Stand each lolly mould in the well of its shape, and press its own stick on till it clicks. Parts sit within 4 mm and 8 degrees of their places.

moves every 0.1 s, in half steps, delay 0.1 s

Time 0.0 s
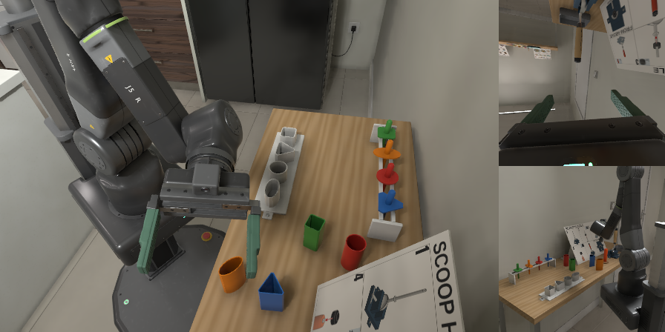C546 R480584290499507400599516500110e439502367

hold
B496500500
B486501500
R497498502 B472503500
B458504501
B448505501
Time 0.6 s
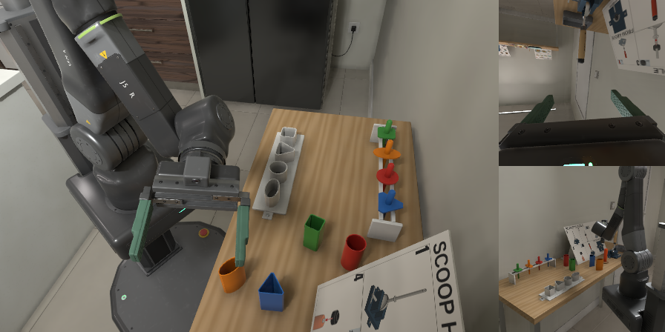C546 R475584296499507400599516500110e435502371

B442506500
B440506500
B441505501
B446505501
B454504500
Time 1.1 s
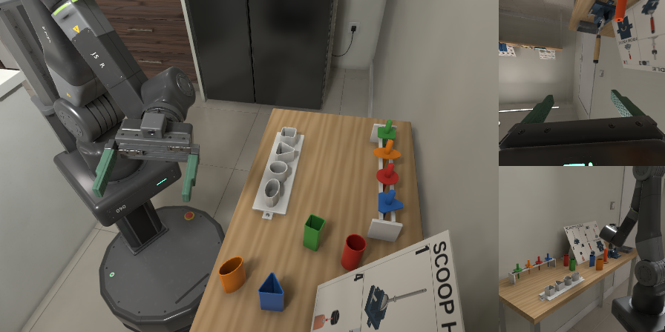C546 R455584321499507400599516500110e415502395

B465503500
B478502500
hold
hold
hold
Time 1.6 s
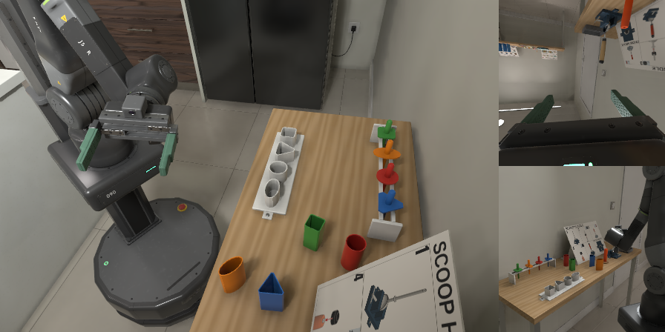C546 R447584331499507400599516501110e405502408

hold
hold
hold
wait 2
R498500497502502499500
R494502492503506498500
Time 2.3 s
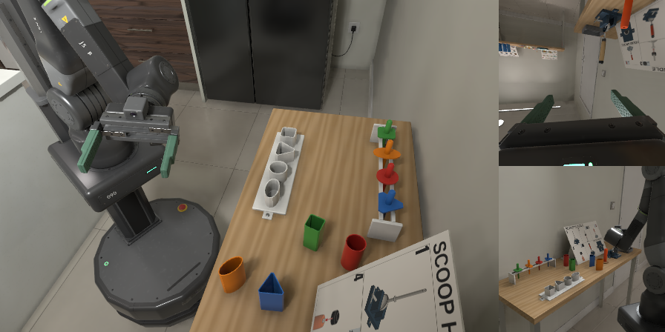C546 R447584331499507400599516500110e405502408

R491506487504510495500
R486510480507514493500
R481512474510518490500
R478518469514524488500
R475524469516528484500
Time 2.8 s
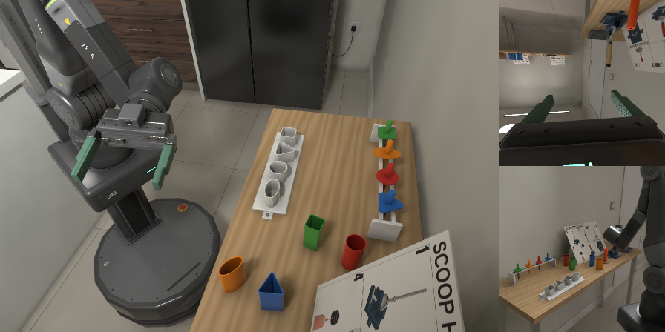C546 R444586326489513401599511491110e407503406

R474530467519532482500
R474534470521534478500
R476542473521536475500
R481548479524538471500
R487554485526538467500
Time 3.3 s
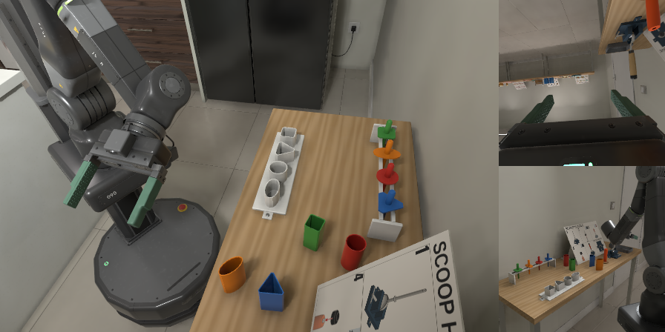C546 R438594318467532411594499465110e412505401

R496560491528538463500
R507562495528540460500
R522564499529540458500
R535564504529538455500
R546560506528536453500
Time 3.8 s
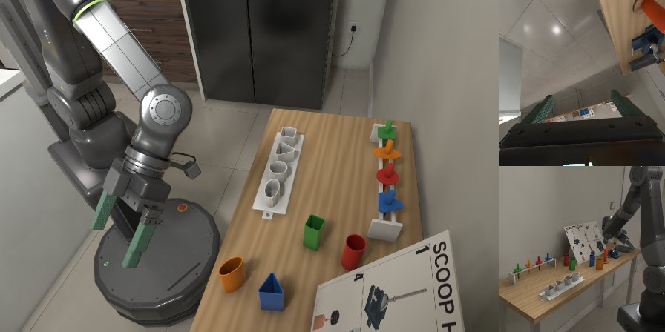C546 R438612315456569442568483429110e419508395

R560556509527534451500
R572550508526534450500
R582542505523532449500
R587534502521530451500
R590522500520528452500
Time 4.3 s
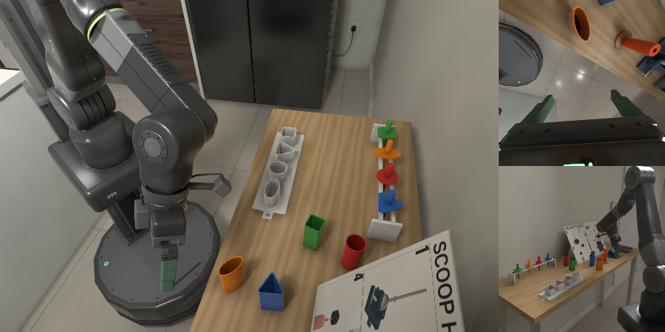C546 R456627316480594474532481407110e424512387

R589514498518526453500
R588506496516524457500
R583500493514520461500
R576494490512518465500
R566492490511516467500
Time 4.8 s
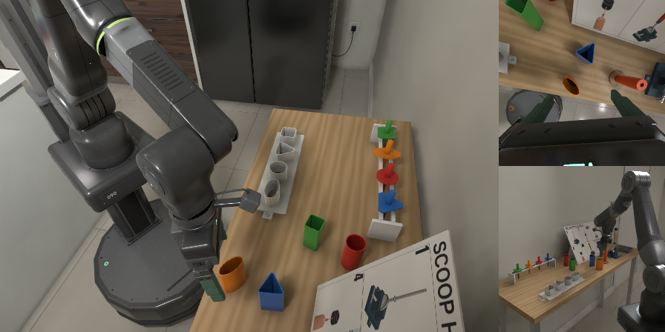C546 R481631315516598491503490401110e429517381

R556490489509514471500
R544490493507512478500
R533490494503508483500
R522492497502504489500
R509494499503502493500
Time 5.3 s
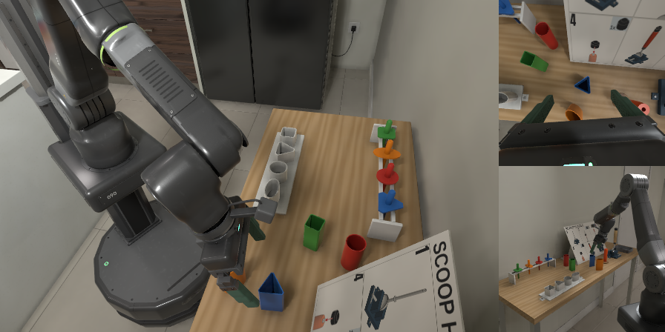C546 R495629313538592495489499401110e430519378

R501498502
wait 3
R498498501
hold
R497498502
hold
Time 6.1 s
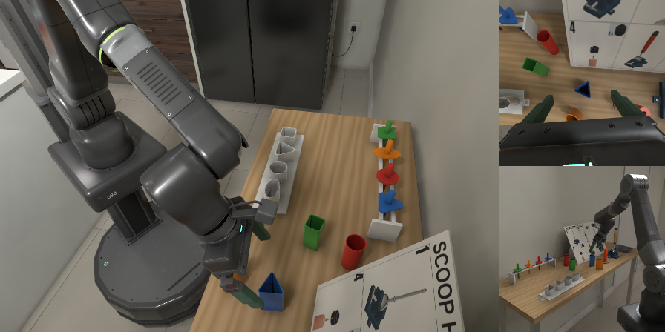C546 R497628312540591495488500401110e430519377

hold
hold
R498514501500500500460
R496532501500502500460
R494538499500502500460
R496532498
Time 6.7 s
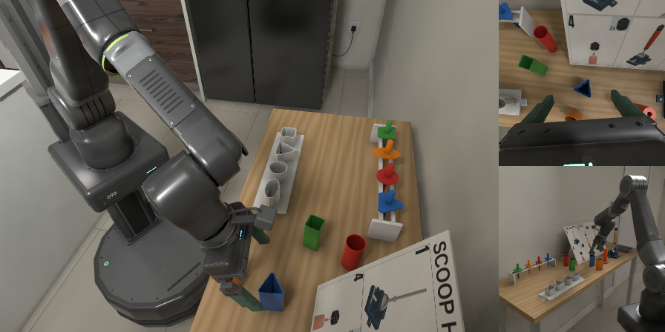C546 R496633312540591495487500401108e431520376

R497518500500500500466
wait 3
R498500501
hold
hold
R498498501
hold
R503506500
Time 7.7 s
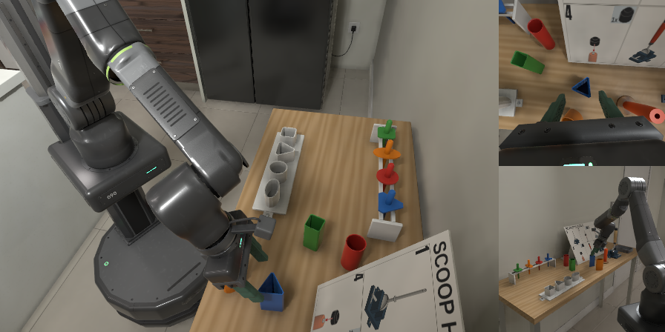C546 R496637312540591495487500401064e433522374

R509520499
R513532498
R518538497497500500500
R519538499
R514534500
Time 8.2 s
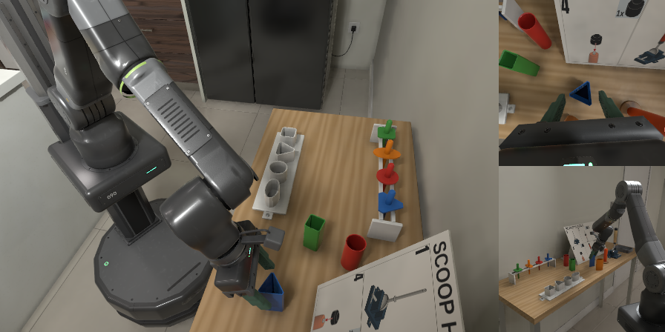C546 R499644311540591495487500401064e437526371

R509524499
R503510500
hold
hold
R498498501500500500464
hold
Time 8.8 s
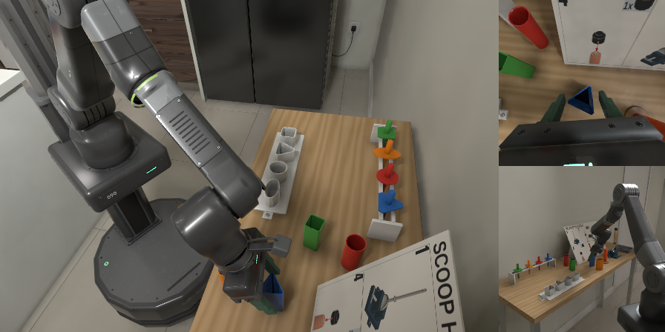C546 R501649311540591494487500401064e440529370

hold
hold
hold
hold
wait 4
R498480501
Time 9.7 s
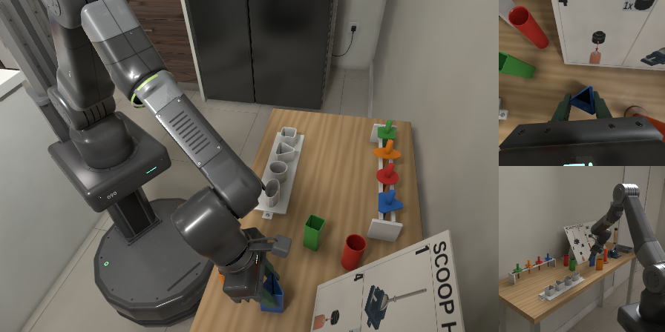C546 R501649311540591495487500401039e440529370

R498464501
R498456501
R498462501
R500476500
hold
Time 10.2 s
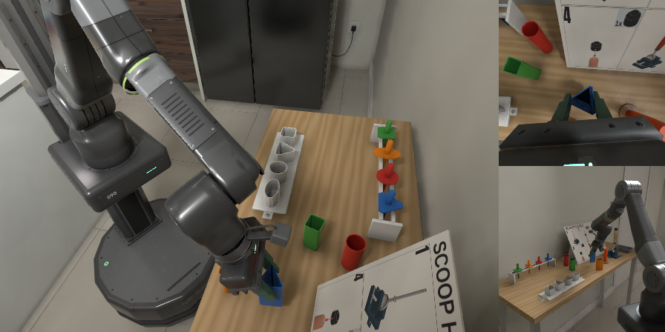C546 R501640311540591494487499401039e437526372

hold
hold
R500496524500498500500
R504492551500494500500
R510488576500492500500
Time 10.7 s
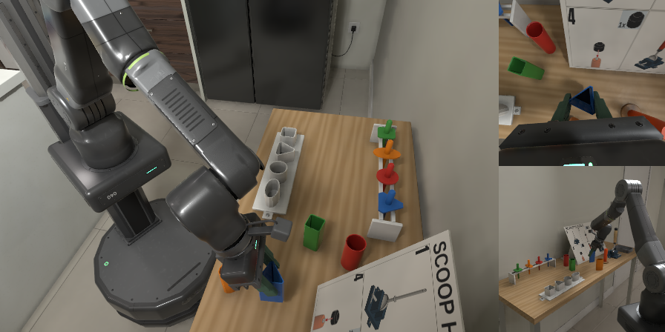C546 R502639314540591495488500401039e437525374

R512488592500490500500
R513486601500488500500
R513486604502488499500
R513486604502488499500
R513486604501488502500
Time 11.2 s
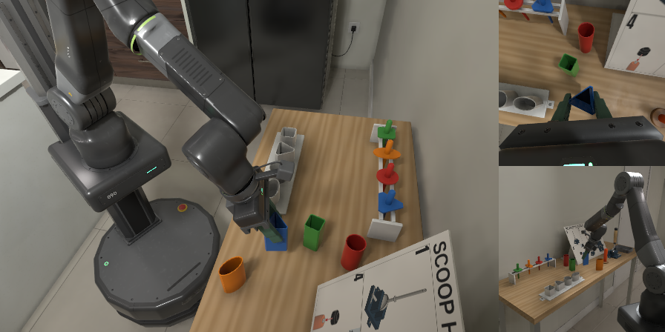C546 R505636340541591499498500400039e435518387

R513486604501488502500
R511488602502488499500
R510488603502488499500
R511488602500488500500
R513492604500488500500
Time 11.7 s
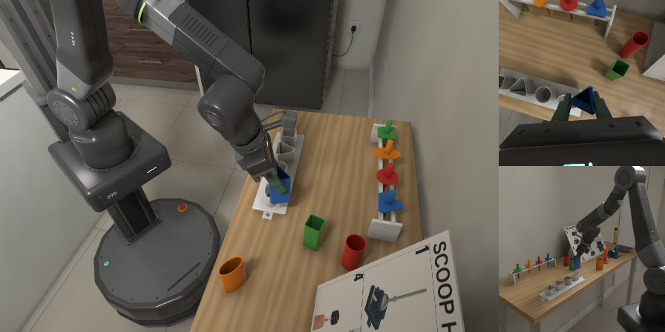C546 R508633368540591504509500400039e432512401

R513496604502488499500
R511498605502488499500
R511500602500488500500
R510504601500490500500
R511506595502490499500
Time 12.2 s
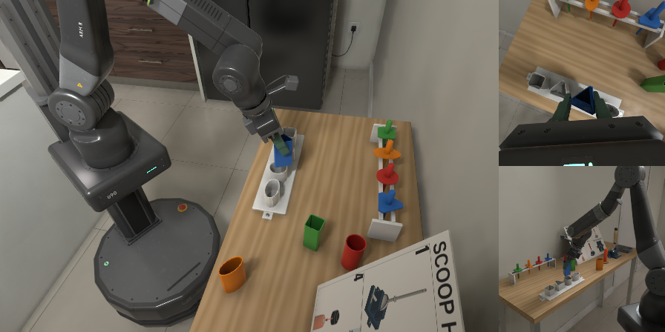C546 R511633397539592508520499402039e430510414

R508504577503490500500
R505502555
R502500528502496499500
hold
hold
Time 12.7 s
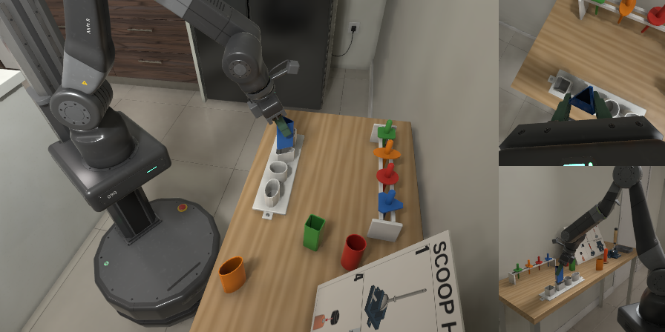C546 R513634412539591511526500403039e431510421

hold
R497498500
hold
R496498498
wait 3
R499512498
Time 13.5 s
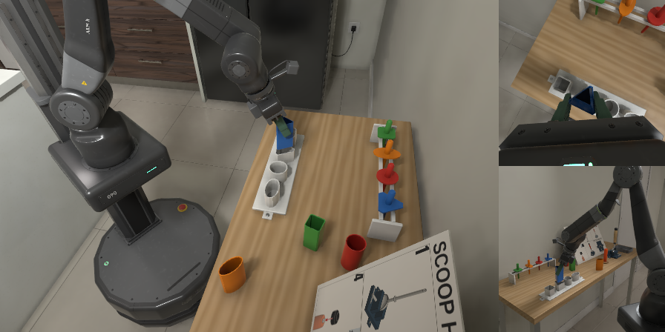C546 R513634412539591511526501404039e431510420

R498524497
R498532497
R497534500
R497540500
R497540500
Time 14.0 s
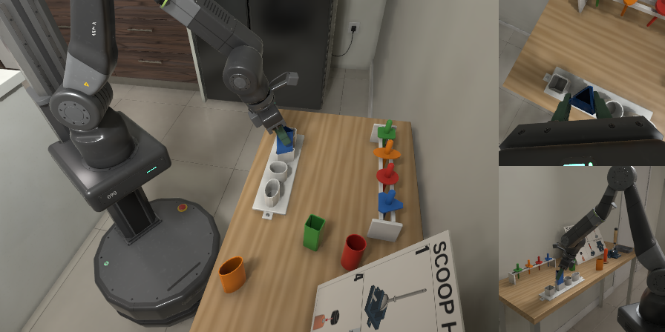C546 R513642412539591511526501404039e436512420

R497528500
R497510500498500501514
hold
hold
hold
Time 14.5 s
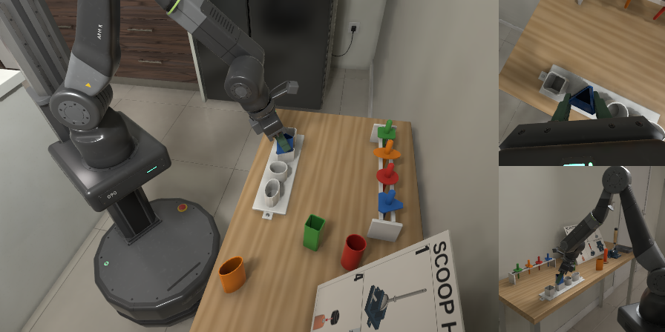C546 R513647412539592511526500404039e441515420

hold
hold
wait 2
R489478495
R480454492502502499500
R470436482502506499500
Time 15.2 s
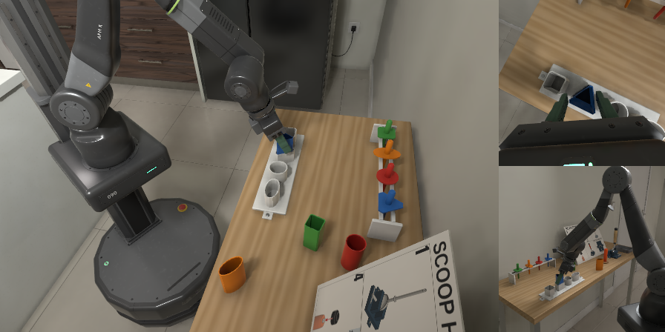C546 R513645411538592510526500404053e440514420

R468432469500512500525
R468436449498522501500
R472446429500532500500
R471466418500534500500
R469486412498536501500
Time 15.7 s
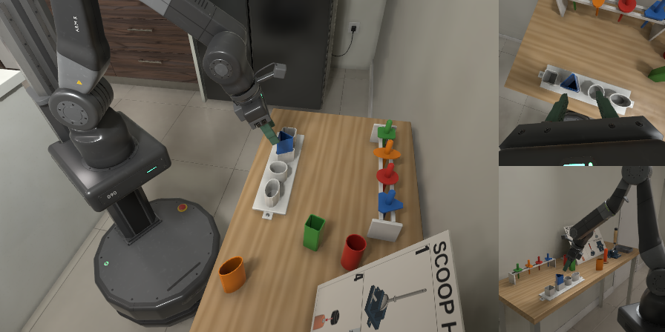C546 R505629400540591505510501401053e422506417

R468502410498536501500
R467508408500536500500
R466512407500536500500
R464514405498534501500
R466514407498534501500
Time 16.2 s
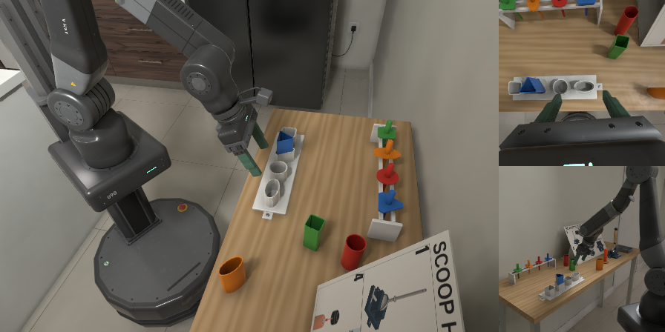C546 R497628375539592492477501403078e420506411

R466514407500536500500
R466514407500536500500
R464514405498536501500
R466514407498536501500
R464514408498536501500
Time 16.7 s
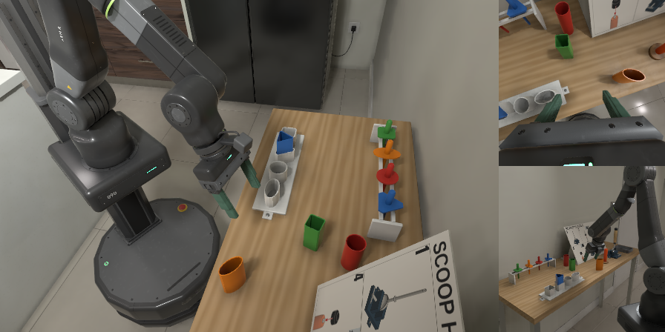C546 R488632350533592480446501416078e423508401

R465514409498534501500
R467512416498532501500
R473508431498526501500
R480506451500520500500
R490502475
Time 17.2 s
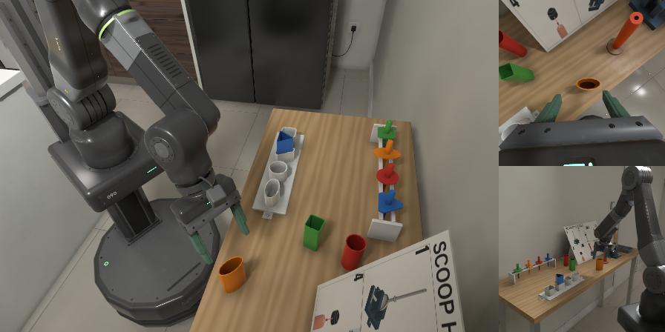C546 R480636326525592471424500436078e427512391

R495500493
R498500501497500500500
hold
hold
R498498501
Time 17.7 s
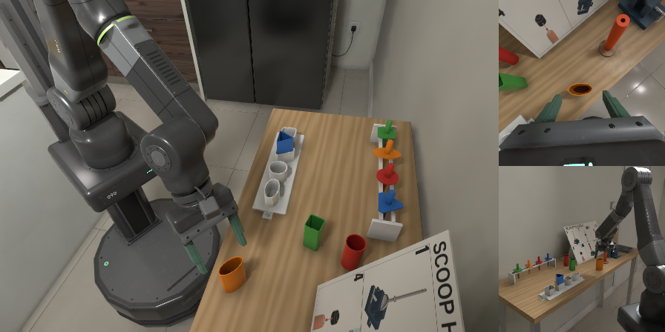C546 R478637323524592469421500439078e427513389

hold
hold
R500498503
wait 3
R502514496
R506528491
R510538486
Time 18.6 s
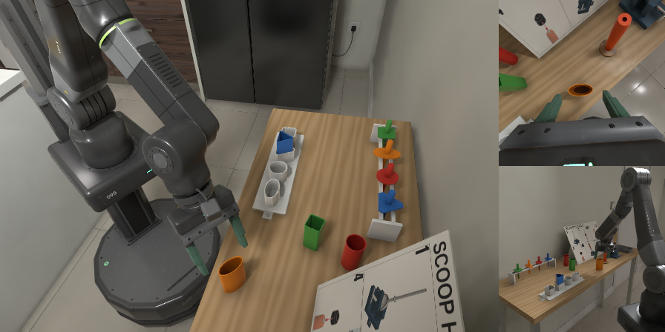C546 R479639323524592469421500439078e428514388

R510540486500502500500
R508538487
R507530490
R502516496
R500504500
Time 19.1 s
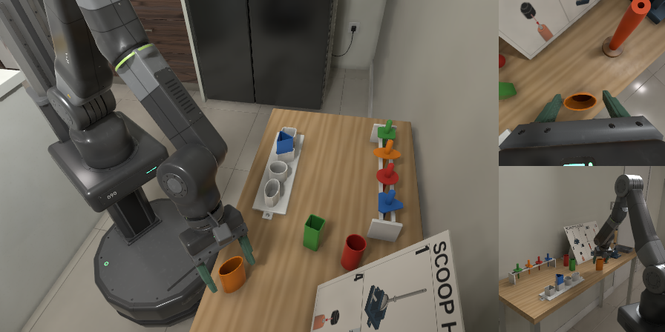C546 R482648319523592469420500440078e436520382

hold
R498500501500500500463
hold
R498498501
hold
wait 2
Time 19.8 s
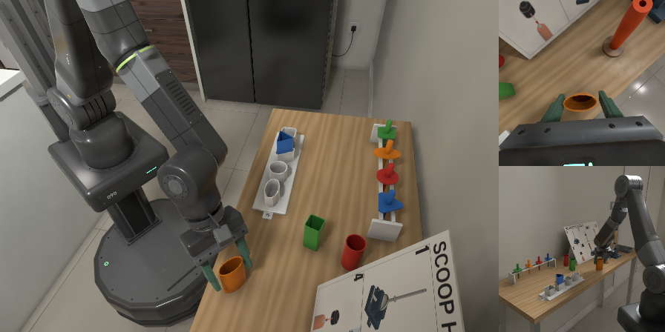C546 R482649319523592469420500440053e436520381

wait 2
R498482501
R498464501
R498456501
R498462501
R498476501
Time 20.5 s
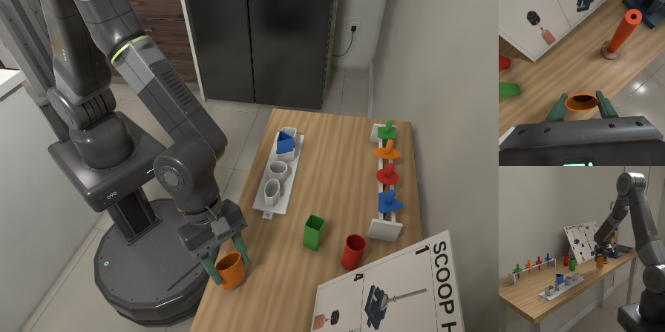C546 R482643319524592469420500440053e433517384

R500490500
hold
hold
R507494524500492500500
R519488550500484500500
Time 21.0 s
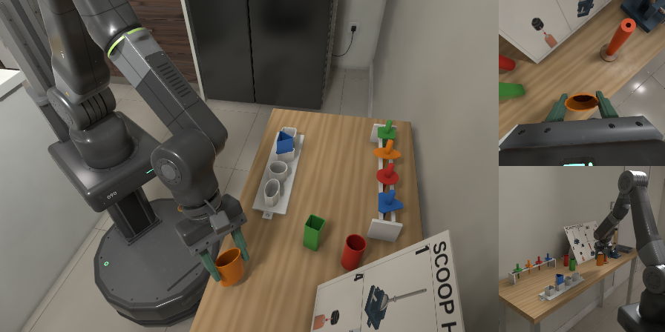C546 R482640319523592469420500440053e431516385

R530482577500476500500
R536480592502470499500
R541478599502466499500
R541480603500464500500
R543484605500464500500
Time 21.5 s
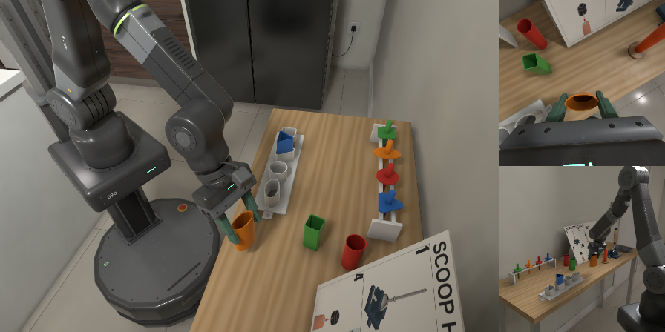C546 R490636339530592475436500423053e429512396

R543488605502466499500
R541494603502466499500
R538500598502466499500
R531504581502472499500
R523504560502480499500
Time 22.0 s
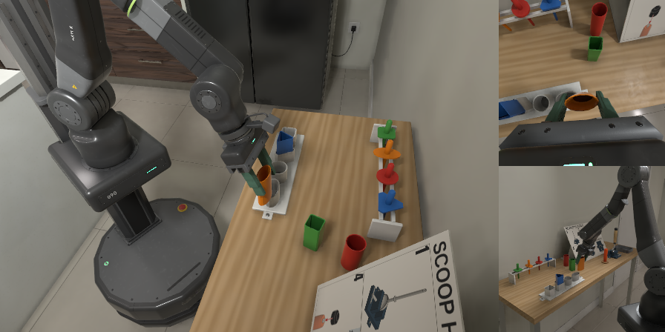C546 R501633367536592486464500407053e428509407

R510502532
R501500509500496500500
hold
hold
hold
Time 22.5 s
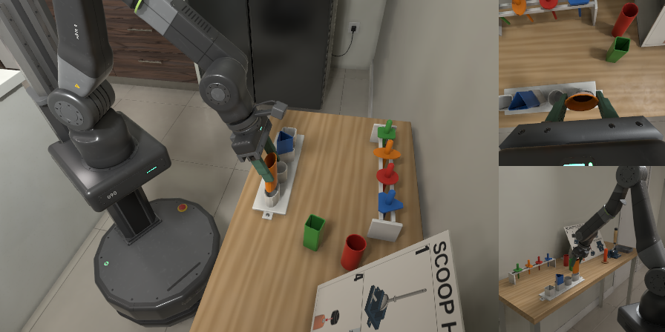C546 R504634375538592490473500404053e429510410

hold
hold
R499500498
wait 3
R498510501
R501524502
R500532500
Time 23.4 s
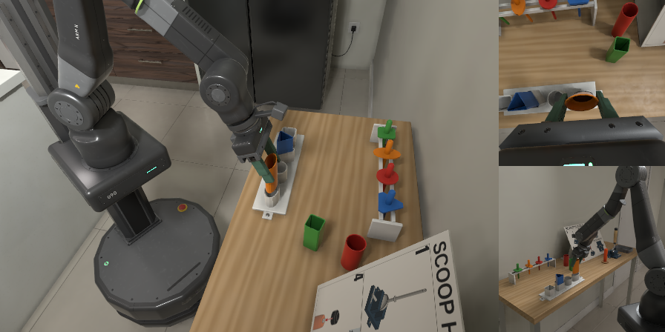C546 R504635375538592490473500404053e430510410

R497534500
R497538500
R498538501
R498526501
R498510501500498500515
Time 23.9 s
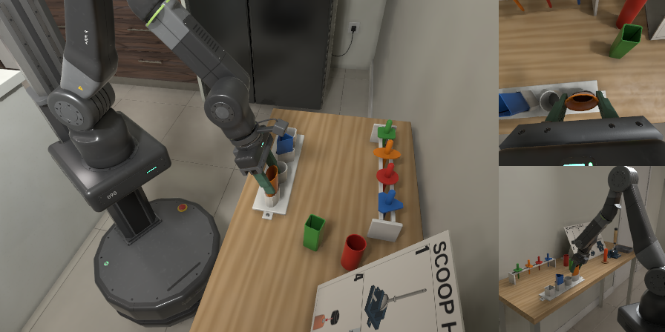C546 R505645375538592490473500404053e439514408

hold
R497500500
hold
hold
hold
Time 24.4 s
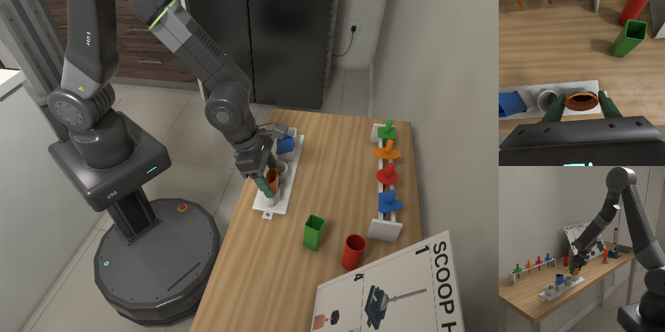C546 R505647375538592490474500403068e440515407

hold
hold
R490476503
R481452501502502499490
R491440480502508499500
R511444453500514500500
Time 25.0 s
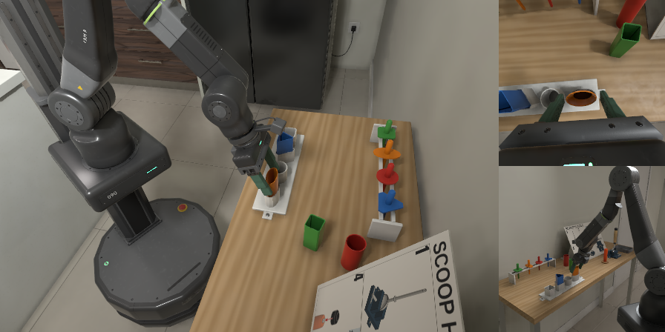C546 R503642375538592490474500404068e435512408

R535464428499518498500
R551486412499522498500
R556502406497524500500
R552510411497524500500
R542510428499520498500
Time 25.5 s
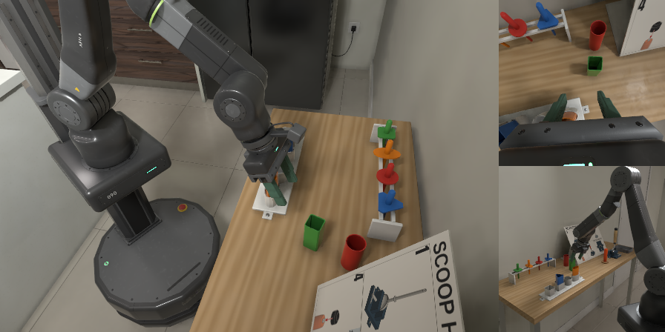C546 R511634359536592484459501409058e438515402

R530508449499514498500
R514504475498508497500
R503500493
hold
hold
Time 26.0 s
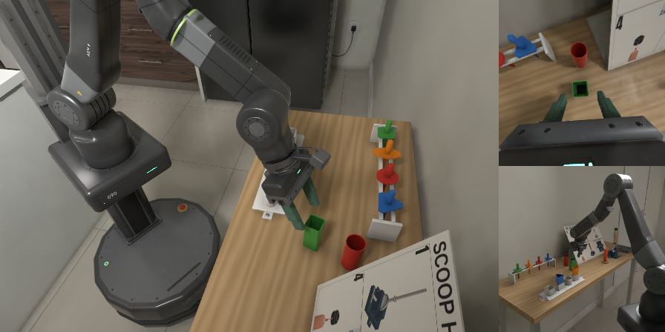C546 R520637345535591479447500415058e444520397

R503514498
R510530493
R513538491
R513538491500500500500
R511536492
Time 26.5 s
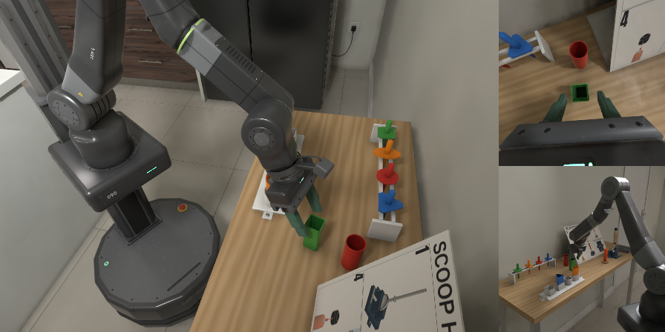C546 R522641344535591478447500415058e449524395

R510532493
R505516497
hold
hold
R497498500500500500463
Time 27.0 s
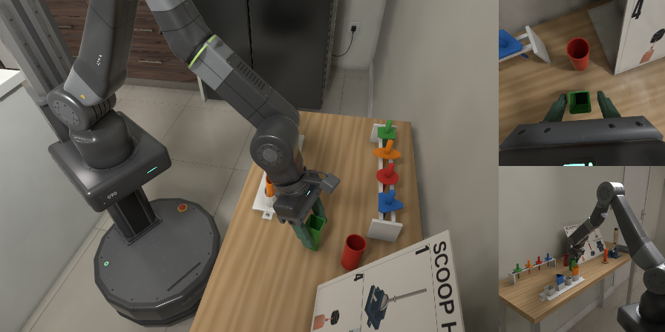C546 R525649342535591478447500415058e453528392

hold
R498500501
hold
hold
hold
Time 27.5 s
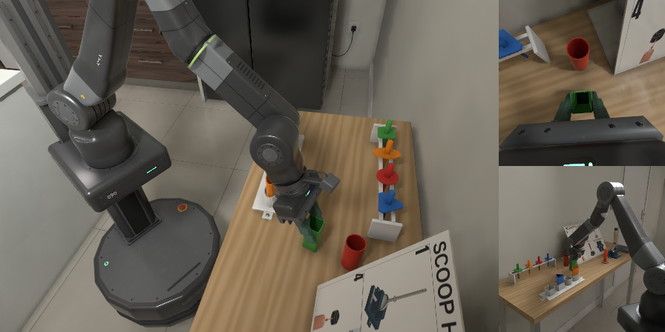C546 R525649342535591478447500415034e453528392

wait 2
R497480500
R497462500
R498456501
R498462501
R498476501
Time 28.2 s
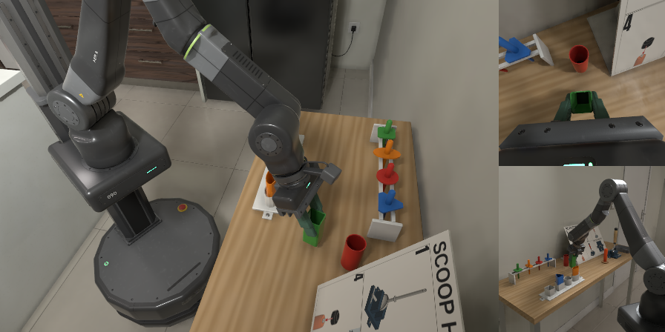C546 R525642342535591478447500415033e450525394

hold
hold
R501496522500498500500
R505492548500494500500
R507488576500492500500
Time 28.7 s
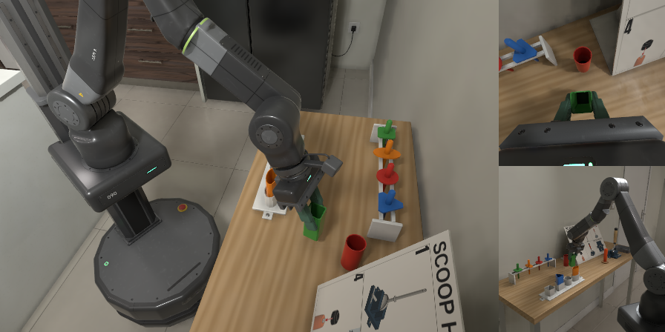C546 R525640344535591479448500415033e449524395

R509488592500492500500
R510488601500490500500
R511486602500490500500
R511486602500490500500
R511486602502490499500
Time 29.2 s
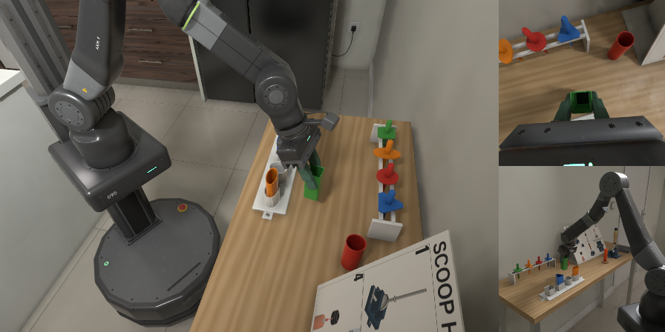C546 R528637371536591481456499410033e446519408

R511486602502490499500
R510486603500490500500
R510486603500490500500
R504488603502490499500
R493492601502490499500
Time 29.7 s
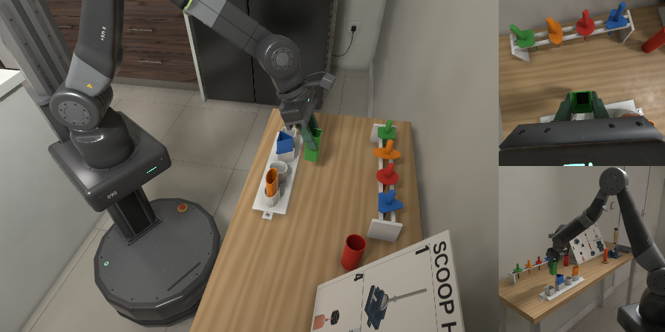C546 R531634396538591484463499407033e444517420

R479496598500490500500
R463500593500488500500
R450504582502488499500
R450506560503492500500
R459506539501494502500
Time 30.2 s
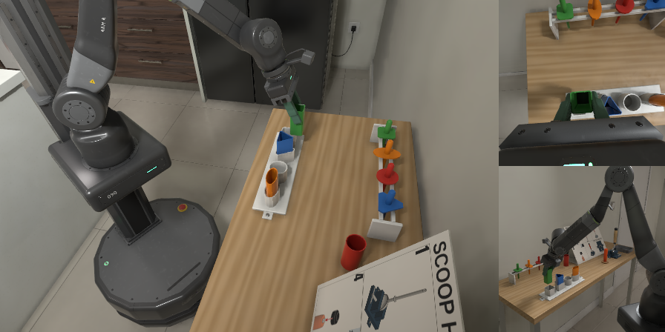C546 R522634424540591489473499404033e437514431

R476504517
hold
hold
hold
R499512498
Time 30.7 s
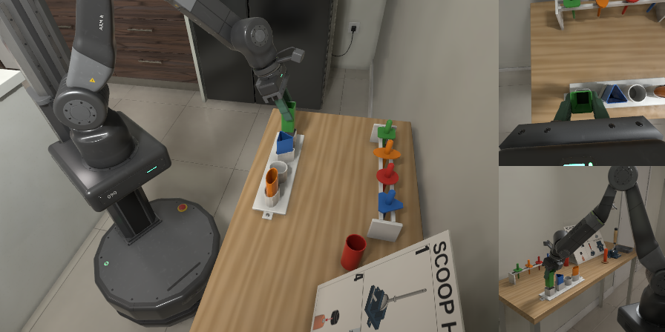C546 R518634427539591490475499403033e434512433

R500524497500502497500
R500532497
R499536498500500500500
R497540500
R497540500
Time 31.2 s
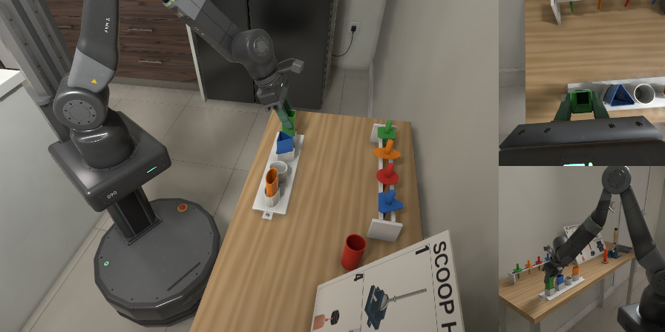C546 R519642427539591489474499403033e440515433

R499526498
R499510498500500500515
hold
hold
hold
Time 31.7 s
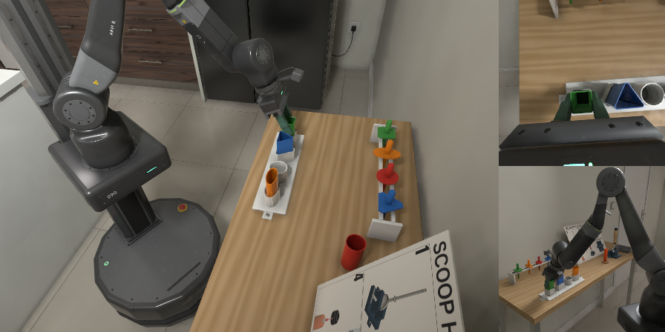C546 R519647427539591489474499403033e444518434

hold
hold
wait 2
R490478503
R480454502
R479434491502502499500
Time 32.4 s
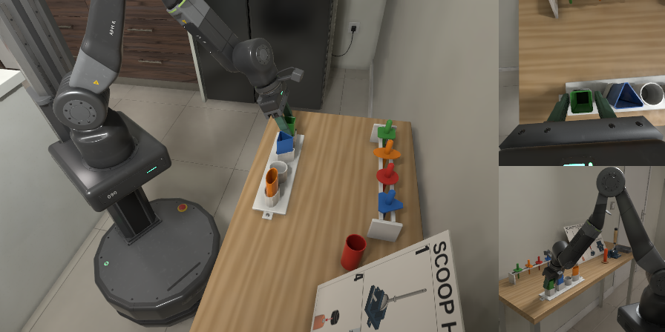C546 R518646427539591489474499403048e443517434

R486428473500506500514
R501434446500512500500
R515448421500516500500
R523470405500518500500
R524488399500518500500
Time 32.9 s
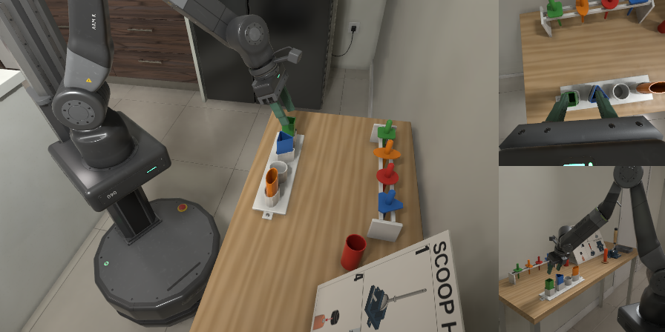C546 R516630419539591487468500405052e430510428

R523502398500518500500
R523508398498518501500
R523512398498516501500
R523512398500516500500
R521512399499518498500
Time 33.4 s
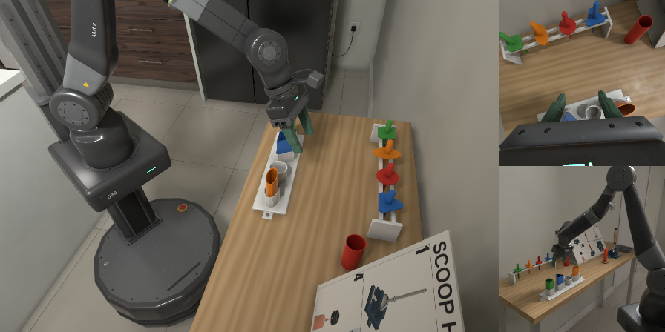C546 R524629389535592481452500412062e438513418

R523510401499518498500
R523510401500516500500
R521512399500516500500
R521512399498518501500
R523510401497518500500
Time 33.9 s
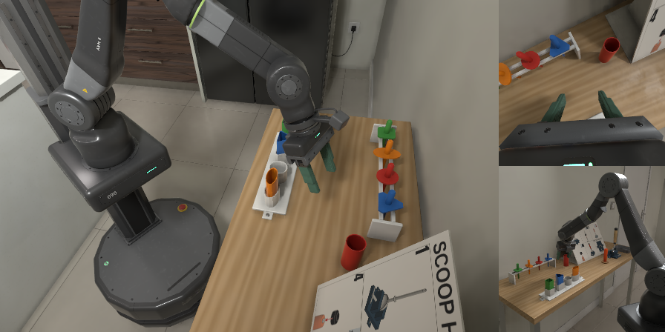C546 R532633362532592476439501421062e448521406

R522510403499516498500
R518510408500514500500
R514508426500512500500
R511504446499510498500
R505500472
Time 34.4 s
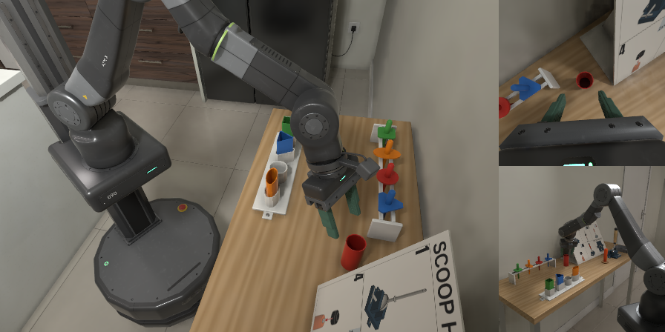C546 R538636337527592472428500430062e457531394

hold
R497496500
hold
hold
hold
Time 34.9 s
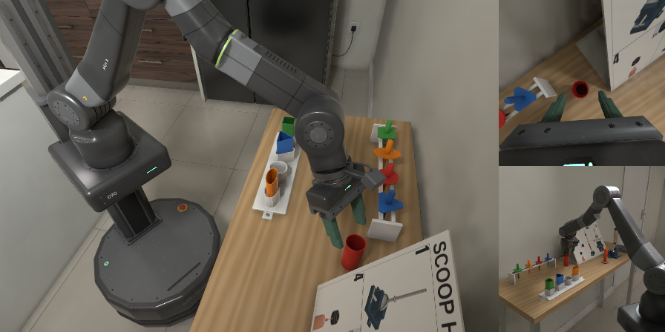C546 R539637333527592471427500432062e458532392

R502514496
R506528491500502500500
R511538487
R511540487
R509538489500502500500
R506530491
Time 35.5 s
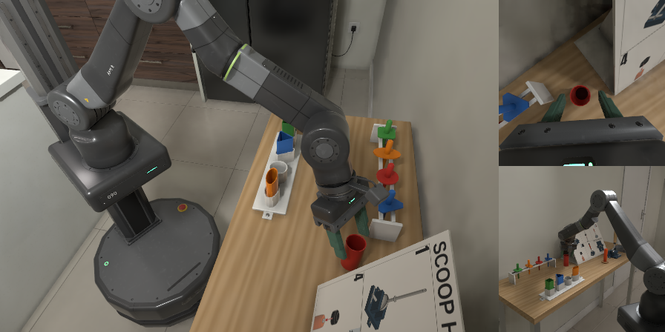C546 R541644331527592471426500433062e462538390

R501516494
hold
hold
R498498501500500500463
hold
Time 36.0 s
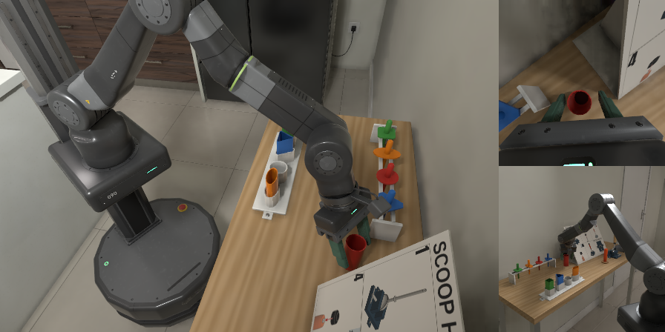C546 R542649329526592470425500433062e465541388

hold
hold
hold
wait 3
R497480500
R497464500
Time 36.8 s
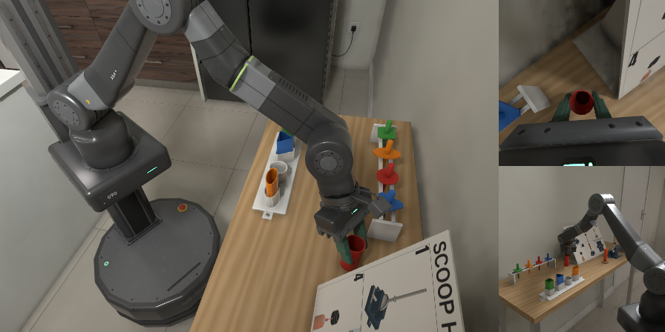C546 R543649329526592470425500433038e465541388

R498456501
R498460501
R497476500
R497492500
hold
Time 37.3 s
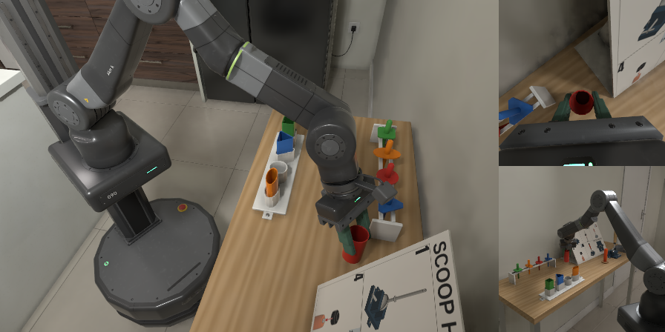C546 R543640329526592470425500433038e462537390

hold
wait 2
R492492520
R486486542
R479480564
R475478579
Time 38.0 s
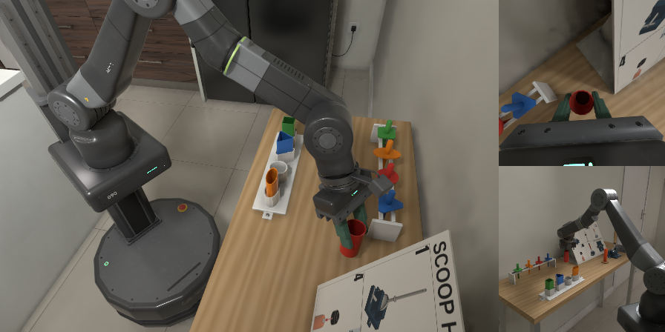C546 R541639334526592470425500433038e460535392

R472476589
R470478590500502500500
R466482590
R461484589
R455488586
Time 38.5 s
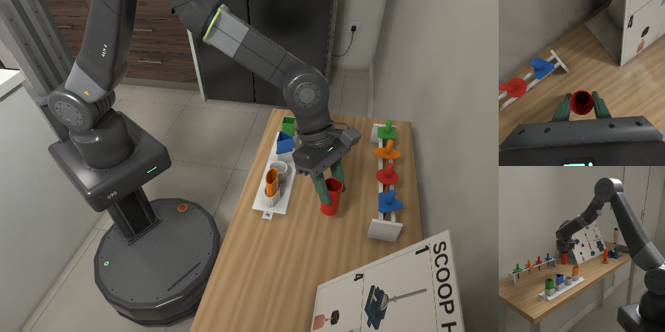C546 R534633357526592469425500434038e452524405

R449494583
R444500579
R440504577500502500500
R439506573
R441506566
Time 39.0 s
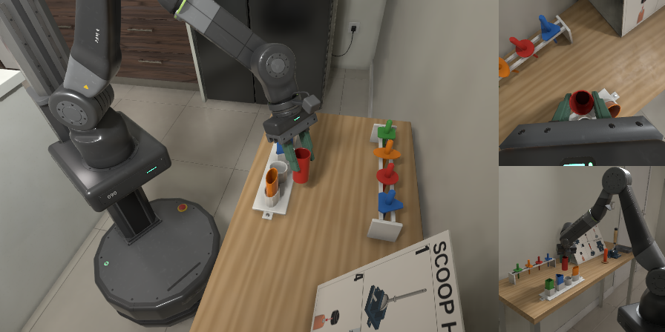C546 R521632377526591469425499434038e441515416

R452504554
R466502539
R481502518
R492500506
hold
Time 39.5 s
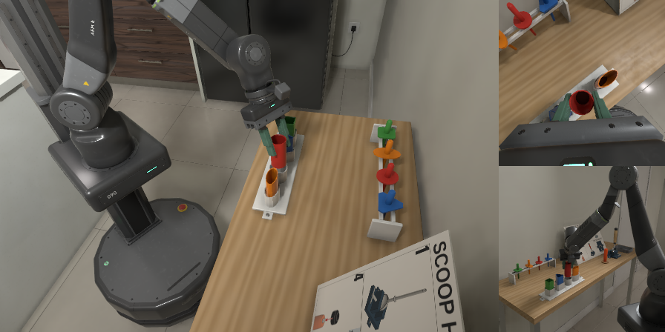C546 R509634392526591469424499435038e435512421

hold
R498512497501502502500
R498526497
R499534498502502499500
R497536500
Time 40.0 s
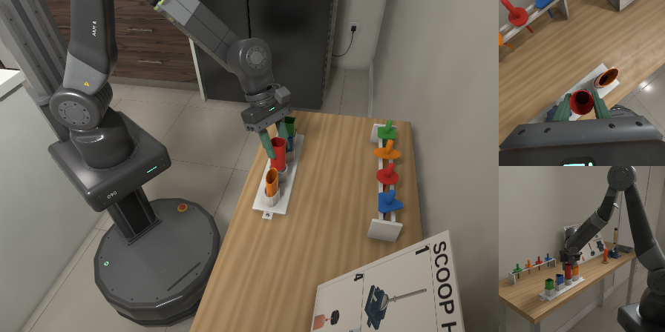C546 R509637391525592469424499436038e437513421

R497540500500500500500
R497540500
R497526500
R497510500500500500514
hold
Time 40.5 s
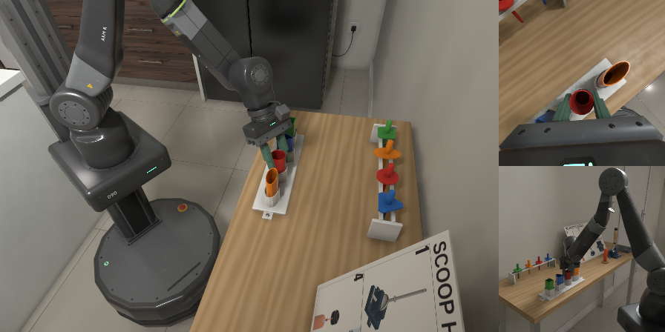C546 R509647391525592469423499436038e444517420

hold
hold
hold
hold
R492476506
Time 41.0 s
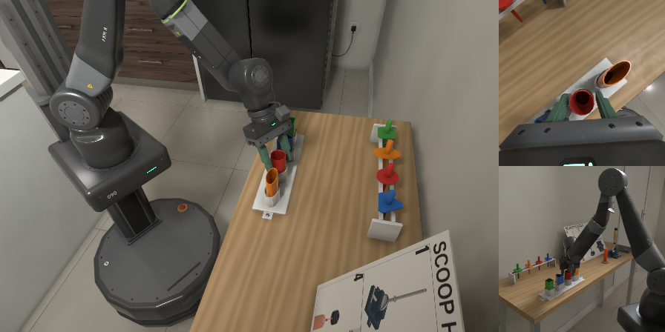C546 R509647392525592469423499436052e445517420

R489450513500500500488
R496428508500494500500
R514422495499486498500
R542432470499480498500
R567452450499474498500
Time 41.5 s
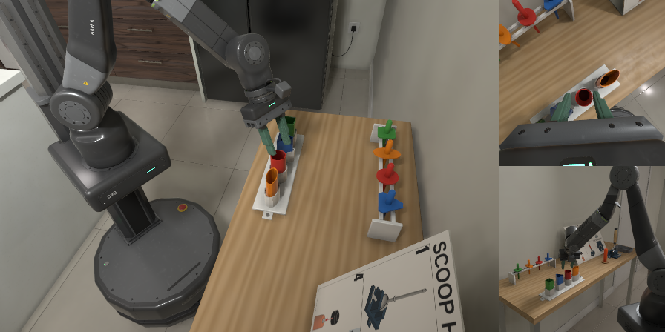C546 R510632392528592471428500431040e434511421

R582476439500470500500
R584494435499470498500
R584502435499472498500
R584502435499472498500
R584502435498470497500
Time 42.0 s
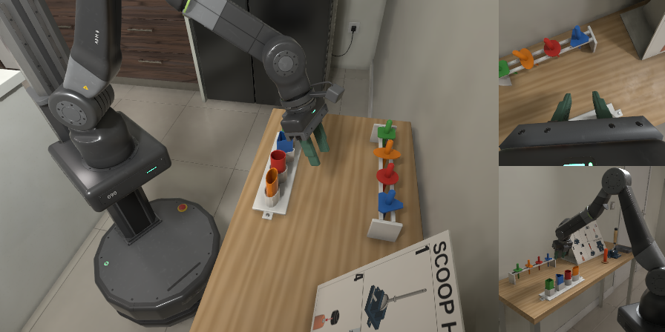C546 R533628376535591479449500414040e443516413

R581502435499470496500
R581502438500472497500
R576502441499472498500
R561502452499478498500
R543500464499484498500
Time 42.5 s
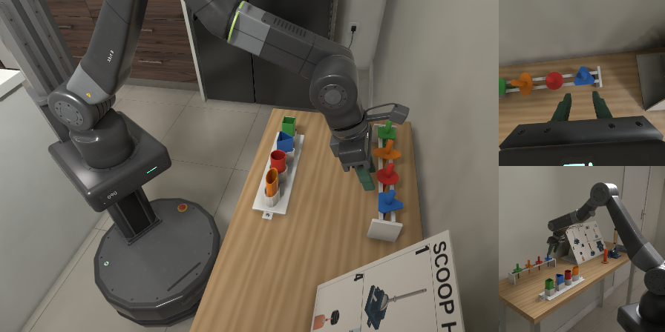C546 R556629359540591489473500404040e458529402

R522498482
R504496495499498498500
hold
hold
R506514498
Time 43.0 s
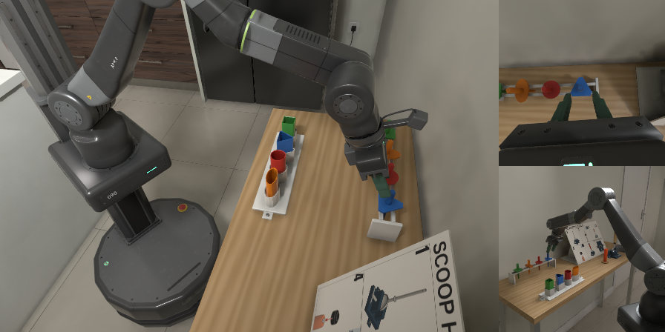C546 R560629356541591491479500402040e462534399

R512528496
R517538496
R517538496500500497500
R515536497
R510528497
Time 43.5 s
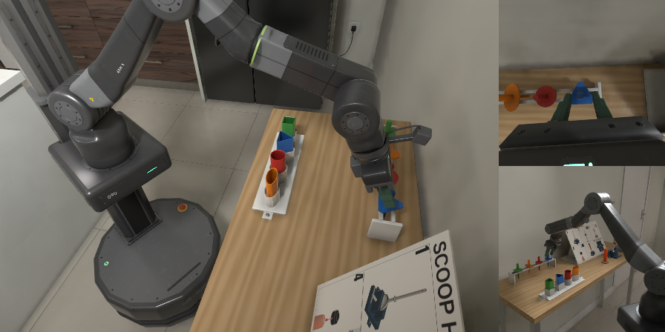C546 R565638355542590491478500402040e467540397

R506516498
hold
hold
R496496501500500500460
hold
hold
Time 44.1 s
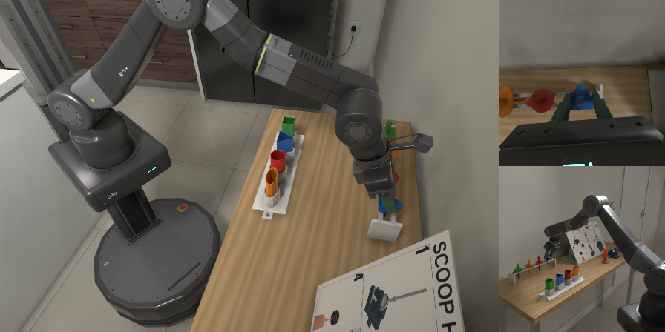C546 R566641355542590491478500402040e469543397

hold
hold
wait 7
R497480500
R497462500
R497444500
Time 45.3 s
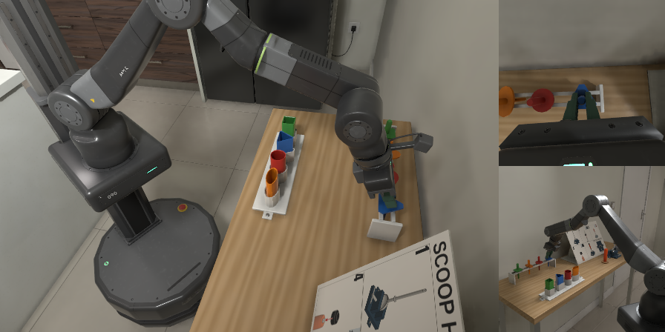C546 R566640355542590491478500402013e468542397

R496440501
R496446501
R498458501
R500476500
hold
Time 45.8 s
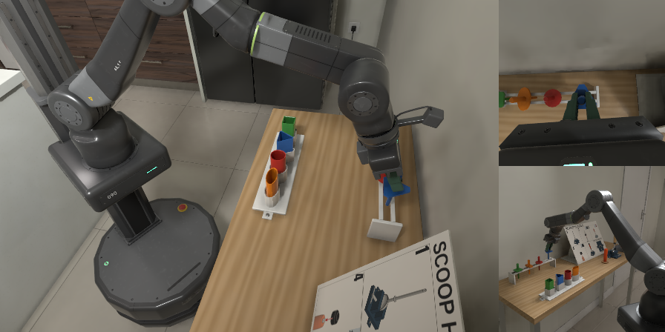C546 R566626355542590491478500402013e464537398

hold
hold
R480492517
R464486535
R449480553
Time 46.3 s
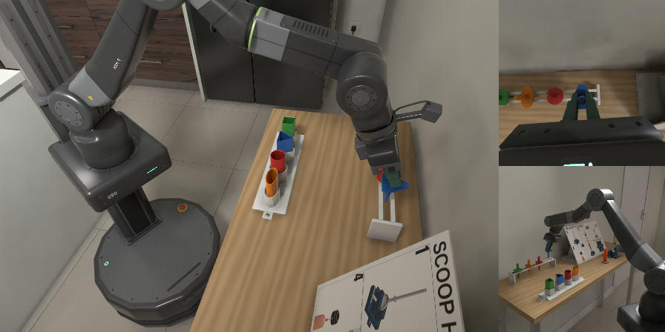C546 R564625357542590491478500402013e463536399

R440478564
R432476570
R430478574
R430480574
R430484574
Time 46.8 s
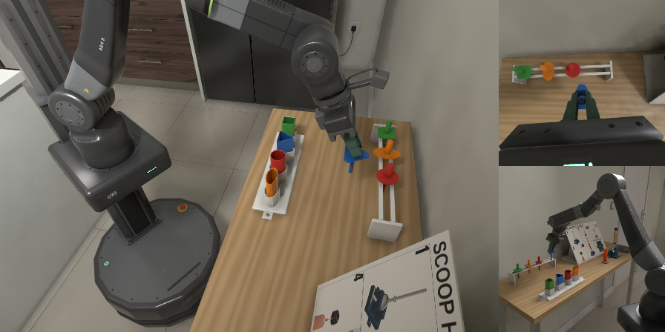C546 R547619375543590491478500402013e449521408

R430490574
R430494574
R427498574
R427502574
R432504573
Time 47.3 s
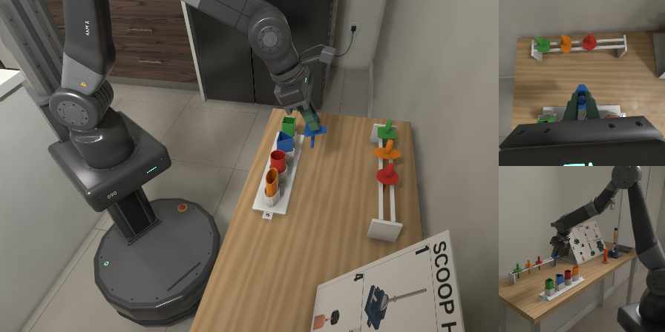C546 R528618395542590491478500402013e432510418

R435504568
R446504555
R462502539
R479502519
R492500506
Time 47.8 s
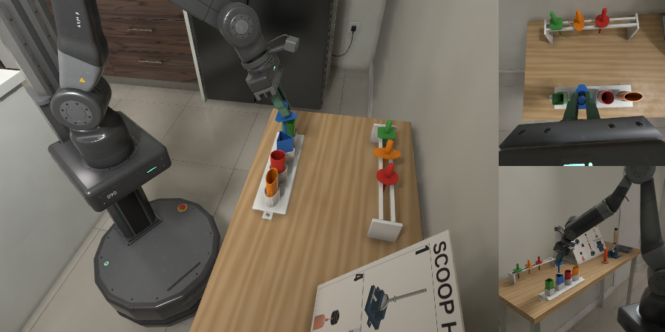C546 R514619410542590491478500402013e421506423

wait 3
R499500498
hold
R499500498
hold
hold
R499520498499498498500
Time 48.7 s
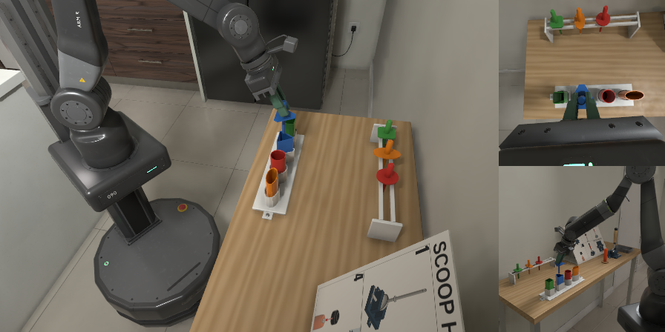C546 R514619410542590491478500402013e420506424

R498542497
R499558498
R499560498
R499550498500500500500
R497536500
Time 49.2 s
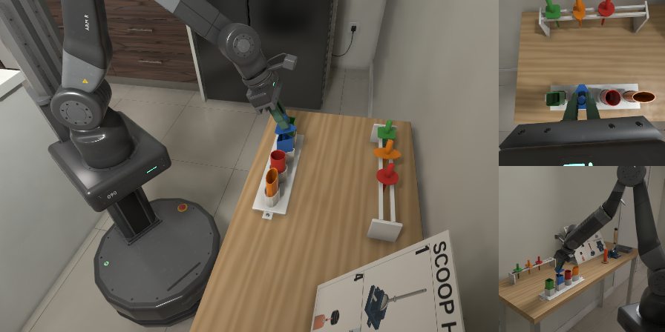C546 R514629410543590491479500402013e429509424

R497526500
R499522498
R499516498
hold
R500504497
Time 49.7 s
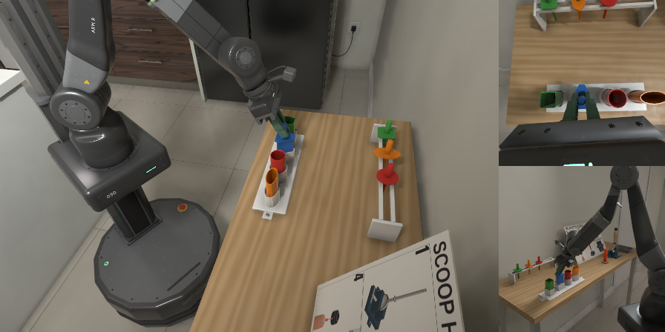C546 R514636410543590491479500402013e434511424

R499494498
R499484498
R499476498
R497482500
R497492500
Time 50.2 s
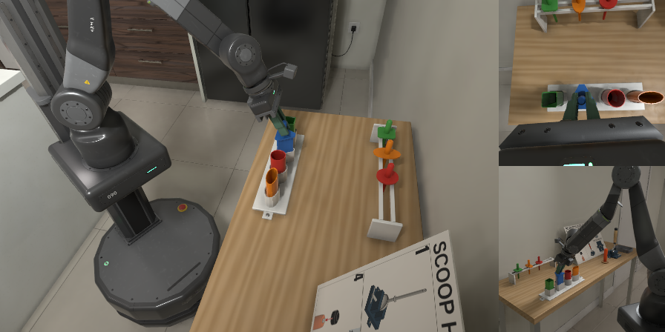C546 R514634410542590491479500402013e431510424

hold
R499498498
R499500498
R499510498
R497518500
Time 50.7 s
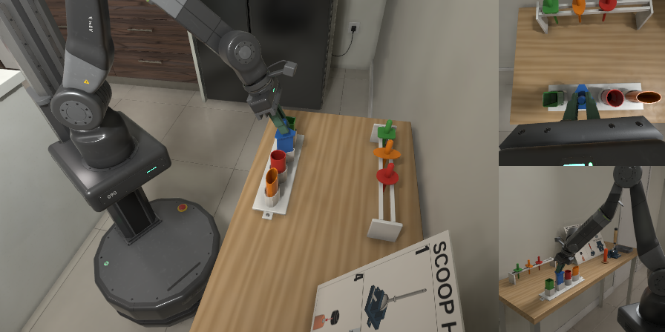C546 R514633410542590491479500402013e431510424

R497516500
R499506498500500500515
hold
hold
hold
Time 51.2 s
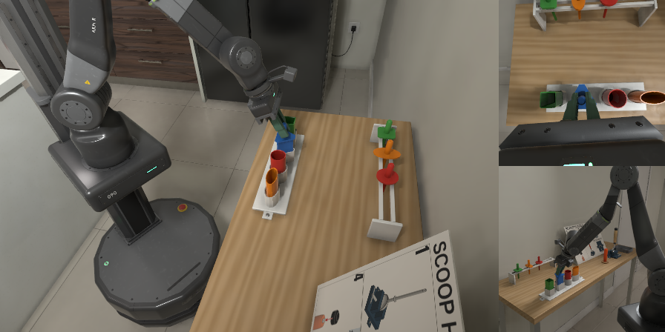C546 R514636410542590491479500402013e433511424

hold
hold
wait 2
R487478502
R481458504500500500512
R499448506500498500500
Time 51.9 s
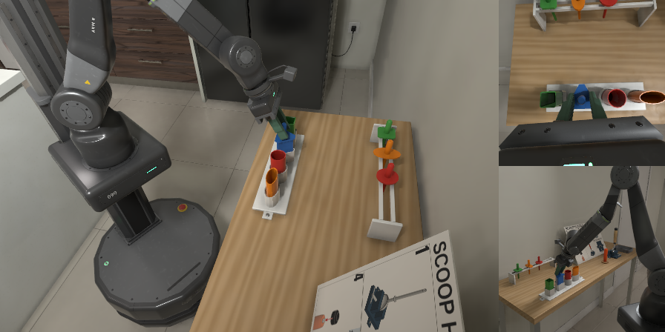C546 R513635410542590491479500402028e432510424

R528452505500496500500
R562472505500492500500
R590492502500490500500
R600504500500492500500
R600506500500492500500
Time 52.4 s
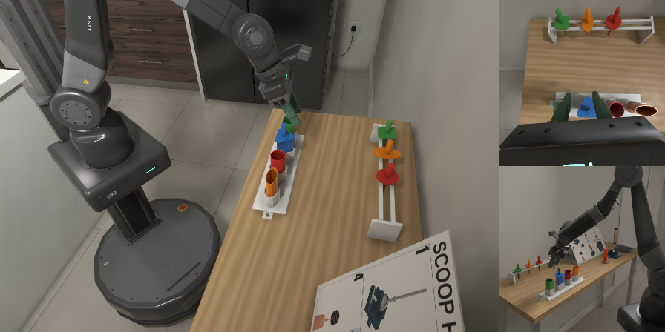C546 R524626411543590493485500401040e432510425

R600506500502490499500
R602506501502490499500
R600504500499490498500
R599504501499490498500
R596504500502492499500
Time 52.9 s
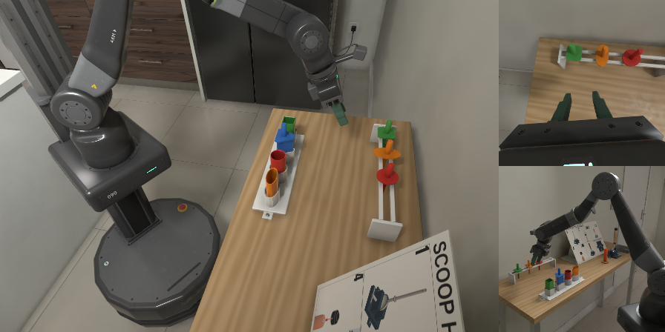C546 R553628412543590497493500400040e452522425

R592504501502492499500
R574504501499492498500
R552502500499494498500
R524498500
R506496501
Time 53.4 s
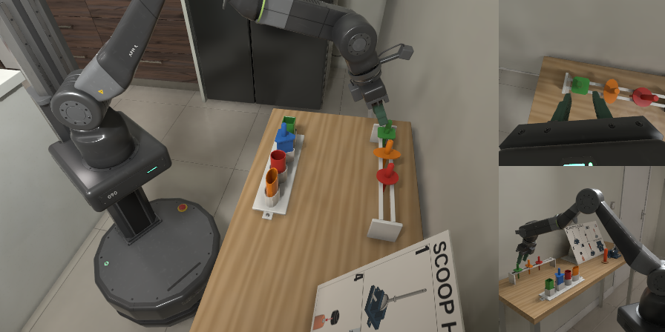C546 R575629413543590500501500400040e467537424

hold
hold
hold
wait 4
R503512500
R510526500
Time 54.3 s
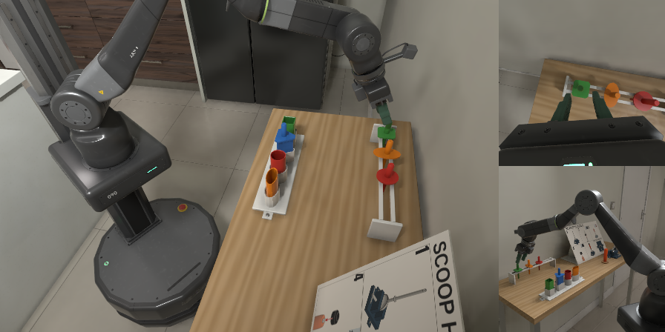C546 R576629413543590500501500400040e467537424

R516536501
R517538500
R514536500
R512530499
R506516501
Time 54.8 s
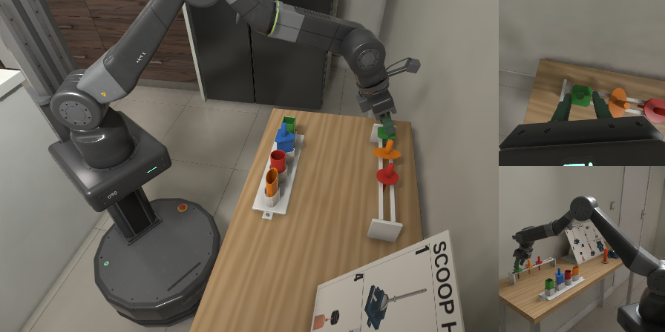C546 R581639413543590500501500400040e473544425

hold
hold
R497498500502500499460
R497498500
hold
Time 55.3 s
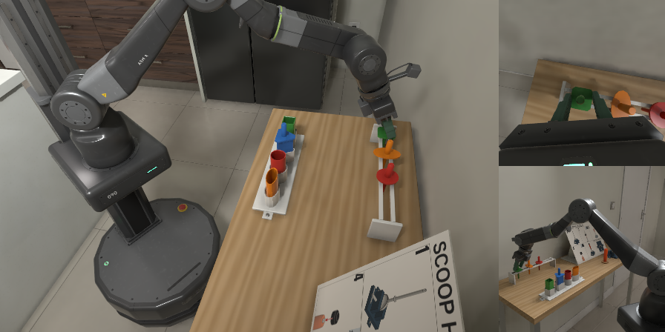C546 R582641413543590500501500400040e474546425

hold
hold
hold
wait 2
R497480500
R497462500
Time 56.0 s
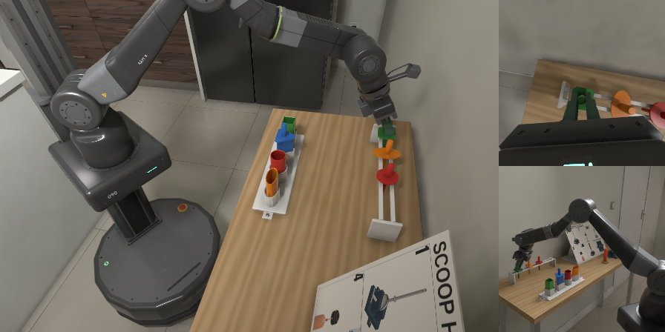C546 R582641413543590501501501400013e474546424

R497444500
R498438501
R496446501
R497458500
R497478500
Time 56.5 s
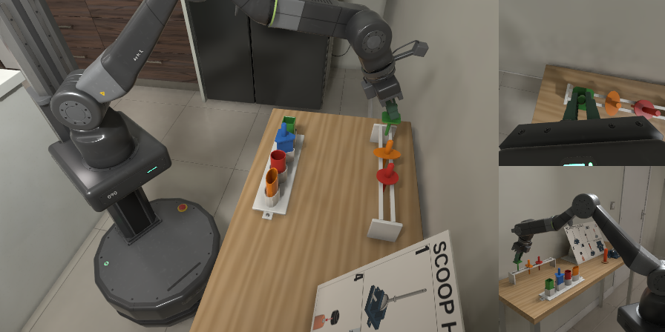C546 R581627413544590501501501400013e470541424

R498492501
hold
hold
R475492506
R451488510
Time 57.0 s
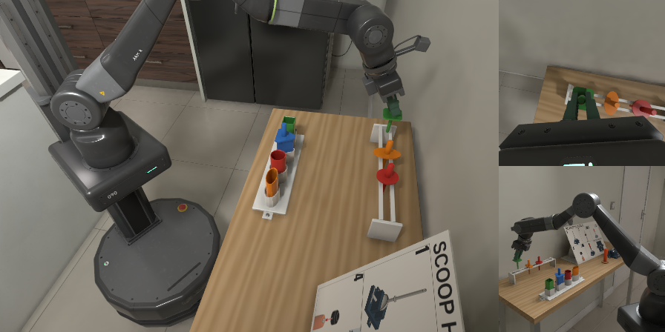C546 R581626413543590501501501400013e470540424

R427480518
R412480521498500501500
R403478522
R401478523
R400480525
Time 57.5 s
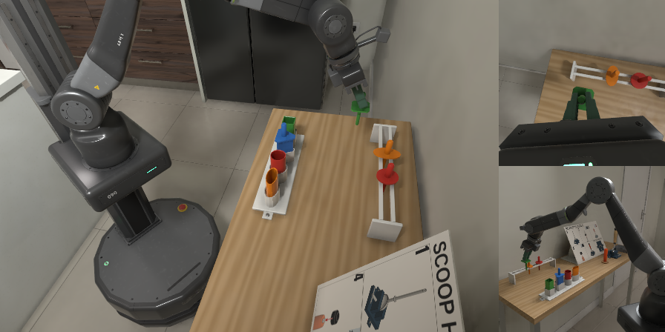C546 R562621417544590500501500400013e455525426

R400484525
R400488525
R400492525
R401498523
R407502522498500501500
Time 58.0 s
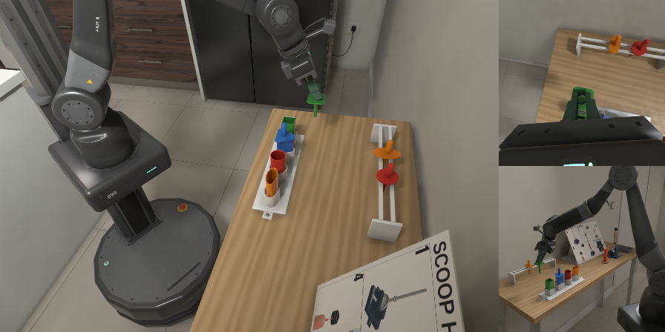C546 R535618424544590500501500400013e434512428

R426506516
R447506511
R470502506
hold
hold
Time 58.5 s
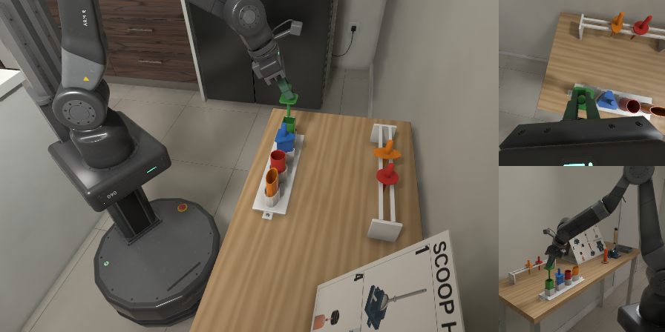C546 R518619428543590499501499400013e422506428

hold
hold
hold
R500500497
hold
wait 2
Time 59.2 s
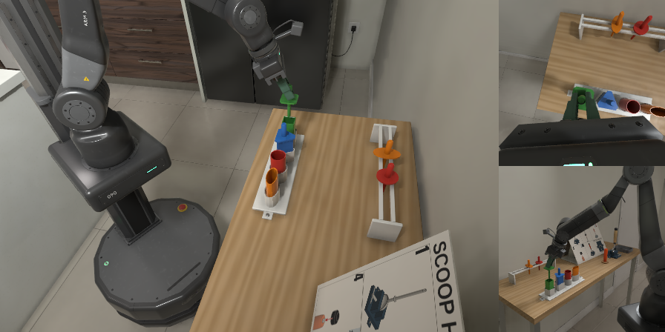C546 R518619427543590499501499400013e423507428

R497512500
R496530498503498500500
R497546500
R499554498
R497548500
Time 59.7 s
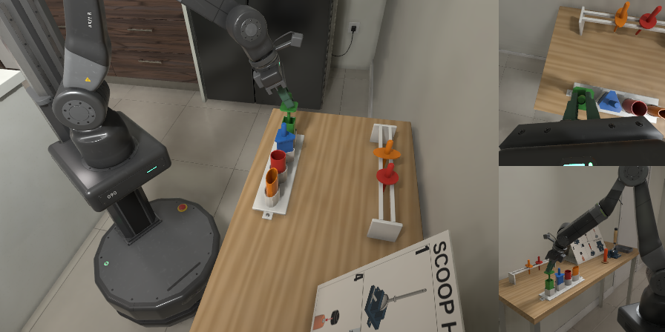C546 R518627427543590501501500400013e427508429

R497538500
R497528500
R497522500
R499520498
R499518498
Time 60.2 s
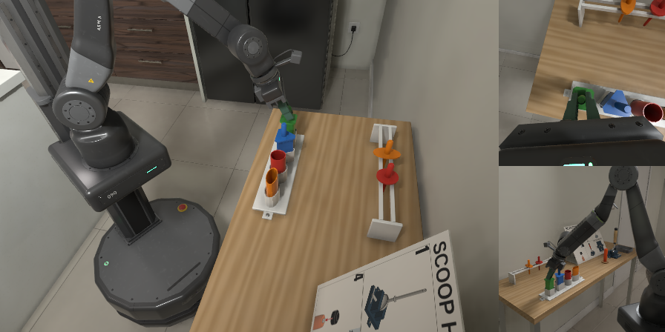C546 R518636427543590501501500400013e434512430

R497516500
R499514498
R499504498
R499494498
R497482500
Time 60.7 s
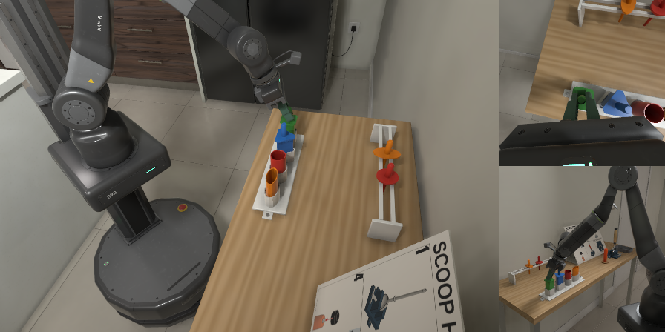C546 R518636427543590501501500400013e435512430

R497474500
R497482500
hold
hold
hold
R497510500
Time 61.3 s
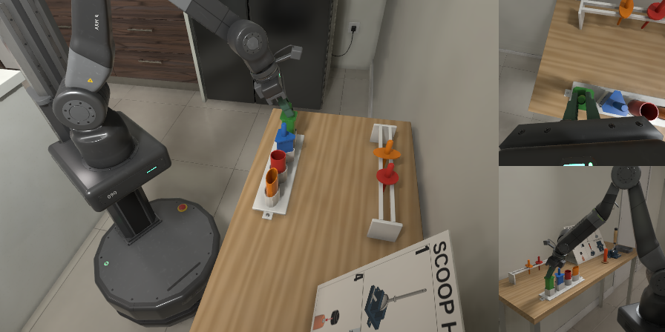C546 R518633427543590501501500400013e432511430

R499522498
R499518498
R499506498500500500515
hold
R497500500
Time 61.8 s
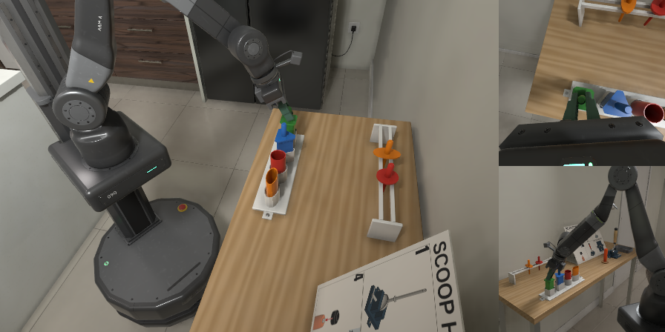C546 R518636427543590501501500400013e435512430

hold
hold
hold
R489478498
R483456497500500500512
R497448485500494500500
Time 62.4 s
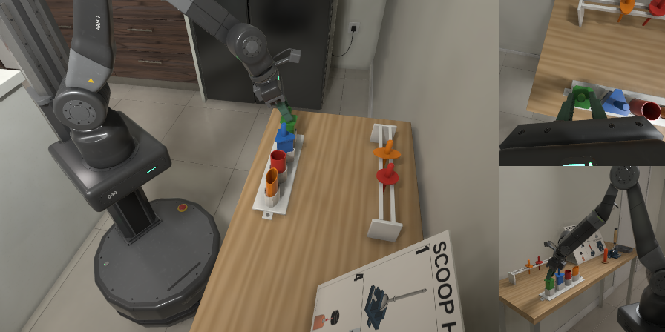C546 R517633427543590501501500400028e433511430

R524456468500488500500
R555476453500482500500
R578494447500478500500
R587504443500478500500
R585506444500478500500
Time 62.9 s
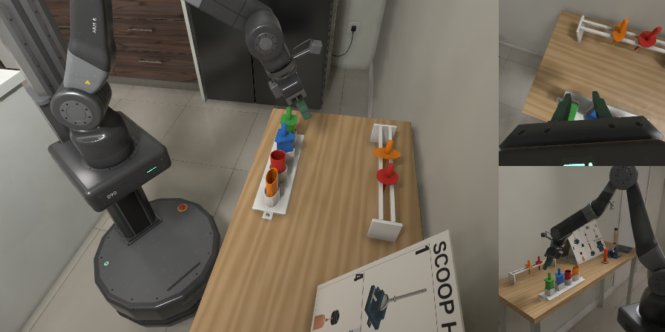C546 R527626419542590506514500401040e434511425

R583504444500478500500
R584502443499478498500
R584504443499478498500
R584504445500478500500
R582504446500478500500
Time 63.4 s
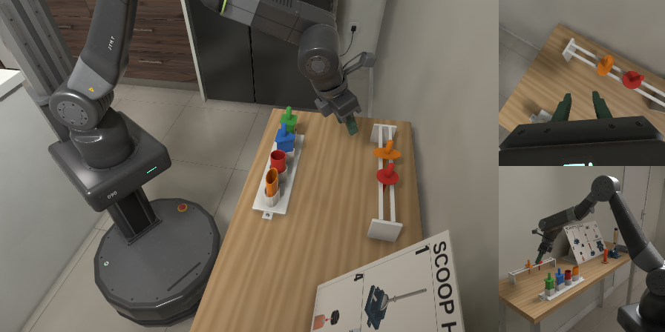C546 R554628402539591515537500407040e453523416

R576502448500480497500
R561502459500484497500
R542500470499488498500
R521498485
hold
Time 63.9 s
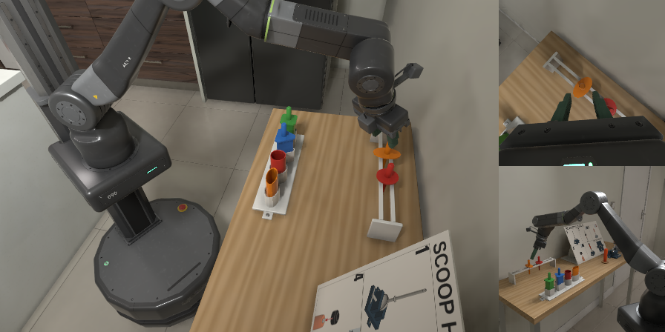C546 R571629391537591521551500414040e468539407

hold
hold
hold
R498498501
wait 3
R503512505
R509526509
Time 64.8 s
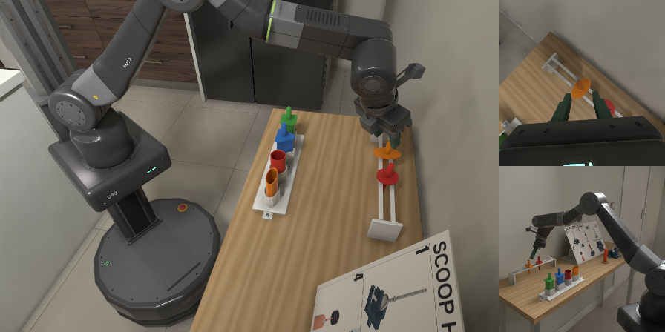C546 R572629391537590521550500414040e468540407

R514538510500498500500
R514538510
R513536508502500499500
R510528507
R503516505
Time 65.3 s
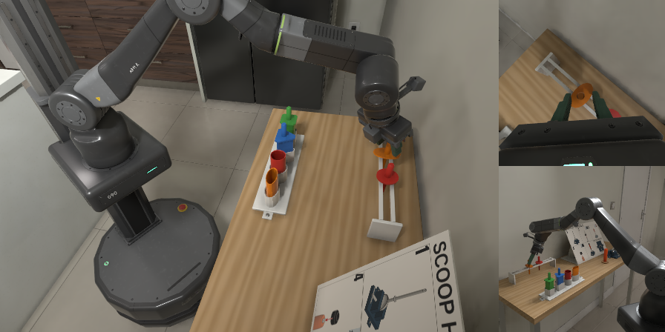C546 R575639394537590522551500414040e473546408

R500504503
hold
R497496500500500500460
hold
hold
hold
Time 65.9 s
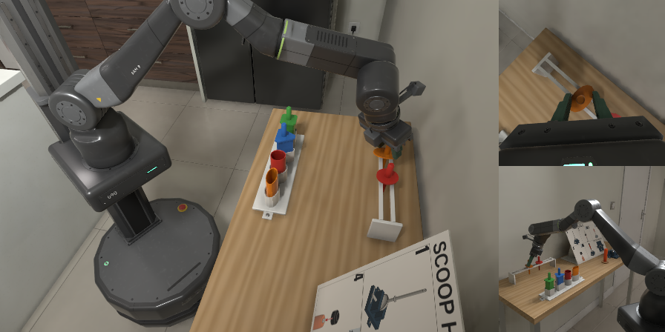C546 R576641394537590522551500414040e474548408

hold
hold
hold
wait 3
R497482500
R497462500
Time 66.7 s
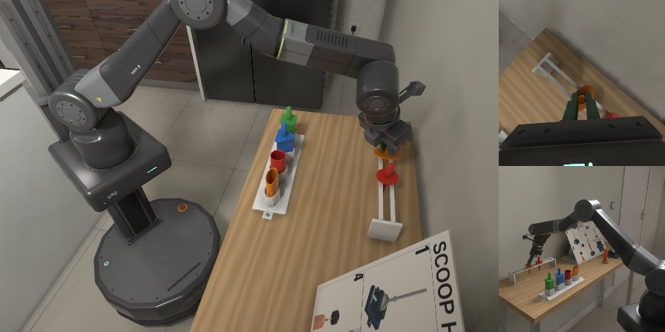C546 R576641394537590522551500414013e474547408

R497444500
R497440502
R498444501
R498458501
R497478500
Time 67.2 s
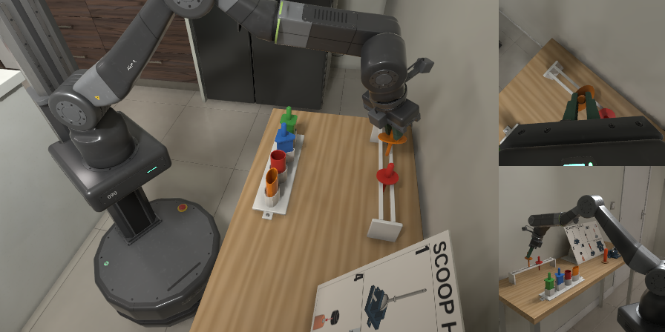C546 R576627394537590522551500414013e471543408

R497490500
hold
hold
R486496498500508500500
R473492492500516500500
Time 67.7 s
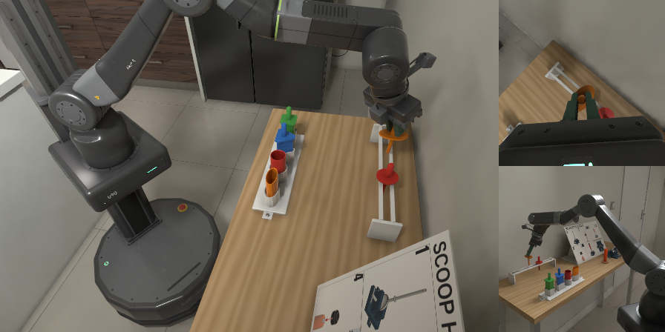C546 R576626394537590522550500414013e470542408

R459486490500524500500
R449484487500530500500
R446484487500534500500
R445486485500534500500
R445486485500534500500
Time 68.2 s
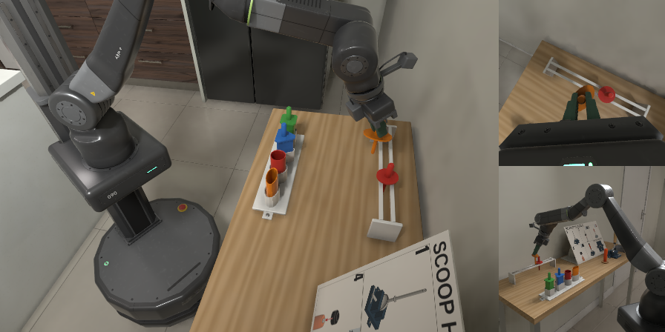C546 R565622391542590512526501403013e461531410

R444484486498534501500
R444484486498534501500
R442484485500534500500
R442486485500536500500
R442486485500536500500
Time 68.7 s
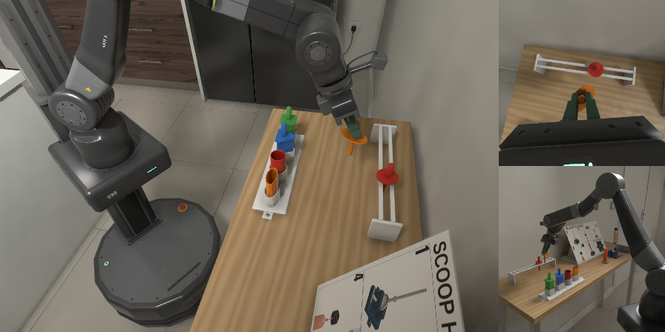C546 R551619387543590499497501400013e449521413

R442490485500534500500
R442492485500534500500
R442496485500534500500
R441498486500534500500
R441500486500536500500
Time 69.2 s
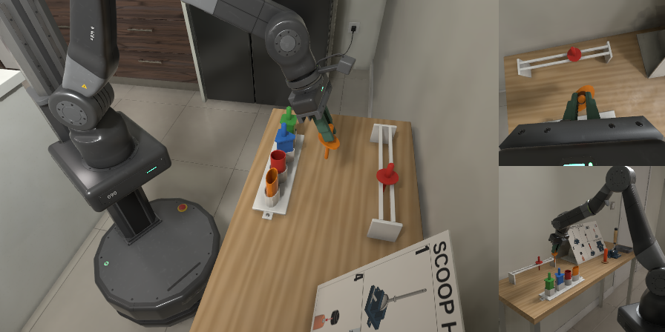C546 R535617382540590484462501408013e439514415

R440502484498536501500
R440502484498534501500
R439502487500534500500
R439502487500536500500
R438502485500536500500
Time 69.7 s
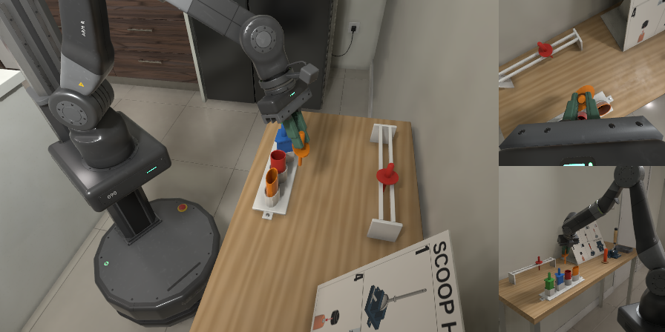C546 R519618378532590472434500425013e431510416

R441502486500534500500
R444502486500532500500
R455502488500526500500
R467502492500518500500
R480502497500510500500
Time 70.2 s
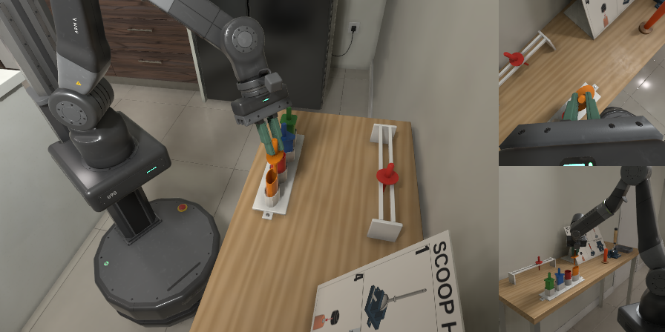C546 R505619374523590464415501447013e425507416

hold
R498498501
hold
R498502501
R500514503500498500500
R498530504500496500500
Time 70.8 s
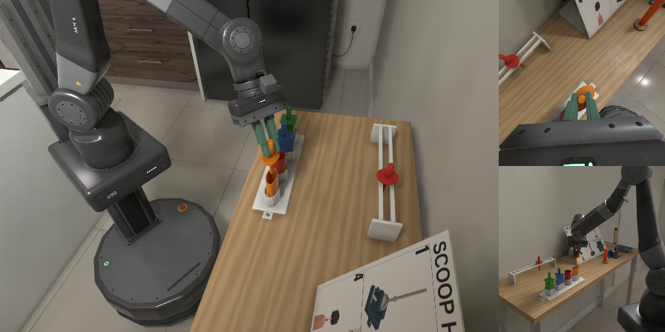C546 R504620374522590463414501449013e424507416

R498544504
R498552501
R497548500
R499538498
R498528501
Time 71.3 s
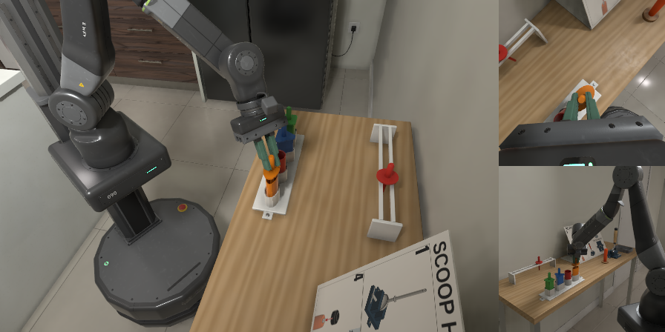C546 R504632375523590463415500448013e432510415

R498522501
R497520500
R498518497
R499516498
hold
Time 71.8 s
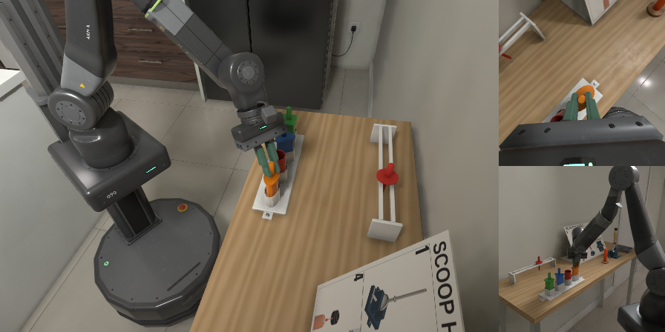C546 R504636375523590463415501448013e436512414

R499506498
R499494498503500500500
R499484498
R497476500
R498482501
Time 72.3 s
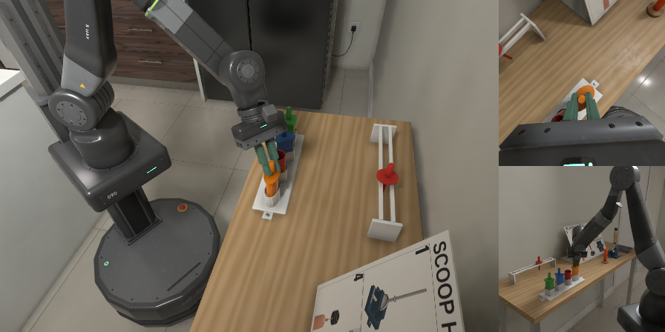C546 R504634375523591464415501448013e435512414

hold
hold
hold
R498510501
R498520501
R499516498
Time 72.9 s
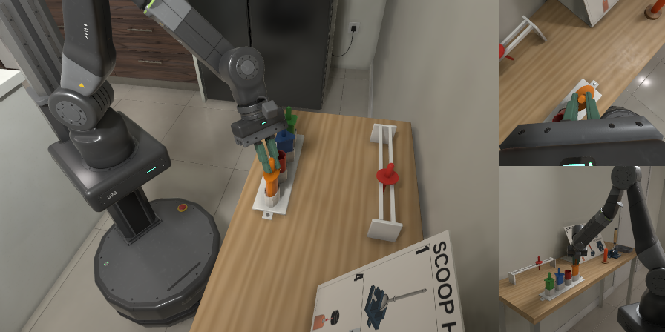C546 R504634375523590464415500448013e434511415

R499506498500500500515
hold
hold
hold
hold
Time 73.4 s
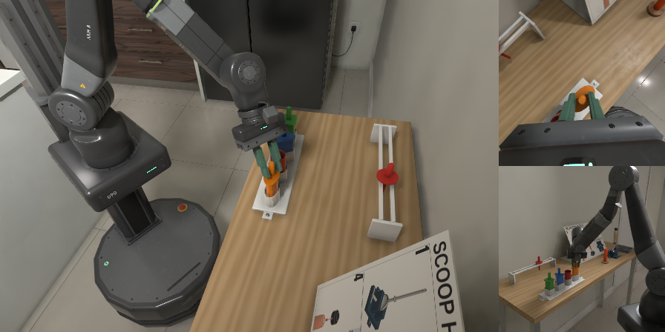C546 R504636375522590464415500448028e436512414

hold
R491478509
R490456517500498500512
R502438520500492500500
R524434517500486500500
R556450507500478500500
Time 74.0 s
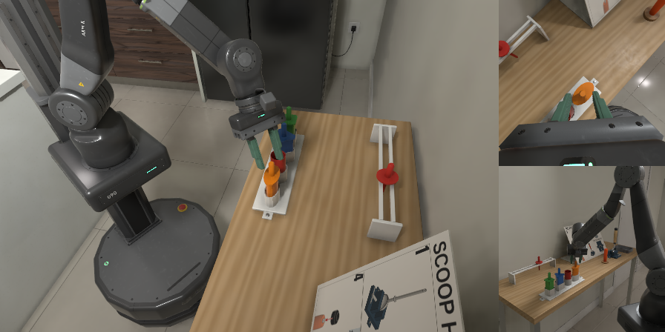C546 R504628377524590464416500445040e429509416

R584474497500470500500
R597498492500466500500
R601510490500464500500
R601514490500464500500
R599516491500464500500
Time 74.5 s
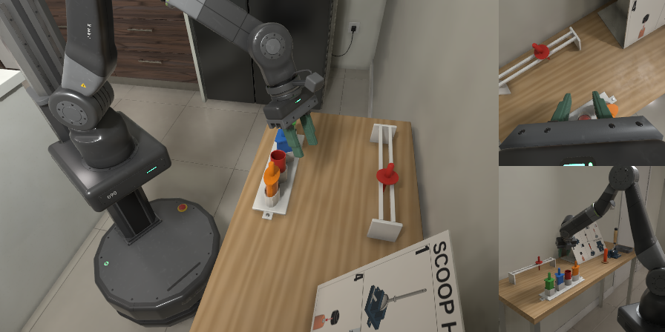C546 R526622378532591472434500425040e437513415

R599516494499464498500
R599514494500464497500
R596512493502466499500
R589512491500468500500
R571510493499474498500
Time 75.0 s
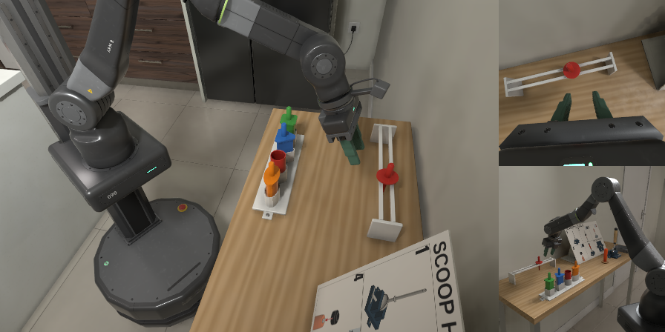C546 R554627376539591484463500407040e456526411

R552506497499480498500
R526500499
hold
hold
hold
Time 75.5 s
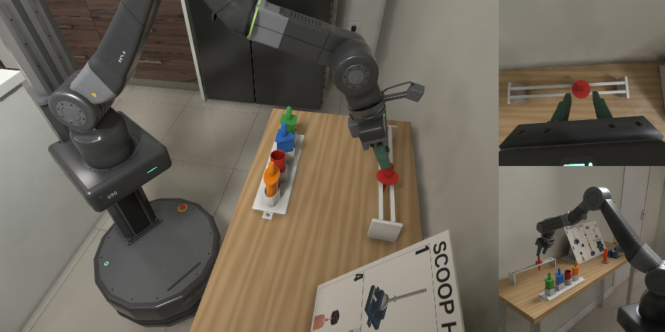C546 R566629375541591490477500403040e464534409

R503514498
R510530497
R515538497
R517538496502498499500
R515534494
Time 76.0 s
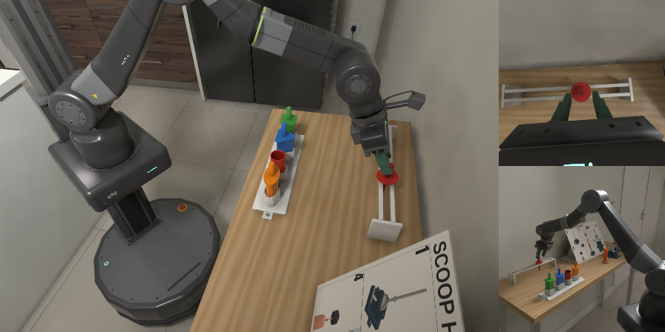C546 R568635375541591490477500403040e467538408

R511530495
R504516499
R500504500
hold
R497496500499500498460
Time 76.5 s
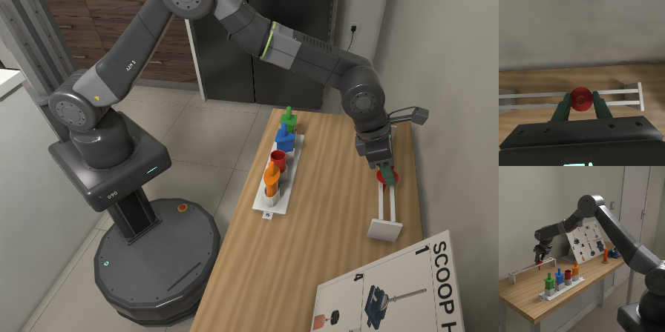C546 R571641374541591491477500403040e471543407

hold
hold
R497498500
hold
hold
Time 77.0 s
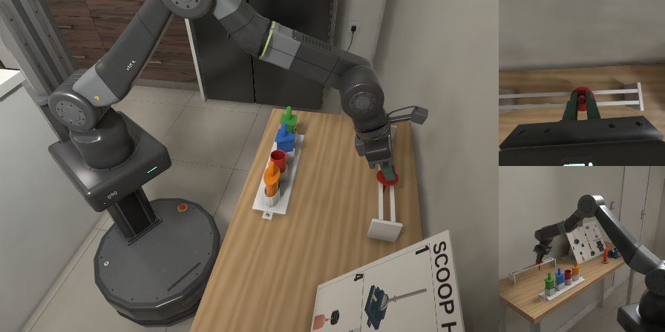C546 R571641374542590490477500403013e471542407

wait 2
R497482500
R497462500
R497444500
R497440500
R498446501
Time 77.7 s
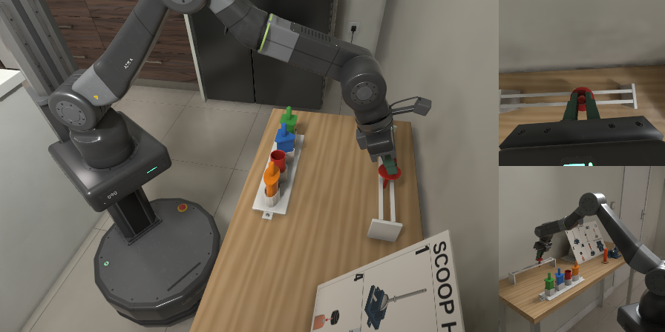C546 R571634374542590490477500403013e468540407

R498458501
R498476501
hold
R497498500
hold
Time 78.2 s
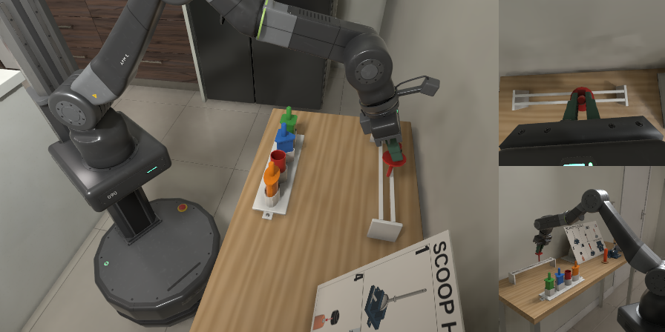C546 R571626374542590490477500403013e466537408

R493496500
R476494507
R453488514
R430482523
R414480527
R405478528
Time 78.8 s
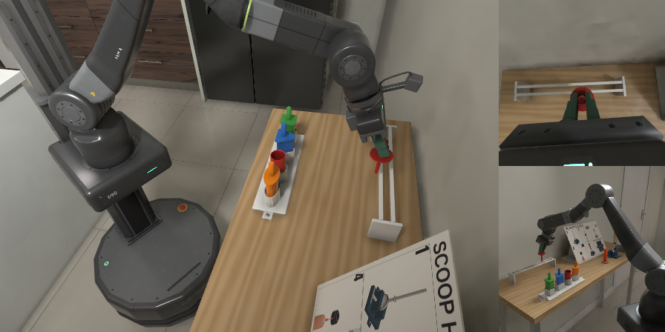C546 R562624376542590490477500403013e459529410

R403478530501500502500
R402480531
R402484531
R402488531
R402492531
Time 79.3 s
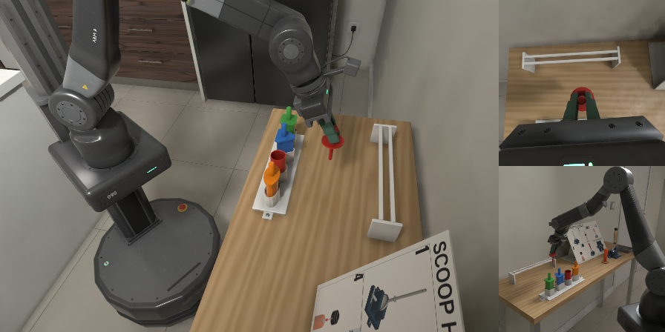C546 R536619384542590491477500403013e439514414

R402498531
R408502529
R427504522
R447504515
R471504508
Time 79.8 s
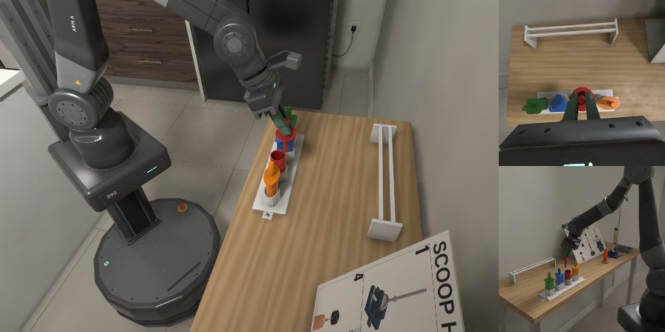C546 R514618391542590490477500403013e420506418

R490500503
hold
hold
hold
R502514499
R502530499499498498500
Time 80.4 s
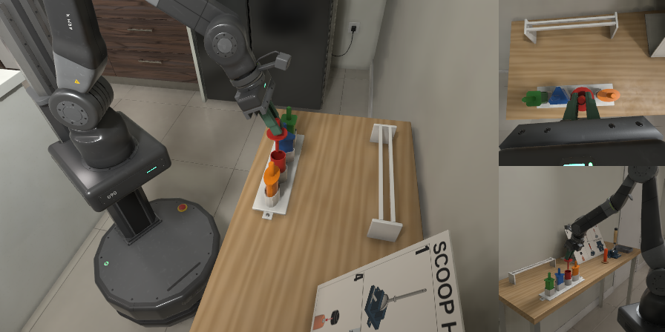C546 R509619393542590491477500403013e418505418

R500546497
R499554498
R497550500
R498538501
R497528500
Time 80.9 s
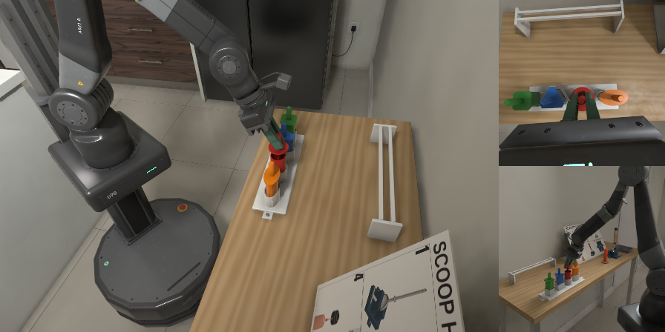C546 R509631392542590491478500402013e427508417

R497522500
R497520500
R500518500
R500516500
hold
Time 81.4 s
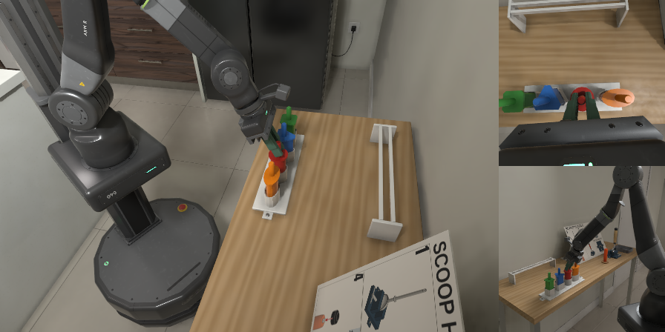C546 R509636392543590490478500402013e432510417

R499506498
R499494498
R499484498
R498476501
R498482501
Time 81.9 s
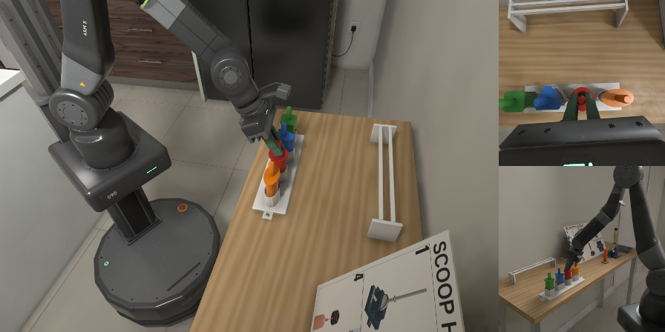C546 R509635392542590491478500402013e431510417

hold
hold
hold
R497510500
R497520500
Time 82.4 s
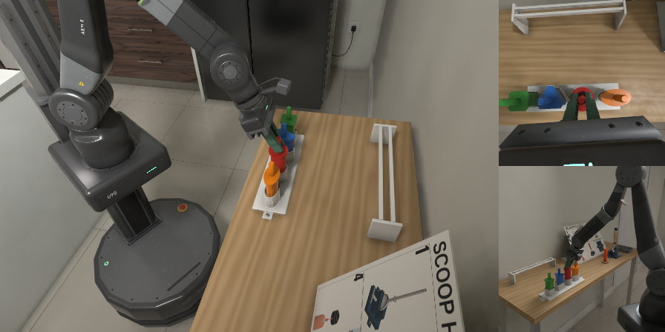C546 R509633393542590491478500402013e429509417

R499516498
R499508498500500500515
hold
hold
hold
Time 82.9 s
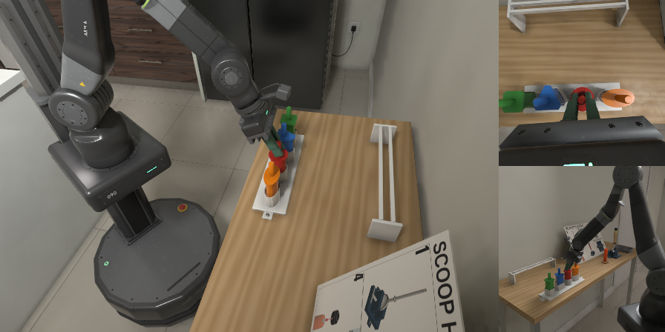C546 R509636392542590491478500402013e432510417

hold
hold
R497498500
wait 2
R490482503
R481464504
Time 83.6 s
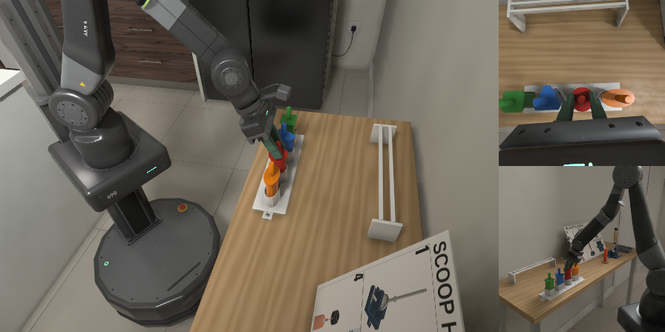C546 R509636392542590491478500402028e432510417

R470450506
R463442509500500500540
R452438512500500500540
R443438513500502500540
R439442514500502500540
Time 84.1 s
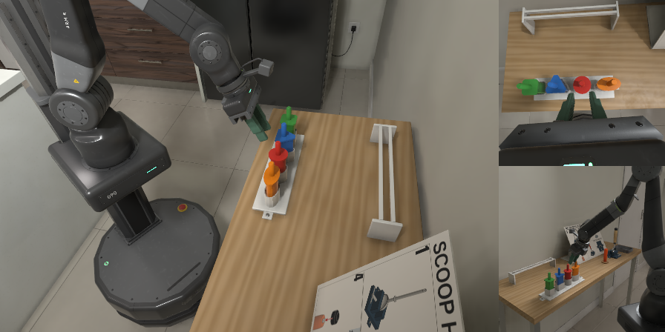C546 R501623394543590490478500402028e415504419

R440448513500500500540
R454460511501498502522
R467472506
R485486503
R496496501
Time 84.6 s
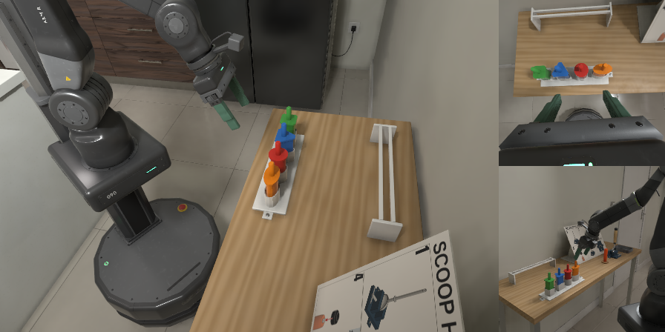C546 R487610397542590491478500402080e393500420

hold
hold
hold
hold
hold
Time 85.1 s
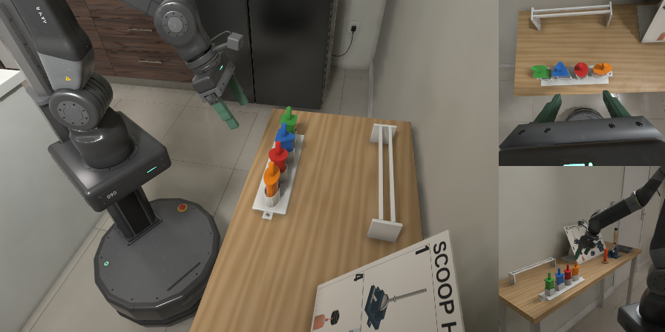C546 R487610397542590491478500402080e392500420

hold
R500500500
hold
hold
hold
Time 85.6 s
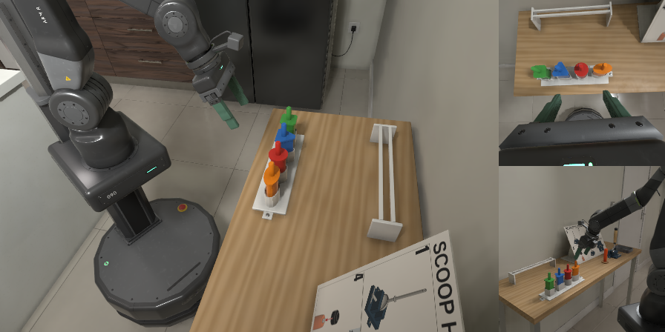C546 R487610398542590491478500402080e392500420

done
